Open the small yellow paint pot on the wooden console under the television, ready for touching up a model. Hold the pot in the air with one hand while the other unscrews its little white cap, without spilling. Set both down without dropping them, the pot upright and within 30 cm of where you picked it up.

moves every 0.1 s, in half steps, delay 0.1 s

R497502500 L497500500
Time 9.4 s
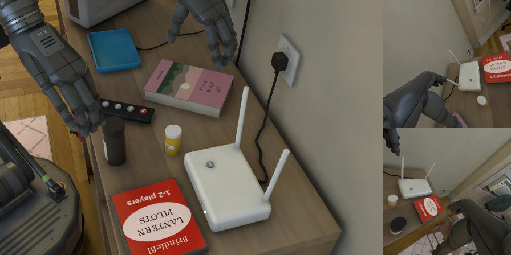C544 R458621391500600500579500438096t515488623i521606624m504606625r487607622l472604602e378601361 L509620433500600500421500562096t515512623i521394624m504394625r487393622l472396602e485614515

R497502500m500498500
R493500499i498500500m500481499r500489501l500498501 L493500499
R489500497i496500500m500456485r500458494l502476507 L489498497
Ri495500500m502445462r502437467l506446496
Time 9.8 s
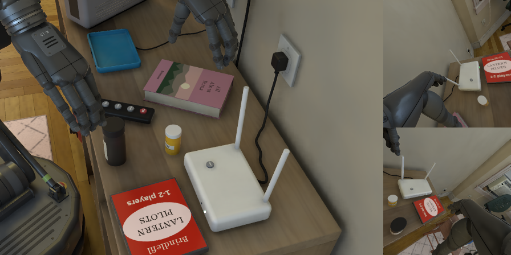C544 R459621391500600500579500438096t515488623i520606624m504593625r487599622l472602603e378601361 L509620433500600500421500562096t515512623i521394624m504394625r487393622l472396602e486613515

Rm502460456r503450448l507439468
Ri498500500l505462455
Rl501489465
Rm500499494l500500486
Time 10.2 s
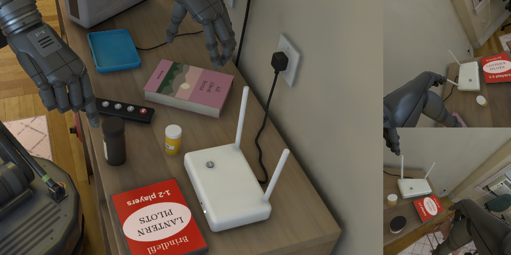C544 R458621391500600500579500438072t515488623i516604624m506544581r490540575l479538577e378601360 L508620433500600500421500562096t515512623i521394624m504394625r487393622l472396602e485613515

Rm500500495r500501495l501500495 L501502501
Rl501501497 Lm500502500
R497500500l500501497 Li498500500m500519499r500511501l500502501
Rl500501499 Li496500500m500544485r500542494l502524507
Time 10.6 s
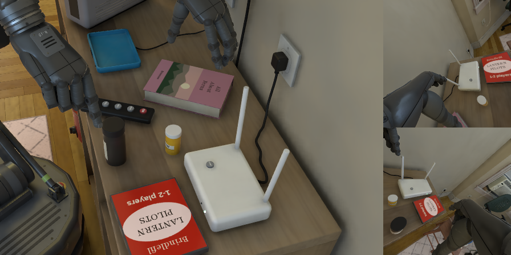C544 R459621391500600500579501438072t515488623i515605624m506544574r490540567l479538561e378601361 L509620433500600500421500562096t515512623i521394624m504396625r487393622l472396602e485614515

Li495500500m501555462r502563467l506554496
Lm502540457r503550448l507561468
Li498500500m502517469l505538455
Lm501504488l501510466
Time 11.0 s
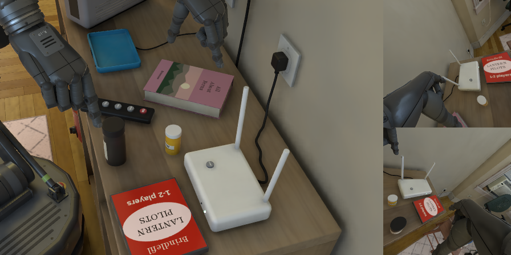C544 R458621391500600500579500438072t515488623i515605624m506544574r490540566l479539560e378601361 L509620433500600500421500562073t515512623i516396624m505452591r489457590l477451597e485614515

Lm500501494l500499484
Li500501500m500500495r500500495l500499494
R497502500501498499500t500506501i500495501 L496502499500502500500t500494501i500506501
R499506501506498497500t500511501i500489501 L494506497500504500500t500489501i500511501
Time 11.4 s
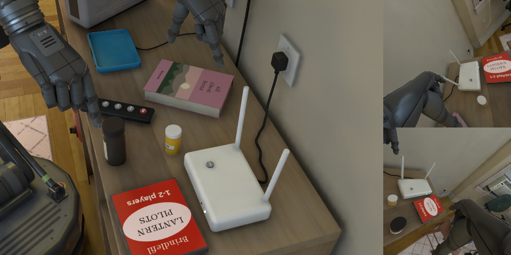C544 R458621391500600500579500438072t515488623i515605624m506544574r490540566l479539560e378601361 L509620433500600500421500562071t515512623i515396624m506456575r490460568l479461561e485614515

R501510501510494495500t500512501i500488501 L491510495500510500500t500488501i500514501
R503514500515492495500t500513500i500487500 L490514490500516500500t500487500i500514500
R506518500521488492500t500512500i500487500 L487520488500522500500t500487500i500513500
R508522500527486489500t500512500i500494500 L484528485501526499500t500487500i500506500
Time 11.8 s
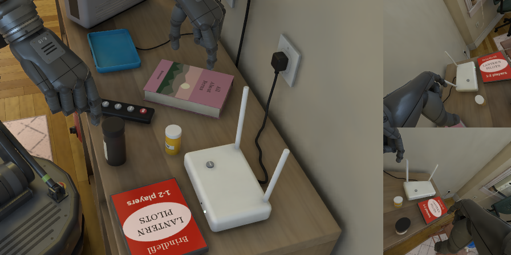C544 R460623392502600509582503442048t515504624i515589625m506544574r490540566l479539560e377604359 L507623431500600500427500568046t515496624i516413625m506456574r490460566l479461560e485615516

R510524501528484488500t500513500i500488500m500500499r500500499l500500499 L483530484500530497500t500494500i500505500
R510524501529482489500t500502500i500497500m501500500r500499500 L483532484499532499500t500496500i500504500
R511526503529482489500t500504500i500494500 L484532485499532501500t500497500
R511526503529482489500t500498500i500502500m500500501 L484534485500532500500t500496500i500505500l500500499
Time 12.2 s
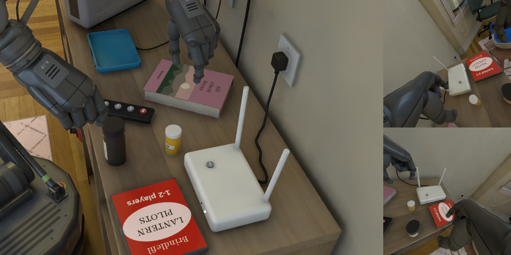C544 R462627392507596527588507452031t515515624i515579625m506544574r490540566l479539559e373614355 L505628428501600500441500581034t515488624i516420625m506456574r490460566l479461560e486619516

R511526503531482488500 L484534485500532500500t501486498i501514498m500500497r500500498l501500497
R511526503531482488500r500501500l500500501 L484534485500532500500t500498500i500502500m500500501r500499500l500500499
R511528503529484489500 L485534486500532500500t499503500i499495500m500500501l500500501
R511528503529484489500 L485534486500532500500t499507501i499492501
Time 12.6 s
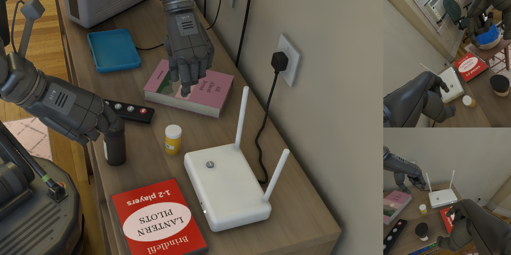C544 R466632394510586551594508468034t515513624i515580625m506544575r490540566l479539560e370625353 L502636425500600500465500594022t516480624i516428625m506456573r490460566l479461559e486624516

R514528502529484489500 L486536489500532500500
R514528502528482488500 L488536489500532500500t500501500
R513526504529482486500 L491538492500532500500
R511526503531484488500 L491538495500530500500e498514496
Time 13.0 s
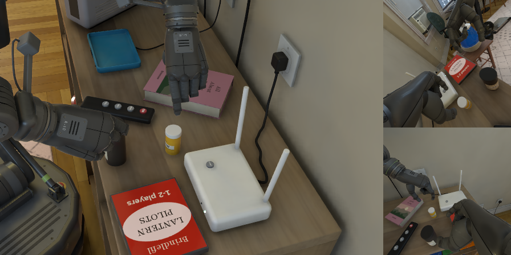C544 R469637395509574567598506480034t515513624i515580625m506544575r490540566l479539560e370636354 L500642423500600500485500599031t515485624i515422625m506456574r490459566l479461560e485629515

R510526504527486489500 L494534497500526500500
R509522503522488491500 L497526500500522500500
R507516504517490494500 L496522499500516500500
R503512503511492497500 L497520500
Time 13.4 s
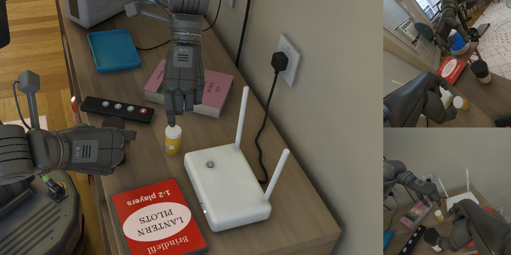C544 R472641396506558582600501492034t515513624i515580625m506544575r490540566l479539560e371646357 L499650422500600500507500600031t515485624i515422625m506456574r490459566l479461560e485632515

R499506501506496497500 L496516502500502500500
L496508502
hold
hold
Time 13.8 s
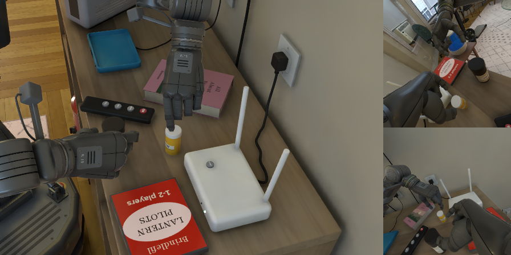C544 R473642397505555584600500495034t515513624i515580625m506544575r490540566l479539560e372648359 L499652422500600500509500600031t515485624i515422625m506456574r490459566l479461560e485634515

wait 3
R494502500 L494500500
hold
hold
R496500502
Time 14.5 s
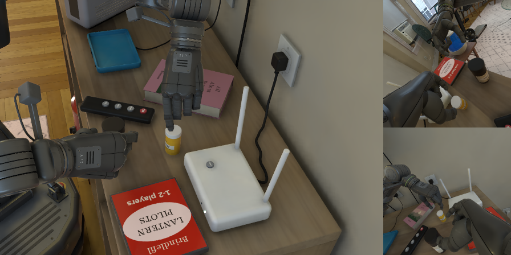C544 R472642397505555584600500495034t515513624i515580625m506544575r490540566l479539560e372648358 L499652422500600500508500600031t515485624i515422625m506456574r490459566l479461560e485634515

hold
L497502500t500498500i500503500
L497508500t500494500i500506500r500500499l500500499
L497516500t500498500i500502500r500501500
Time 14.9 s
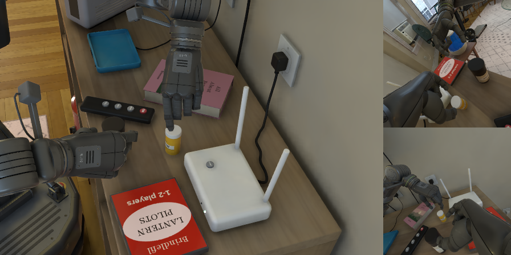C544 R472642397505555584600500495034t515513624i515580625m506544575r490540566l479539560e372648358 L499653422500600500508500600029t515484624i515423625m506456574r490459566l479461560e485634515

L497526500t501493499i501506499m500500499r500500499
L499534499t500501500i500499500m500500501r499500500l501500500
L499538499m500500501
L497536500r500500501
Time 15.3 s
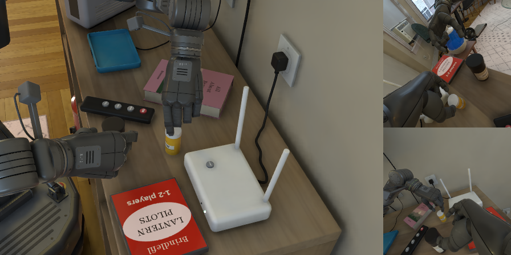C544 R472642397505555584600500495034t515513624i515580625m506544575r490540566l479539560e372648358 L499658422500600500508500600023t515480624i516427625m506456574r490460566l479461559e485636516

L497528500
L497518500
hold
hold
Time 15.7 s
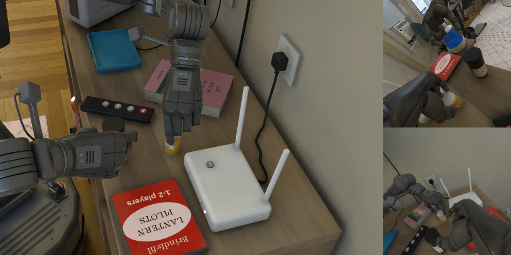C544 R472642397505555584600500495034t515513624i515580625m506544575r490540566l479539560e372648358 L499663422500600500508500600026t515482624i515425625m506456575r490460566l479461559e484639517

hold
Lt500496500i500503500
Lt500494500i500505500
hold
Lt500496500i500505500
Lt500496500i500505500
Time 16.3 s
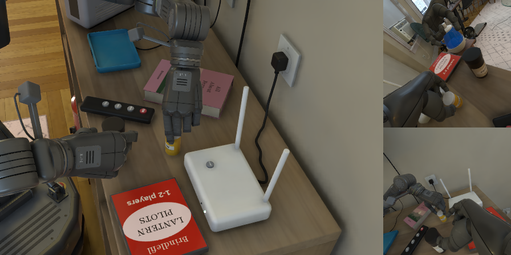C544 R472642397505555584600500495034t515513624i515580625m506544575r490540566l479539560e372648358 L499663422500600500508500600019t515477624i515429625m506456575r490460566l479461559e484639517

Lt500499500i500501500m500500499
Lt501485496i502515496m500500498r500500498l500500499
Lt503470490i504529489m500500497r500500497l500500497
Lt504463484i505536483m500500497r500500497
Li506535484m500500497r500500497l501500497
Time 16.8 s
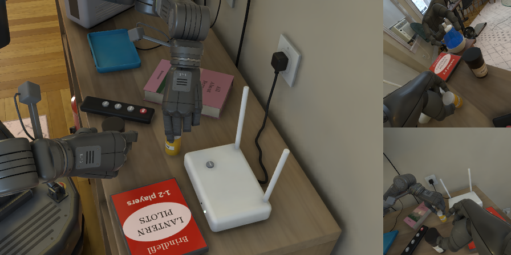C544 R472642397505555584600500495034t515513624i515580625m506544575r490540566l479539560e372648358 L499663422500600500508500600015t515474624i515432625m506456573r490460565l479461558e484639517

Lt504463484i506536484m500500497r500500497
Lm500500497r500500497l501499498
Lm500500497r500500497l500499498
hold
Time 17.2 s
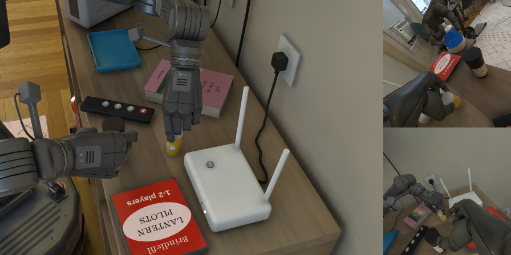C544 R472642397505555584600500495034t515513624i515580625m506544575r490540566l479539560e372648358 L499663422500600500508500600014t515473624i515432625m506456569r490460561l479461555e484639517

L497498500m500500497r500499497l500500498
L497490500
L496478499500502500500m500500497l500499498
L496464499500508500500r499499498
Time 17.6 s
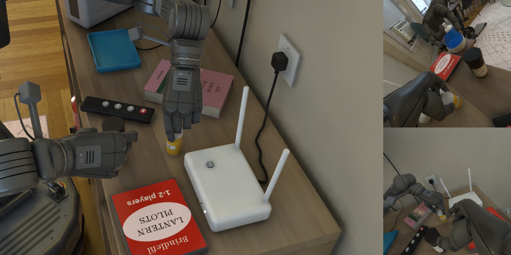C544 R472642397505555584600500495034t515513624i515580625m506544575r490540566l479539560e372648358 L499663422500600500508500600013t515473624i515432625m506456566r490459558l479460552e484639517

L494454500500514500500
L490446499500524500500i507536483m500499499r500499499l500499499
L484444496500532500500
L477444492500536500500
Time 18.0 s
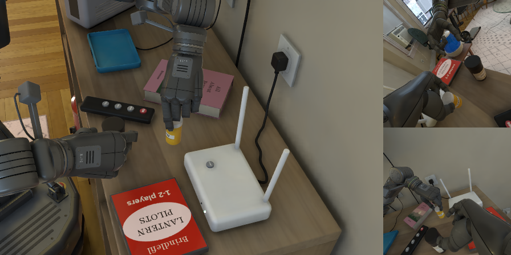C544 R472642397505555584600500495034t515513624i515580625m506544575r490540566l479539560e372648358 L499654422500600500519500598014t515473624i515432625m506456564r490458556l478459551e485635513

L471446489501536499500
L464450488501536499500e499466460
L460454487500536500500
L457456487500538500500
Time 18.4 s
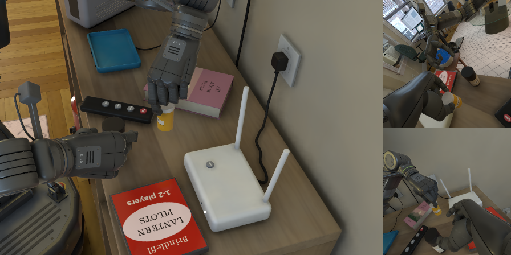C544 R472642397505555584600500495034t515513624i515580625m506544575r490540566l479539560e372648358 L494642420500600500543500590014t515473624i515432625m506455563r490458556l478458551e485629506

L454462484500536500500
L450466483500536500500
L450468480500536500500
L450472475500536500500
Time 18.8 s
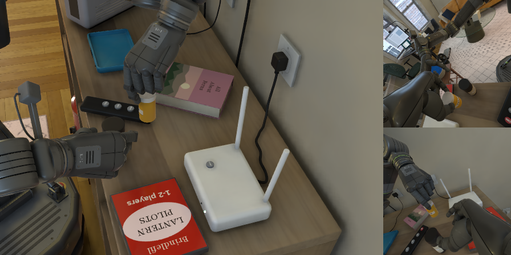C544 R472642397505555584600500495034t515513624i515580625m506544575r490540566l479539560e372648358 L485634417500600500566500575014t515473624i515432625m506455563r490458556l478458551e484624497

L452480469501536501500
L458490460500536500500
L463500454500536500500
L475512457501532499500
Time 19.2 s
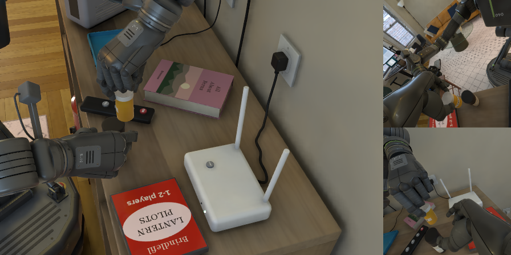C544 R472642397505555584600500495034t515513624i515580625m506544575r490540566l479539560e372648358 L475629410500600500584500555014t515473624i515432625m506455563r490458556l478458551e480619484

L485518461501526499500e470472450
L492520468500514500500e479472467
L495518473499506499500e484476476
L495516479e487486479
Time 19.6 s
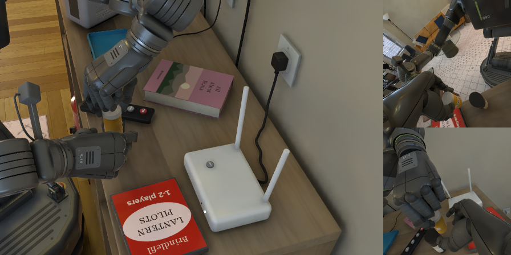C544 R472642397505555584600500495034t515513624i515580625m506544575r490540566l479539560e372648358 L472632401500600501592500538014t515473624i515432625m506455563r490458556l478458551e474615474

L495512485e488488483
R496502499 L496508493
L496502499
hold
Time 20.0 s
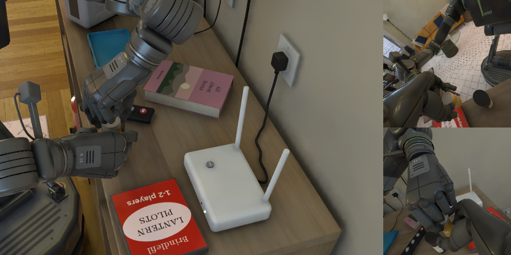C544 R472642397505555584600500495034t515513624i515580625m506544575r490540566l479539560e372648358 L472634398501600500593499537014t515473624i515432625m506455563r490458556l478458551e473613472

hold
hold
hold
hold
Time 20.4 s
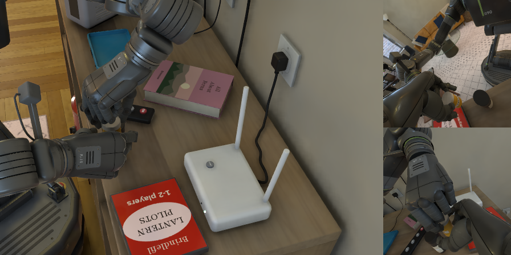C544 R472642397505555584600500495034t515513624i515580625m506544575r490540566l479539560e372648358 L472634398501600500593499537014t515473624i515432625m506455563r490458556l478458551e473613472

L493502502
hold
hold
R496500499t500502500i500499500
R496500496t500505500i500495500
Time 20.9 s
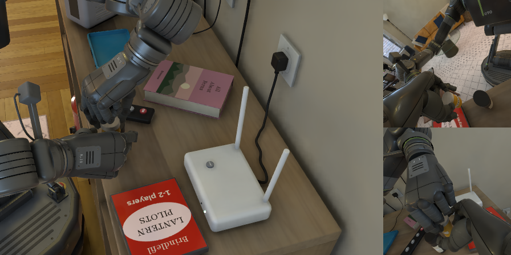C544 R472642397505555584600500495034t515513624i515580625m506544575r490540566l479539560e372648358 L472634398501600500593499537014t515473624i515432625m506455563r490458556l478458551e473613472

R494500495t500505500
R494502495t500504500i500495500
Rt500508499i500492499m500500499r500500499l500500499
Rt500501500i500499500m500500499
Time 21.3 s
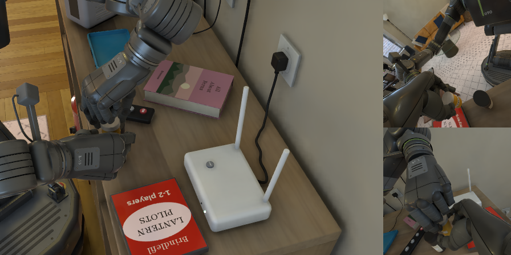C544 R472642396505555584600500495027t515518624i516576625m506544575r490540566l479539560e372648358 L472634398501600500593499537014t515473624i515432625m506455563r490458556l478458551e473613472

Rt500506499i500494499
Rt500498500i500503500m500500501
Rt500501500i500499500r500500501
Rt499503501i499498501l500500501
hold
Rt500504500i500496500
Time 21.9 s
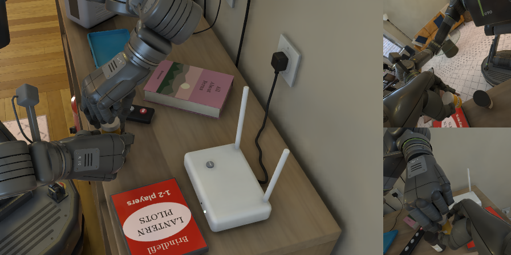C544 R472642396505555584600500495020t515523624i515572625m506543574r490540566l478539559e372648358 L472634398501600500593499537014t515473624i515432625m506455563r490458556l478458551e473613472

Rt500506500i500494500
Ri500494500
Rt500502500i500499500
Rt501514496i502486496m500500498r500500498l501500499
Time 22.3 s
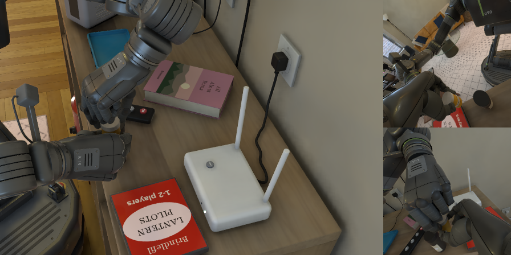C544 R472642396505555584600500495013t515527625i515567626m506543575r490540566l478539560e372648358 L472634398501600500593499537014t515473624i515432625m506455563r490458556l478458551e473613472

Rt503528489i505472489m500500497r500500497l501500497
Rt505538482i507463481m500500497
Rt504536483m500500497r500500497l501500497
Rt504536483i503462481m500500497r500500497l501500497
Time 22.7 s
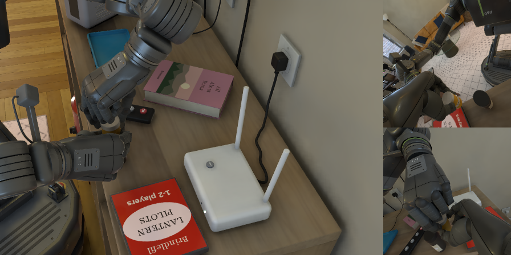C544 R472643396505555584600500494010t515530624i519566626m506543572r490540564l479539558e372648358 L472634398501600500593499538014t516473624i515432625m506455563r490458556l478458551e473613472

Rt505536483i506463482m500500497
Rm500500497r500500497l500500498
Rm500500497l500500498
Rm500500497r500500497l500500498
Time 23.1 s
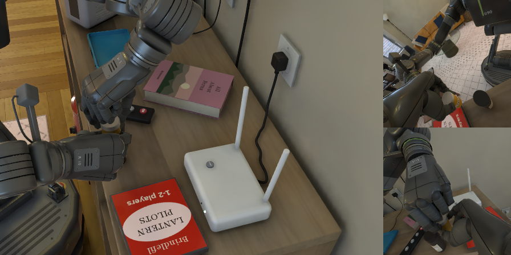C544 R472642396505555584600500495010t514530624i516566625m506544568r491540561l479539555e372648358 L472634398501600500593499537014t515473624i515432625m506455563r490458556l478458551e473613472

hold
Rm500500497r499501498l500501499
L496500502500490500500
L496500502500480500500
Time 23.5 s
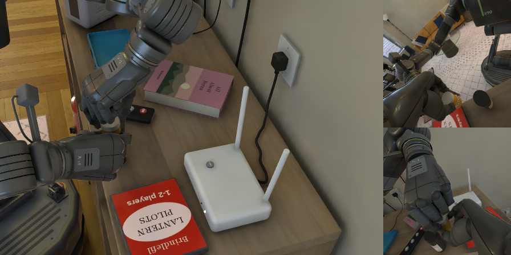C544 R472642396505555584600500495010t514530624i515566625m506544564r490541558l479540552e372648358 L472634398501600500592499538014t515473624i515432625m506455563r490458556l478458551e473613472

Rm500501499r500501499l500501499 L496500502500472500500
L494500503500464500500
L493500502500458500500
Rt506536483m500501500r500501499l500501499 L494500500500452500500
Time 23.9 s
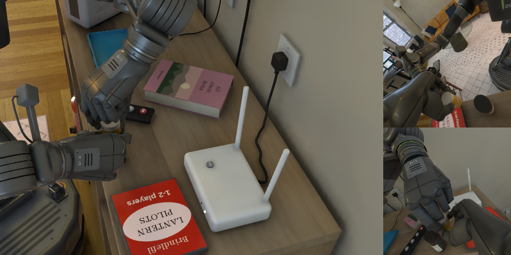C544 R472642396505555584600500495010t514530624i515566625m506544563r490541557l478541551e372648358 L471634398500600501582499558014t512473624i515432625m506455563r490458556l478458551e476615477

L494500500499446499500e520500546
L494500500499442499500
L493500502499440501500
R496500499 L494500500499438501500
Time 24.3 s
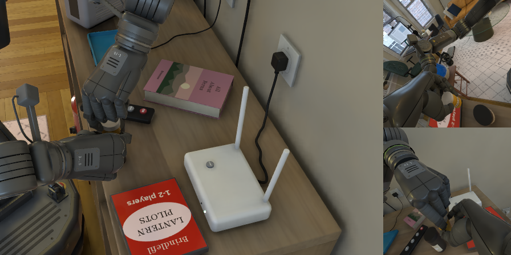C544 R472642396505555584600500495011t515530624i515566625m506545563r490542556l478542551e372648358 L471634398501600500553500585014t512473624i515432625m506455563r490458556l478458551e481616487

L494500500500436500500
L494500500501436499500
L494500500500438500500e502476518
L494502500500440500500t508464484r499499500
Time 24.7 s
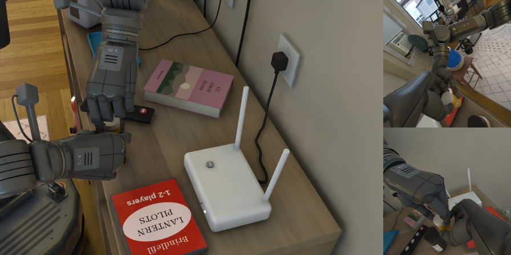C544 R472642396505555584600499495011t515530624i515565625m506545563r490542556l478542551e372648358 L470634398500600500510500599014t512472624i515432625m506455563r490458556l478458551e483614494

L494502500500444500500
L494502500501450499500
L494500500503454500500
L494500500503460500500
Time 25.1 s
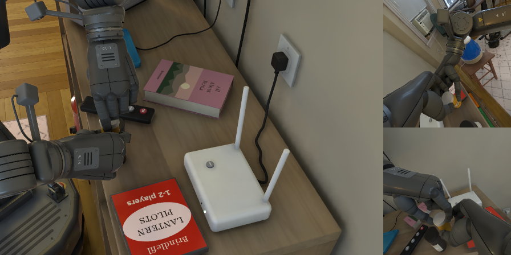C544 R472642396505555584600500495011t515529624i515565625m506545563r490542556l478542551e372648358 L470634398500600499471501596014t514472624i515432625m506455563r490457556l478458551e482609495

L494502500503466500500e493480487
L494502500503474500500
L494500500503486500500
hold
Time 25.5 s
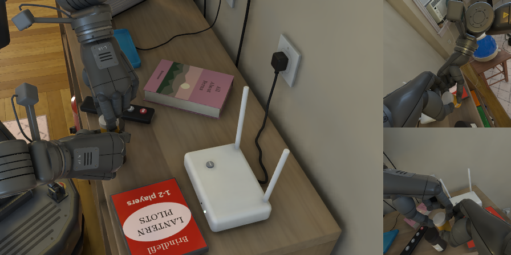C544 R472642396505555584600500495011t515529624i516564625m506545563r490542556l478542551e372648358 L470634397500600499451501587014t514472624i515432625m506455563r490457556l478458551e481605493

hold
L500502500t505473490i504528489
L503502497t501490498i501510498
L503502497503502500500t499500500i501500500
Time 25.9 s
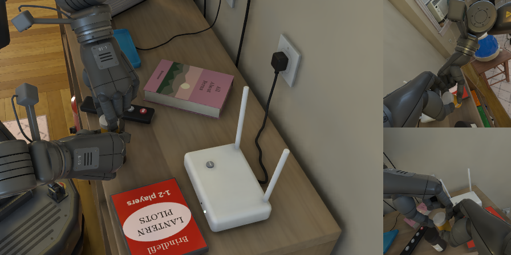C544 R472642396505555584600500495011t516529624i515565625m506545563r490542556l478542551e372648358 L471634397500600499450501587014t516473624i514432625m506455563r490457556l478458551e481605492

L500502497501506499500t499501500i501499500
L497502500500522500500t499501499i501499500
L497502500500540500500t499501499i500498500
L499502501500560500500t500506500i500495500m500500502r500501501l500501501
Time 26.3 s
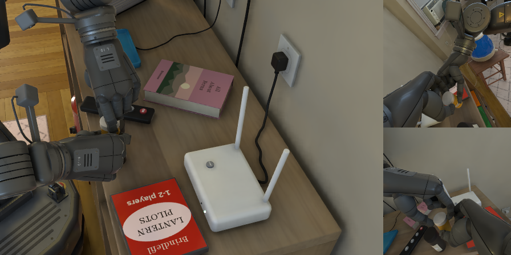C544 R472642395505555584600500494011t516529624i515565625m506545563r490542556l478542551e372648358 L471634397500600500460500592018t515476624i515429625m506455563r490457556l478458551e481606493

L497502500500574500500t500509500i500493500m500501505r500502504
L497502500501588501500i500496500m500500506r500501503l500501504
L496502499500598500500t500503500i500499500m500500506r500501507l501503505
L494502500500602500500t500499501i500501500m500500506l501501506
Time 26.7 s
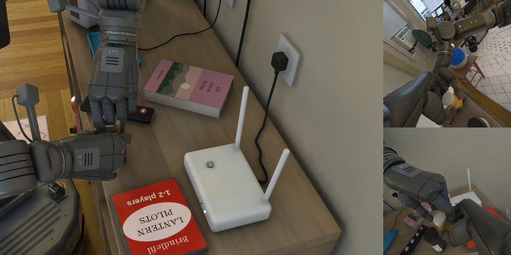C544 R472642396505555584600500495011t516529624i515565625m506545563r490542556l478542551e372648358 L471634397500600501516499599029t515484624i515423625m506456568r490459559l478460553e482612493

L494502500500600500500e478508436
L494500500499596499500m500501503r500500502l500499503
L494500500499586499500r500500502l500500502
L492502503501572499500
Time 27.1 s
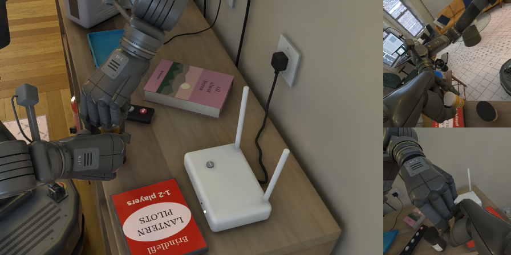C544 R472643396505555584600500495011t515529624i515565625m506545563r490542556l478542551e371648358 L471634397500600500576500565026t515482625i515425625m506457574r490460565l478460559e478615482

L493502502501554499500
L496502502501530499500
hold
hold
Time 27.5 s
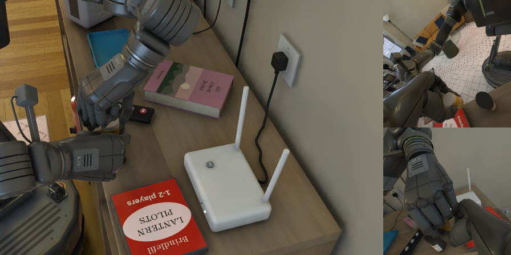C544 R472642396505555584600499494011t515529624i515565625m506545563r490542556l478542551e371648358 L471634397499600500593501537026t515482625i515425625m506457574r490460566l478461560e472613470

Li500498501
L496502502
hold
Lt501494500i500505500
Li500507500
L496502502499498499500t500494500i500507500
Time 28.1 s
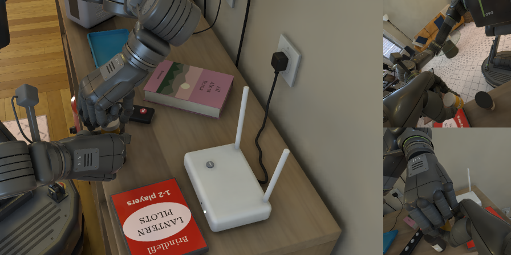C544 R472643396505555584600499495011t515529624i515565625m506545563r490542556l478542551e371648358 L471634397500600500593500537026t515482625i515425626m506457574r490460566l478461560e472613470

Rt505538482i507465483r500501500 Lt500500499i500507500
L496502502500498500500i500507499
L494502500500496500500t500498499i500503499
L494502500500486500500t501490499i501507498m500500499r500500499l501500499
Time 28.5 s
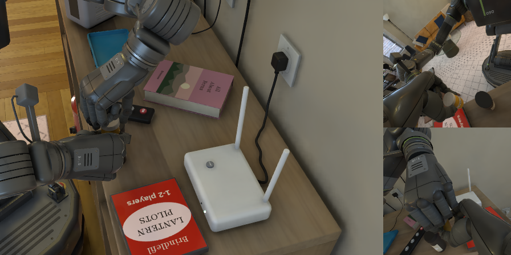C544 R472642396505555584600499495011t515529624i515565625m506545563r490543556l478542551e372648358 L471634397500600500592500538020t515480624i515434626m506457574r490460566l478461560e472613471

L496502502500470500500t502483497i502512497m500500497r500500497l501500497
L497502503500450500500t502479496i502516495e527504545
L497500500500432500500i502517495m500500497r500500497l501500497
L497500500500418500500m500500497r500500497l501499498
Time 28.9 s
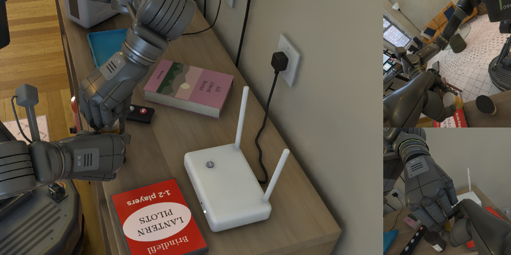C544 R472642396505555584600500495011t515529624i515565625m506545563r490543556l478542551e372648358 L471634397500600500582500557017t515478624i516435625m507457572r490460564l479461557e476615477

L497500500500408500500m500500497l501499498
L497500500500402500500m500500497r500500497l500500498
L494500500499398499500e510466548
L494500500499402499500i503518494m500500497r500499497l500500498
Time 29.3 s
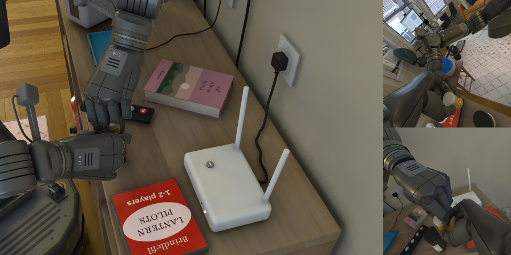C544 R472642396505555584600500495011t515529624i515565625m506545563r490543556l478542551e371648358 L471634397500600501531499595016t515477624i515434626m507457568r490460561l479460555e482614491

L497500500500410500500
L497502500500422500500m500500497r500499498l500499498
L497502500500438500500
L497500500500460500500m500499498r500499498
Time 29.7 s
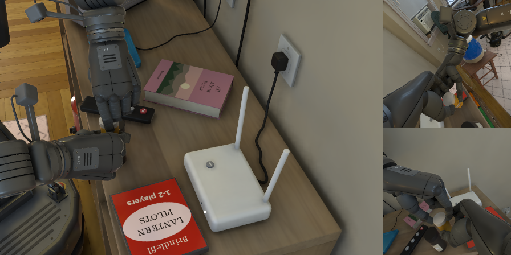C544 R472642396505555584600500495011t515529624i515565625m506545563r490543556l478542551e371648358 L471634397500600500467500594016t514477624i515434626m507457565r490459558l479460552e481606494

L497500500501480499500
L496500502t503483495m500499499r500499499l500499499
hold
hold
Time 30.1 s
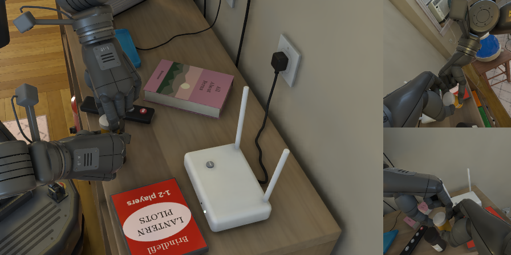C544 R472642396505555584600500495011t515529624i515565625m506545563r490543556l478542551e371648358 L471634397501600499450501587017t514476624i515434626m507455563r490458556l478459551e480604492

L496500502501502501500t501492499i501510498
Lt499500500i500501500l500501500
Lt499501500i500499500
L496500499503506500500t500502500
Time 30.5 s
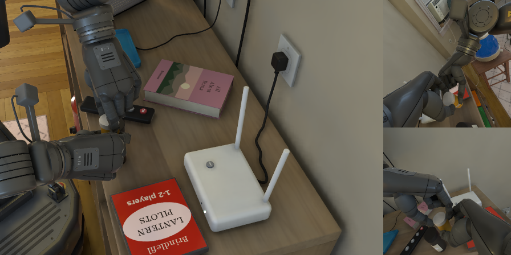C544 R472642396505555584600500495011t515529624i515565625m506545563r490543556l478542551e371648358 L471634397500600499451501587018t514477624i515432626m507455563r490458556l478458551e481605493

L496500499503522500500t500502500i500499499
L497502500500540500500t501503500i501499500e507516513
L499502501500560500500t501506500i501492500m500501504r500501504l500500503
L497502500500576500500t501504500i501492500m500501506l501501503
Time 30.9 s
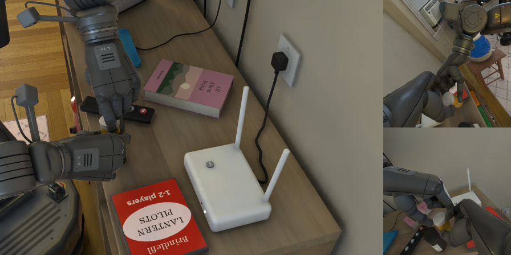C544 R472642395505555584600500494011t515529624i515565625m506545563r490543556l478542551e371648358 L471634397500600500464500593021t514479624i515429626m507455563r490458556l478459551e481606494

L496500499500588500500t500502500i500495499m500500506r500503504l501501506
L494502500500598500500i499500500m499500506r500501505l501500504
L496502502500602500500m499500505l500500503
L497502500500602500500i500501500m500500504r500499503l500500502
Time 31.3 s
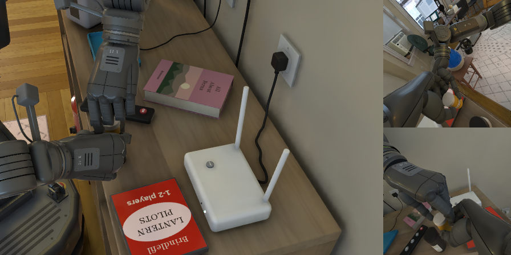C544 R472642396505555584600500495011t515529624i515565625m506545563r490543556l478542551e372648358 L471634397500600500525500597028t515483624i515423625m506456570r490460562l478460556e482613492

L496502499500594500500r500500502e470496424
L494502500499586499500r500500502
L493500502500572497500l500500501
L494502503501552499500
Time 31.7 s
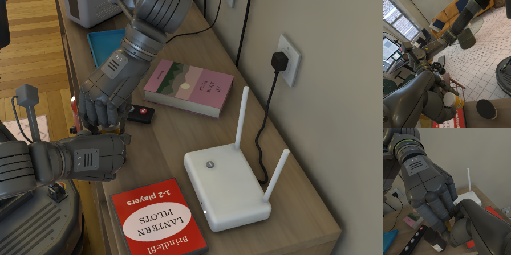C544 R472643396505555584600500495011t515529624i515565625m506545563r490543556l478542551e371648358 L471634397500600500581500559027t515483624i515425625m506456574r490460565l478460558e476614478

L494502503501530499500
Ll501501501
hold
hold
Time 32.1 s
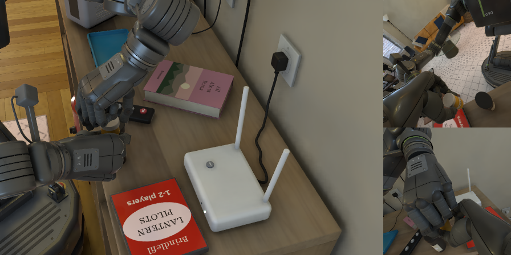C544 R472642396505555584600500495011t515529624i515565625m506545563r490543556l478542551e371648358 L471634397500600500593500537027t515483624i515424625m506456574r490460566l478460559e472613471

L497500500500500500500
hold
Lt500495500i500505500
L496502502
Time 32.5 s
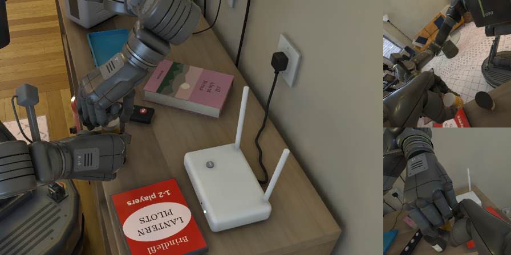C544 R472642396505555584600500495011t515529624i515565625m506545563r490543556l478542551e372648358 L471634397500600500593500537027t515483624i515424625m506456574r490460566l479461560e472612470

L496502502499498499500
Lt500501500i500504500
L496502502500496500500i500504500
Li500504500
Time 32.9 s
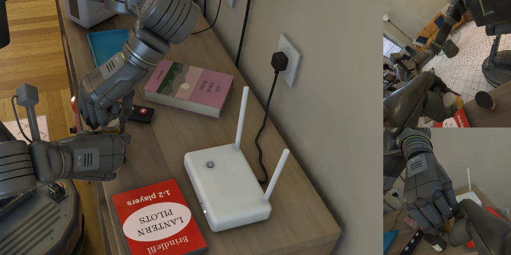C544 R472642396505555584600500495011t515529624i515565625m506545563r490543556l478542551e371648358 L471634397500600500593500538022t515480624i515430625m507456574r490460566l479461560e472613471

L496502502500488500500i500504500
L494500500500470500500i500504500
L496500502500450500500i500505500
L497502500500432500500t501498500i500501500e530504559
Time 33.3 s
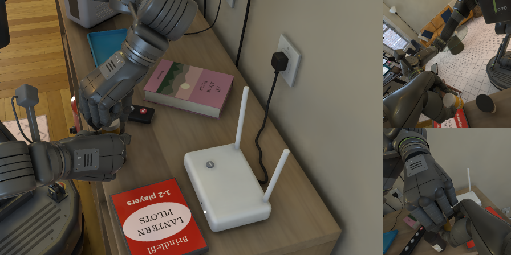C544 R472642396505555584600500495011t515529624i515565625m506545563r490543556l478542551e372648358 L471634397500600500585500552021t514481624i515434626m507456574r490460566l479461560e474614474

L499502501500418500500t501491499i501506498m500500499r500500499l500500499
L499500501500406500500t502485497i502512496m500500497r500500497l500500497
L497500500499400499500t501482496i502517494l501500497
L496500499499400499500m500500497r500500497
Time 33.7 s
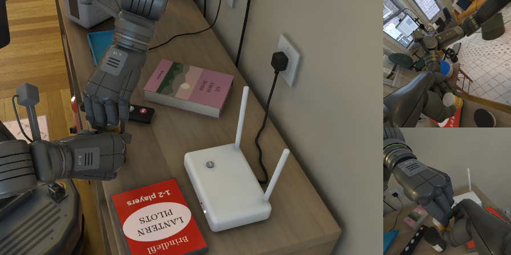C544 R472642396505555584600500495011t515529624i515565625m506545563r490543556l478542551e372648358 L471634397500600500539500592018t515478624i516435625m507456572r490460564l479461558e481614488

L496500499500402500500t502484497i503518495m500500497r500500497l501499497e501458525
L497500500500410500500i503517495m500500497
L499500501500424500500m500500497r500500497l500500498
L497500500501438499500m500500497r499500497l500500498
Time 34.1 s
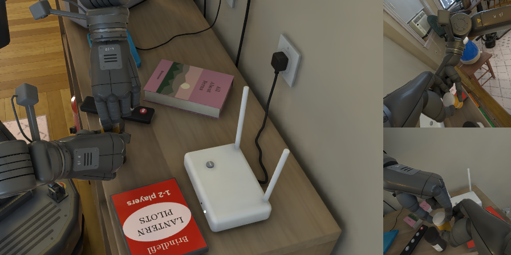C544 R472642396505555584600500495011t515529624i515565625m506545563r490543556l478542551e371648358 L471634397500600499473500596017t514477624i516435625m507456568r491460561l480460555e482607495

L497500500501458499500
L496496502501480499500m500500497r500499498l500499498
hold
hold
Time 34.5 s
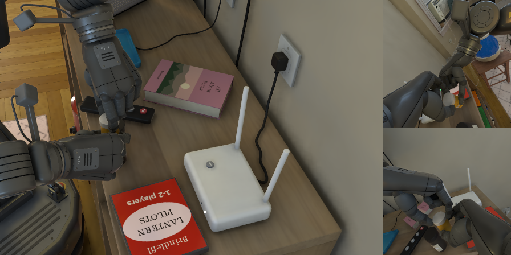C544 R472642396505555584600499495011t515529624i515565625m506545563r490543556l478542551e371648358 L471633397500600499450501587017t514477624i516434625m507456565r490460558l479460553e480603493

L494498500m500499498r499499499l500499499
hold
hold
L496502502t501492499i501509498
L496504502t501500500i500501500m500501501r501500500l500501500
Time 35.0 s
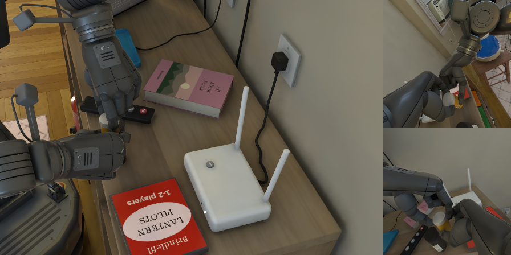C544 R472642396505555584600499495011t515529624i515565625m506545563r490543556l478542551e371648358 L471633397500600499450501587018t514477624i516434625m507455563r490459557l478459552e480603493

L496504502503504500500t500501500i500499500
L496502502503508500500t500502500i500499500
L496502499500522500500t500502500i500499500
L496502499500538500500t500503500i500499500e506512511
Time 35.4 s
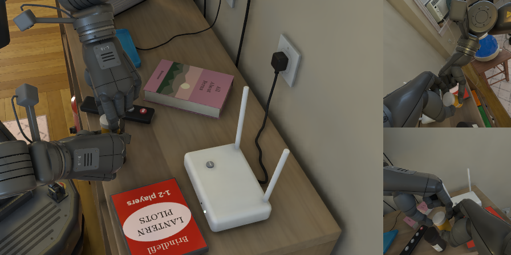C544 R472643396505555584600500495011t515529624i515565625m506545563r490543556l478542551e371648358 L471634397500600500452500588020t514479624i515431626m507456563r491459557l478460552e480603493

L497502500500560500500t501505500i501492499m500500504r499501504l501501502
L496500502500576500500t501503500i501492499m500500506l501501505
L497502500500588500500t501501500i500494499m500501507
L497502500501598499500i499499500m499500506r500500505
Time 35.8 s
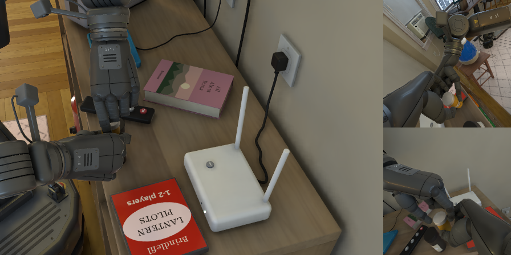C544 R472642396505555584600500494011t515529624i515565625m506545563r490543556l478542551e372648358 L471634397500600500490500600027t515483624i516425625m507456567r490459560l479461554e482608495

L497502500501602499500m499500504l500500502
L494500500500602500500m500500503r500500504
L494502500500596500500i500501500l500500502
L494502500500586500500m500500501l500500502
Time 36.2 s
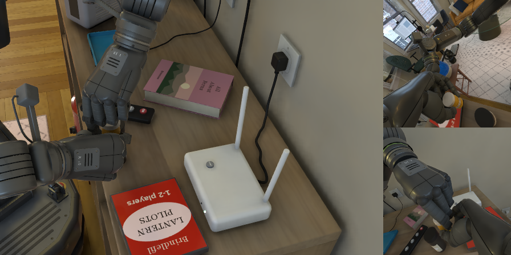C544 R472642396505555584600500495011t515529624i515565625m506545563r490543556l478542551e371648358 L471634397500600501558499581027t515483624i515424625m506456573r490460565l479461557e480614485

L494502500500570500500
L496500502499552499500
L496500504499528499500
Rt504537482i507464482 L497502503501510499500
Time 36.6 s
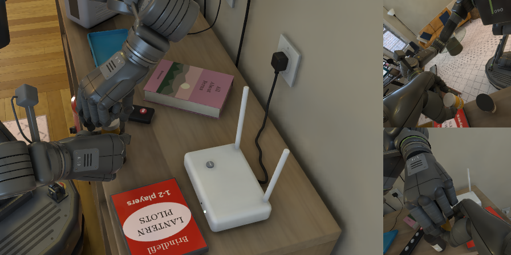C544 R472642395505555584600500495011t515529624i515565625m506545563r490543556l478542551e371648358 L471634397500600500591500541027t515483624i515425625m506457574r490460566l478461559e473613472

hold
hold
Lt500497500i500502500
Lt500495500i500504500e496490499
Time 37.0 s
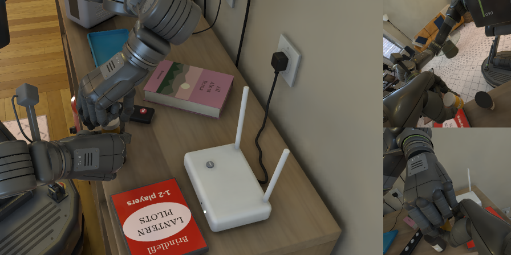C544 R472642396505555584600500495011t514529624i516565625m506545563r490543556l478542551e372648358 L471634397500600500593500537027t515483624i515424625m506457574r490460566l478461559e472612470

L496500502499498499500t500495500i500504500
L496500502t500496500i500504500
L494502500500496500500t500496500i500504500
L494502500500494500500t500501500i500504500
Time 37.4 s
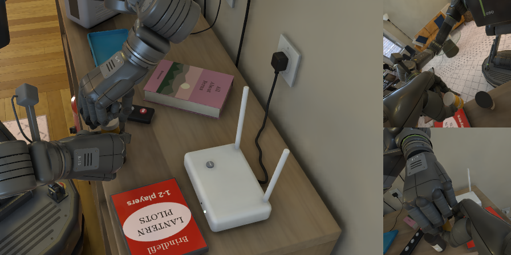C544 R472642396505555584600500495011t514529624i516565625m506545563r490543556l478542551e372648358 L471633397501600500593500538021t515478624i515428625m506457574r490460566l478461559e472612471

L494502500500478500500t500501500i500504500
L496502502500460500500i500504500
L499500501500440500500i500504500
L499500501500424500500t500496499i500502499
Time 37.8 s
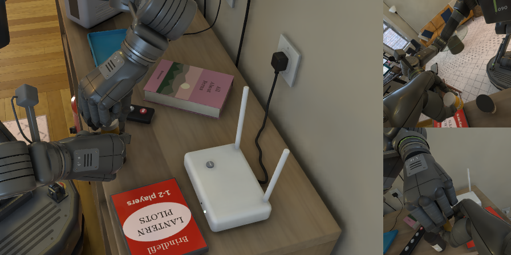C544 R472642395505555584600500495011t513529624i516565625m506545563r490543556l478542551e371648358 L471634397500600500588500548020t515479625i515432625m506457574r490460566l478461559e475613476

L497502500500412500500t501489498i501508498m500500498r500500499l501500499e527494570
L497502500499402499500t502483497i502514496m500500497r500500497l501500497
Rt507539482i507462481 L496500502499400499500t501482496i502517495m500500497
L494500500499400501500m500500497r500500497l501500497
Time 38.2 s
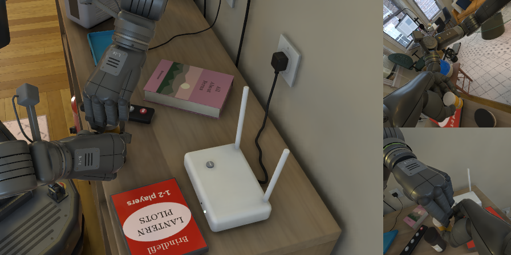C544 R472642396505555584600500495011t513530624i516565625m506545563r490543556l478542551e371648358 L471634397501600501539499592017t515477624i516433625m506456572r490460565l479461558e481612490

L496500499499406501500i502517495m500500497r500500497
L499500499499414501500t502484496m500500497l500500498e491458497
L497500500500430500500m500500497r500500497l500500498
L497500500500446500500
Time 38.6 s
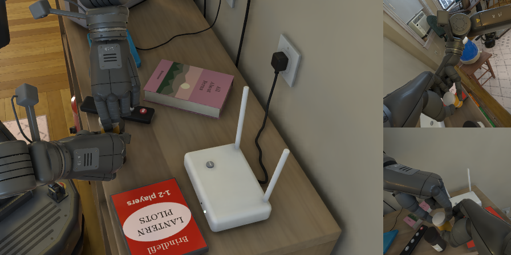C544 R472642396505555584600500495011t513529624i515565625m506545563r490543556l478542551e371648358 L471633397500600500473500596016t514476624i515433625m506456569r490460561l479461555e481605495

L497496500500470500500m500500497r500499497l500499498
L496496499
Lm500500497r500499498l500499498
L497500500500500500500
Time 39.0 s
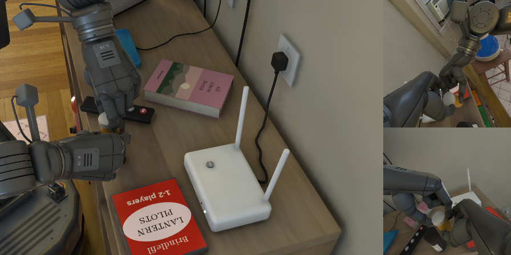C544 R472642396505555584600500495011t514529624i515565625m506545563r490543556l478542551e372648358 L471633397500600500450500587016t515476624i515433625m506456565r490459558l479460553e480601493

hold
L496500502m500499499r499499499l500499499
L494498500
L496490499
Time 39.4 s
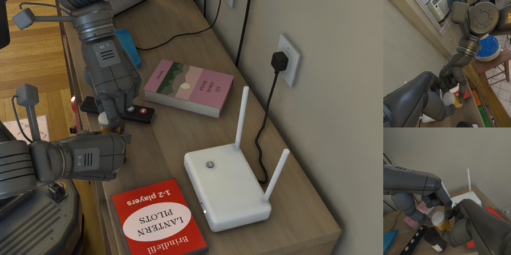C544 R472642396505555584600500495011t514529624i515565625m506545563r490543556l478542551e372648358 L471633397500600500450500587017t515476624i515433625m506456563r490458557l478459551e480601493

L499484501r500499499
L510486512500504500500
L523496525500510500500
L536524537500514500500
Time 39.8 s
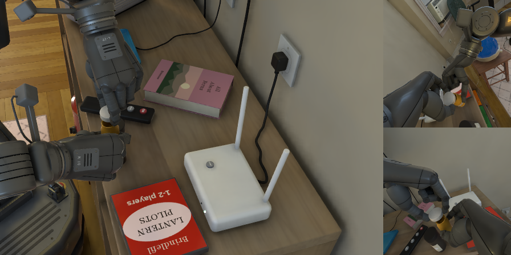C544 R472642396505555584600500495011t514529624i515565625m506545563r490543556l478542551e372648358 L473630398500600500452500588017t515476624i515433625m506455563r490458556l478458551e480600494

L542554543500516500500
L542572543500516500500e519546559
L539580540500518500500
L531584532500518500500
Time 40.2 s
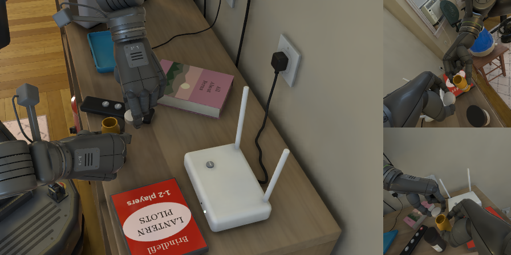C544 R472642396505555584600500495011t514529624i515565625m506545563r490543556l478542551e372648358 L482641407500600500463500593017t515476624i515433625m506455563r490457556l478458551e484608505

L523592525500518500500
L513592515500516500500
L507592510501516499500e502544516
L502582504501514499500e500536508
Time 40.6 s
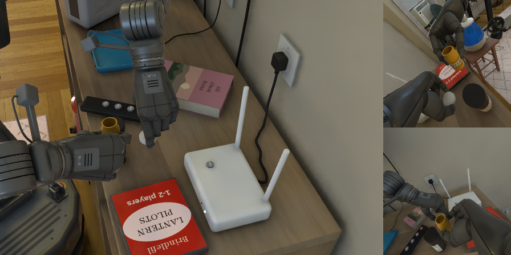C544 R472642396505555584600500495011t514529624i515565625m506545563r490543556l478542551e371648358 L487660412500600500475500597017t515476624i515433625m506455563r490457556l478458551e486619513

L499568501500510500500e500530503
L497550500
L497536500
L496520499
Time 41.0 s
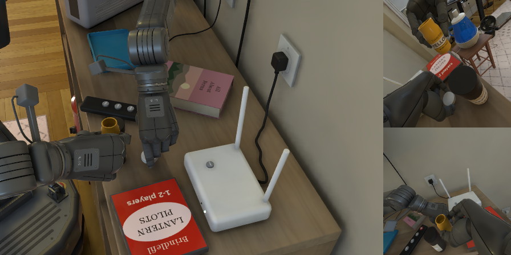C544 R472643396505555584600500495011t514529624i515565625m506545563r490543556l478542551e371648358 L488673412500600500481500598017t515476624i515433625m506455563r490457556l478458551e486625514

L494516500
hold
hold
L497506500
hold
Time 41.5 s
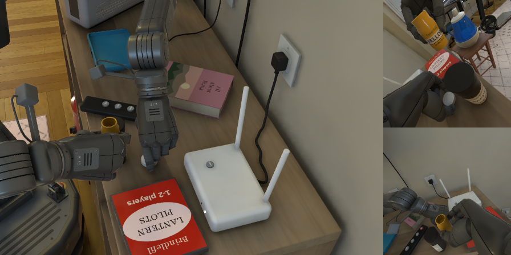C544 R472642396505555584600500495011t514529624i515565625m506545563r490543556l478542551e371648358 L488675412500600500481500598017t515476624i515433625m506455563r490457556l478458551e486627514

L497502500500500500500
hold
hold
hold
L497500500
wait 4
L497504500t501492498i501508498
L496506502t500501500i500499500
L496506502501498499500
L497504500t500501500i500498500
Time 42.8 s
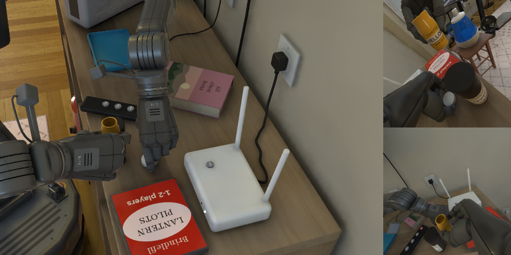C544 R472642396505555584600500495011t514529624i515565625m506545563r490543556l478542551e371648358 L488675412500600500481500598018t515477624i515433625m506455563r490457556l478458551e486627514

L497494500t500502500i500498500
L497480500500498500500t500503500i500496500
L496452499500496500500t500504500i500494500m500501505r500502503l500501501
L496430499500494500500t500502500m500501506r500502506l501502505
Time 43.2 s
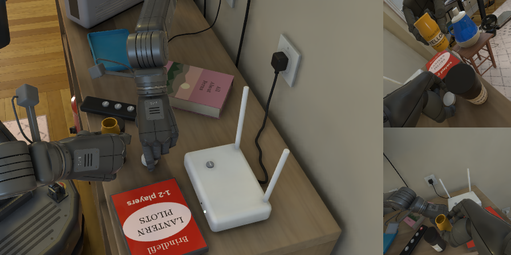C544 R472643396505555584600500495011t514529624i515565625m506545563r490543556l478542551e371648358 L488673412500600500479500598022t514480624i515430625m506455563r490457556l478458551e486626514

L493412499500490500500m500500506r500501505l500501504
L491400495500486500500t501500500m500500506r500500503l501501506e498450484
L481396485500484500500m500500505r500500502e495440473
L471400475500484500500m500500504r500500502l501501504
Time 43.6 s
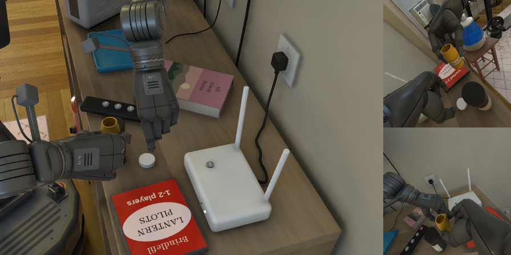C544 R472642396505555584600500495011t514529624i515565625m506545563r490543556l478542551e371648358 L487656412500600500473500596026t515482624i515425625m506456570r490459561l478460555e486618513

L459406464500484500500r500500502l500500502
L452414457501484499500r500500502
L449420452501484499500r500500502
L446432452500484500500r500500502
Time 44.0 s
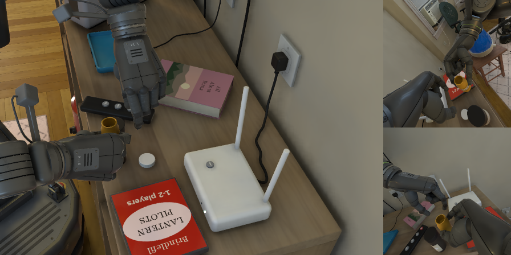C544 R472642396505555584600500495011t514529624i515565625m506545563r490543556l478542551e371648358 L480635405500600500461500592026t515482624i515425625m506456574r490459564l478461559e483606503

L458478463500488500500e482470455
L472524477500492500500
L487544490
L494538497
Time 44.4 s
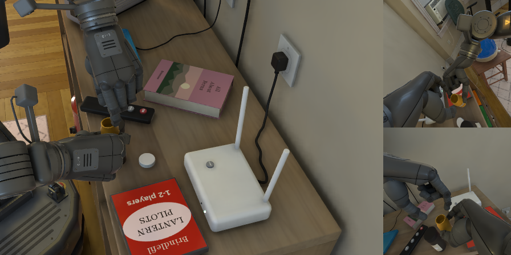C544 R472643395505555584600500495011t514529624i515565625m506545563r490543556l478542551e372648358 L472629397500600500453500588026t515482624i515425625m506456574r490459566l478461559e479599493

L497526500
L497514500
hold
hold
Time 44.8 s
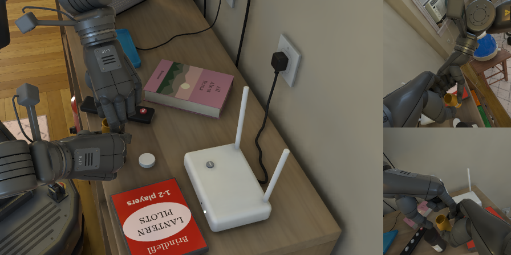C544 R472642396505555584600500495011t514529624i515565625m506545563r490543556l478542551e372648358 L471635397500600500453500588026t515482624i515425625m506456574r490459566l478461559e480602493

hold
L497502500
hold
hold
L497502500
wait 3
Lt500495500i500504500
hold
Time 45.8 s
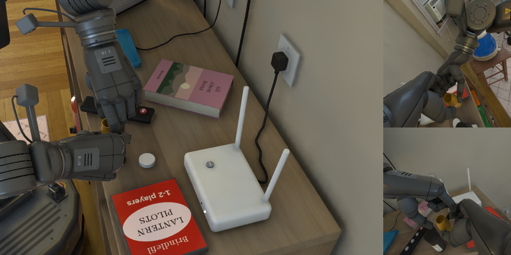C544 R472642396505555584600500495011t514529624i515565625m506545563r490543556l478542551e372648358 L471635397500600500453500588026t515482624i515425625m506456574r490459566l478461559e480603493

Li500504500
Lt500496500i500504500
Li500504500
Lt500497500i500504500
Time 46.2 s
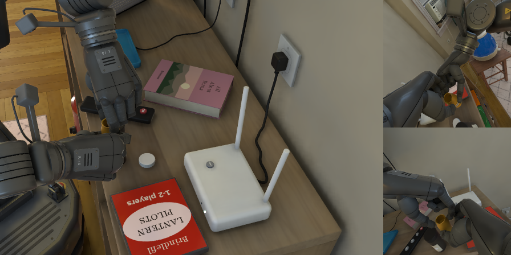C544 R472642396505555584600500495011t514529624i515565625m506545563r490543556l478542551e372648358 L471635397500600500453500588018t515476624i515430625m506456574r490459566l478461559e480603493

Lt500496500i500504500
Li500504500
Lt500496500i500504500
Lt500497499i500503499
Lt500492498i501508498m500500497r500500498l501500498
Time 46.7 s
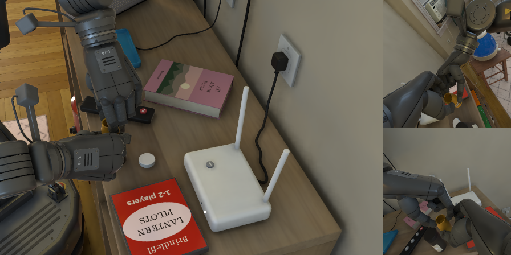C544 R472642396505555584600500495011t514529624i515565625m506545563r490543556l478542551e372648358 L471635397500600500453500588012t515473624i515434625m506456574r490459566l478461559e480603493

Lt501486496i502514496r500500497
Lm500500497l501500497
Lt501485496i502515496m500500497r500500497
Lt501485496m500500497r500500497l500500498
Lm500500497l500500498
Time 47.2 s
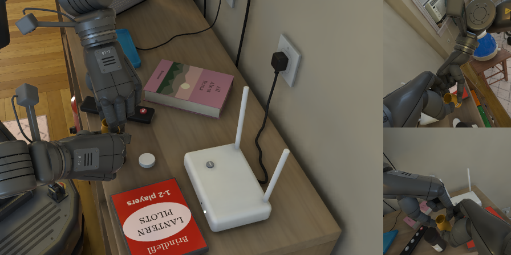C544 R472642396505555584600500495011t514529624i515565625m506545563r490543556l478542551e372648358 L471635397500600500453500588011t515472624i515435625m506456570r490460562l479461556e480603493

Li502515495m500500497r500500497l500500498
Rt505535485i506466484m500500501l500500501
Rt503515495i503484494m500499505r500498503l500500503 Lm500500497r500499497l500499498
R497500500500498500500t501492500i500508500m500499508r500499505l501498506 L497500500500498500500
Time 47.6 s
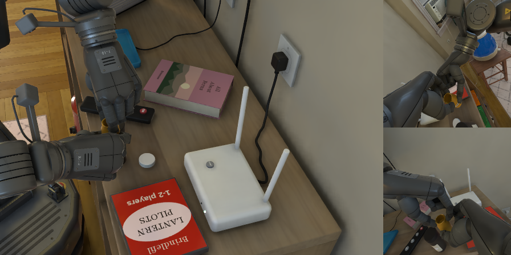C544 R472642396505555584600500495011t514529624i516565625m506545563r490543556l478542551e372648358 L471635397500600500453500588011t516472624i515436625m507456566r490460559l479460554e480603493

Rt501483500i499516500m500499506r500498506l501498507 Lm500500497r500499498l500499498
Rt501481500i499518500
R496502499500498500500t500488500i499511500m500500505r500500502l500499503 L497502500499498499500t501487497i502512497m500499498r500499499l500499499
R496502496t500496500i500502500r500500502 Lt500492498i501507498l500499499
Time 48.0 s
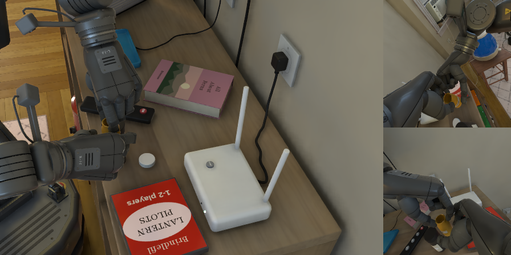C544 R472642396504555584600500496035t515513624i515581625m506544570r490541563l479540558e372648358 L472635397500600500452500588011t515472624i515436625m507456563r490459557l478459552e480602493

R497500489t500501500m500500503r500500502 Lt500493498i501506498m500499500r499499499
R497500477r500500502 L497500500
R495500465r500500502 L497498503m500500501
R493502452 L497492511
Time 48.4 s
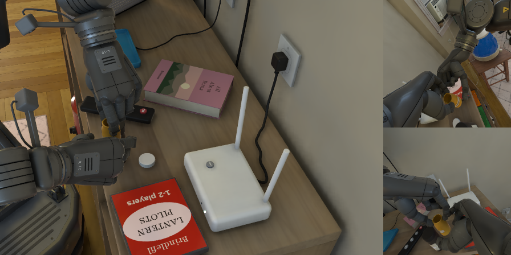C544 R472642392503555584600500496036t515512624i515581625m506544574r490541565l478539559e372648358 L472635397500600499451501587012t515472624i515435625m507455563r490458556l478458551e480603493

R493502444 L498484526
R494502442 L502482538501494499500
R494500448 L510484548503482500500
R495500462 L517490552501474501500t501492498i501508498r500499500
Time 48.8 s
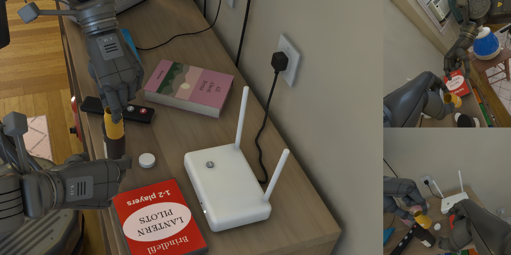C544 R471642381503555584600500496035t515512624i515581625m506544574r490541566l478539559e372645358 L472632403501600500449500586012t515472624i515435625m507455563r490458556l478458551e481601497

R495502476 L523498555500468500500t501491498i501509498
R497502486 L528506554500466500500m500500499e504496540
L530510553500464500500e502496535
R496500499 L531514551500464500500e502500532
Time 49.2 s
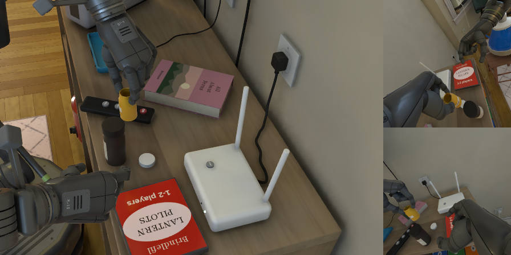C544 R471642376503555584600500496035t515512624i515581625m506544574r490541566l478539559e373643358 L478632414500600500430500571012t515472624i515435625m507455563r490457556l478458551e482600506

L531520549501466499500e504508528
L530526544501466499500e504510525
L527534542500464500500e503512523
L521542536500464500500e503514511
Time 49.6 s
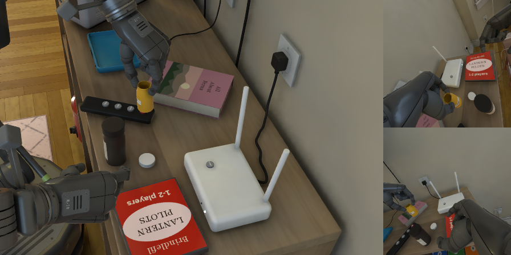C544 R471642376503555584600500496035t515512624i515581625m506544574r490541566l478539559e373643357 L486636424500600500414500551012t515472624i515435625m507455562r490457556l478458551e483601513

L516550529501466499500e504518504
L512558519501466499500e505522494
L506562511501466501500e505524483
L502560504500466500500e503522473
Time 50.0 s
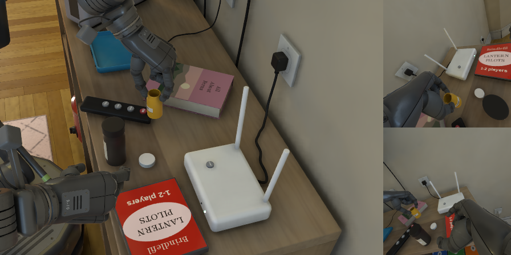C544 R471642376503555584600500496035t515512624i515581625m506544574r490541566l478539559e373643357 L490647430500600500404501527012t515472624i515435625m507455562r490457556l478458551e484604514

L499558501500468500500e502518472
L496552502500476500500e502522477
L496546499501488499500e504524487
L497538500e503520491
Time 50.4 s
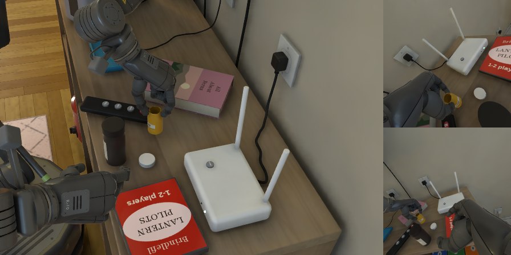C544 R471642376503555584600500496035t515512624i515581625m506544574r490541566l478539559e373643358 L490659430500600500400500508012t515472624i515435625m507455562r490457556l478458551e484609509

L497526500e503512503
L497514500
L497508500
hold
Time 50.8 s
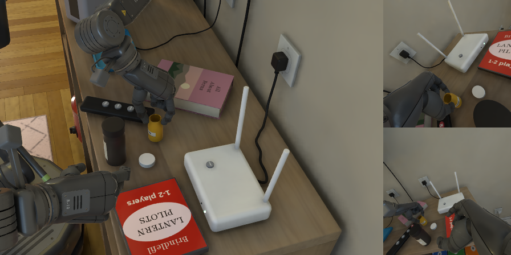C544 R471642376503555584600500496035t515512624i515581625m506544574r490541566l478539559e373643357 L490664430501600500400501507012t515472624i515435625m507455562r490457556l478458551e485612508

hold
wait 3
L496498499
hold
hold
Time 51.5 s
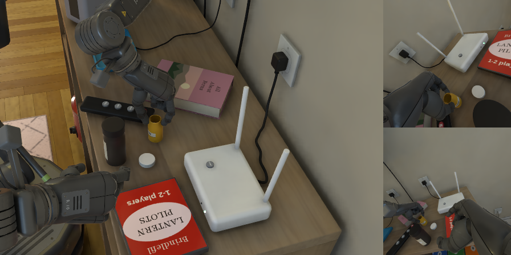C544 R471642376503555584600500496035t515512624i515581625m506544574r490541566l478539559e373643357 L490664430501600500400500507012t515472624i515435625m507455562r490457556l478458551e485612508

hold
Lt501495499i501505499
Lt500501500i500501500
L497502500500498500500i500499500
Lt500502500i500498500
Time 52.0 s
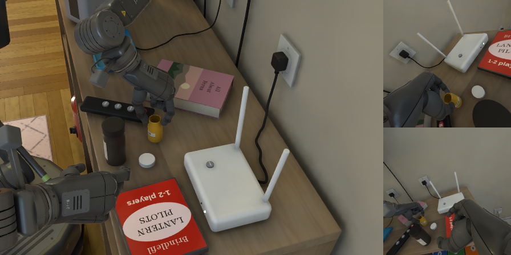C544 R471642376503555584600500496035t515512624i515581625m506544574r490541566l478539559e373643357 L490664430501600500400501507013t515472624i515434625m507455562r490457556l478458551e485612508

Lt500502500i500498500
L497498500500498500500t500503500i500497500
L497488500t500508500i500492500m500501504r500502503l500501503
L497474500m500502507r500503504
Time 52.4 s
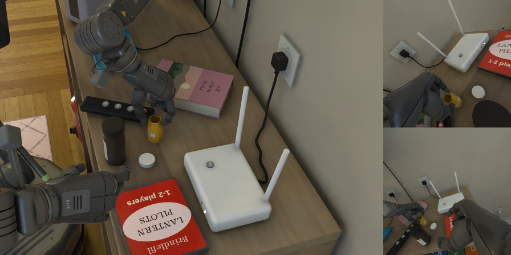C544 R471642376503555584600500496035t515512624i515581625m506544574r490541566l478539559e373643357 L490664430500600500400500506017t515475624i515432625m507455562r490457556l478458551e485612508

L496452499m500501509r500502506l501502506
L494434497i500498500r500500504l501501503
L490420493t500501500m500500505r500500503l500500503e491458495
L488420489r500500502l500500502
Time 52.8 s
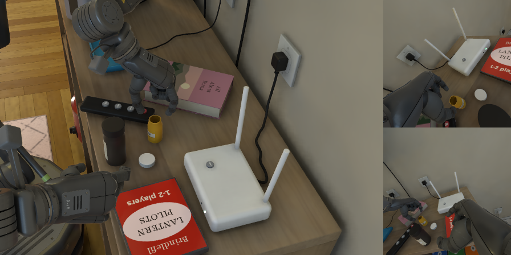C544 R471642376503555584600500496035t515512624i515581625m506544574r490541566l478539559e373643357 L490654430500600500400500505026t515482624i515424625m507457571r490460562l478460556e484608508

L487432488r500500502
L488454489r500500502e490466490
L491476492r500500502l501500501e491470495
L496490496e493480502
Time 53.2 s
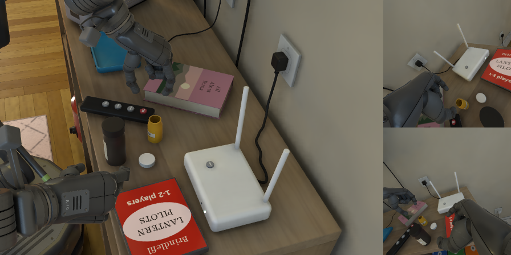C544 R471642376503555584600500496035t515512624i515581625m506544574r490541566l478539559e373643358 L488640428500600500400500505027t515482624i515424625m507457574r490460564l478460558e482599505

Le497492500
Ll500501501
hold
hold
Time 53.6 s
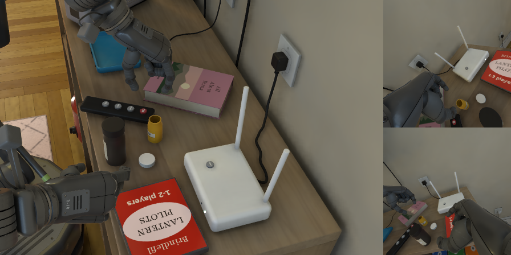C544 R471642376503555584600500496035t515512624i515581625m506544574r490541566l478539559e373643358 L487639427500600500400500505027t515482624i515424625m507457574r490460566l479461559e481596505

hold
hold
hold
hold
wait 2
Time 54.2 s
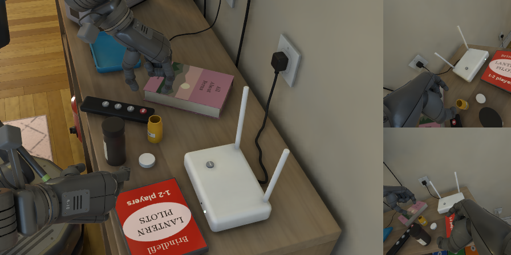C544 R471642376503555584600500496035t515512624i515581625m506544574r490541566l478539559e373643358 L487639427500600500400500505027t515482624i515424625m507457574r490460566l478461560e481596505

hold
hold
hold
hold
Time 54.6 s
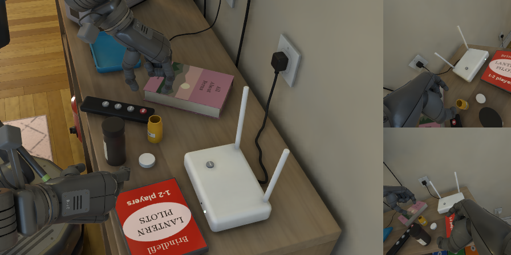C544 R471642376503555584600500496035t515512624i515581625m506544574r490541566l478539559e373643358 L487639427500600500400500505027t515482624i515424625m507457574r490460566l478461560e481596505

hold
hold
hold
hold
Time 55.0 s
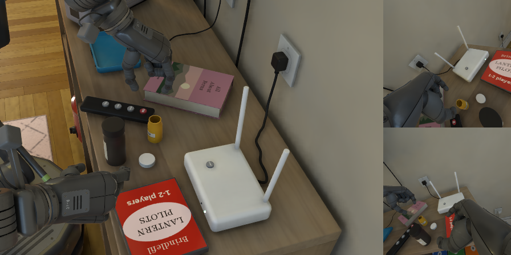C544 R471642376503555584600500496035t515512624i515581625m506544574r490541566l478539559e373643358 L487639427500600500400500505027t515482624i515424625m507457574r490460566l478461560e481596505

done
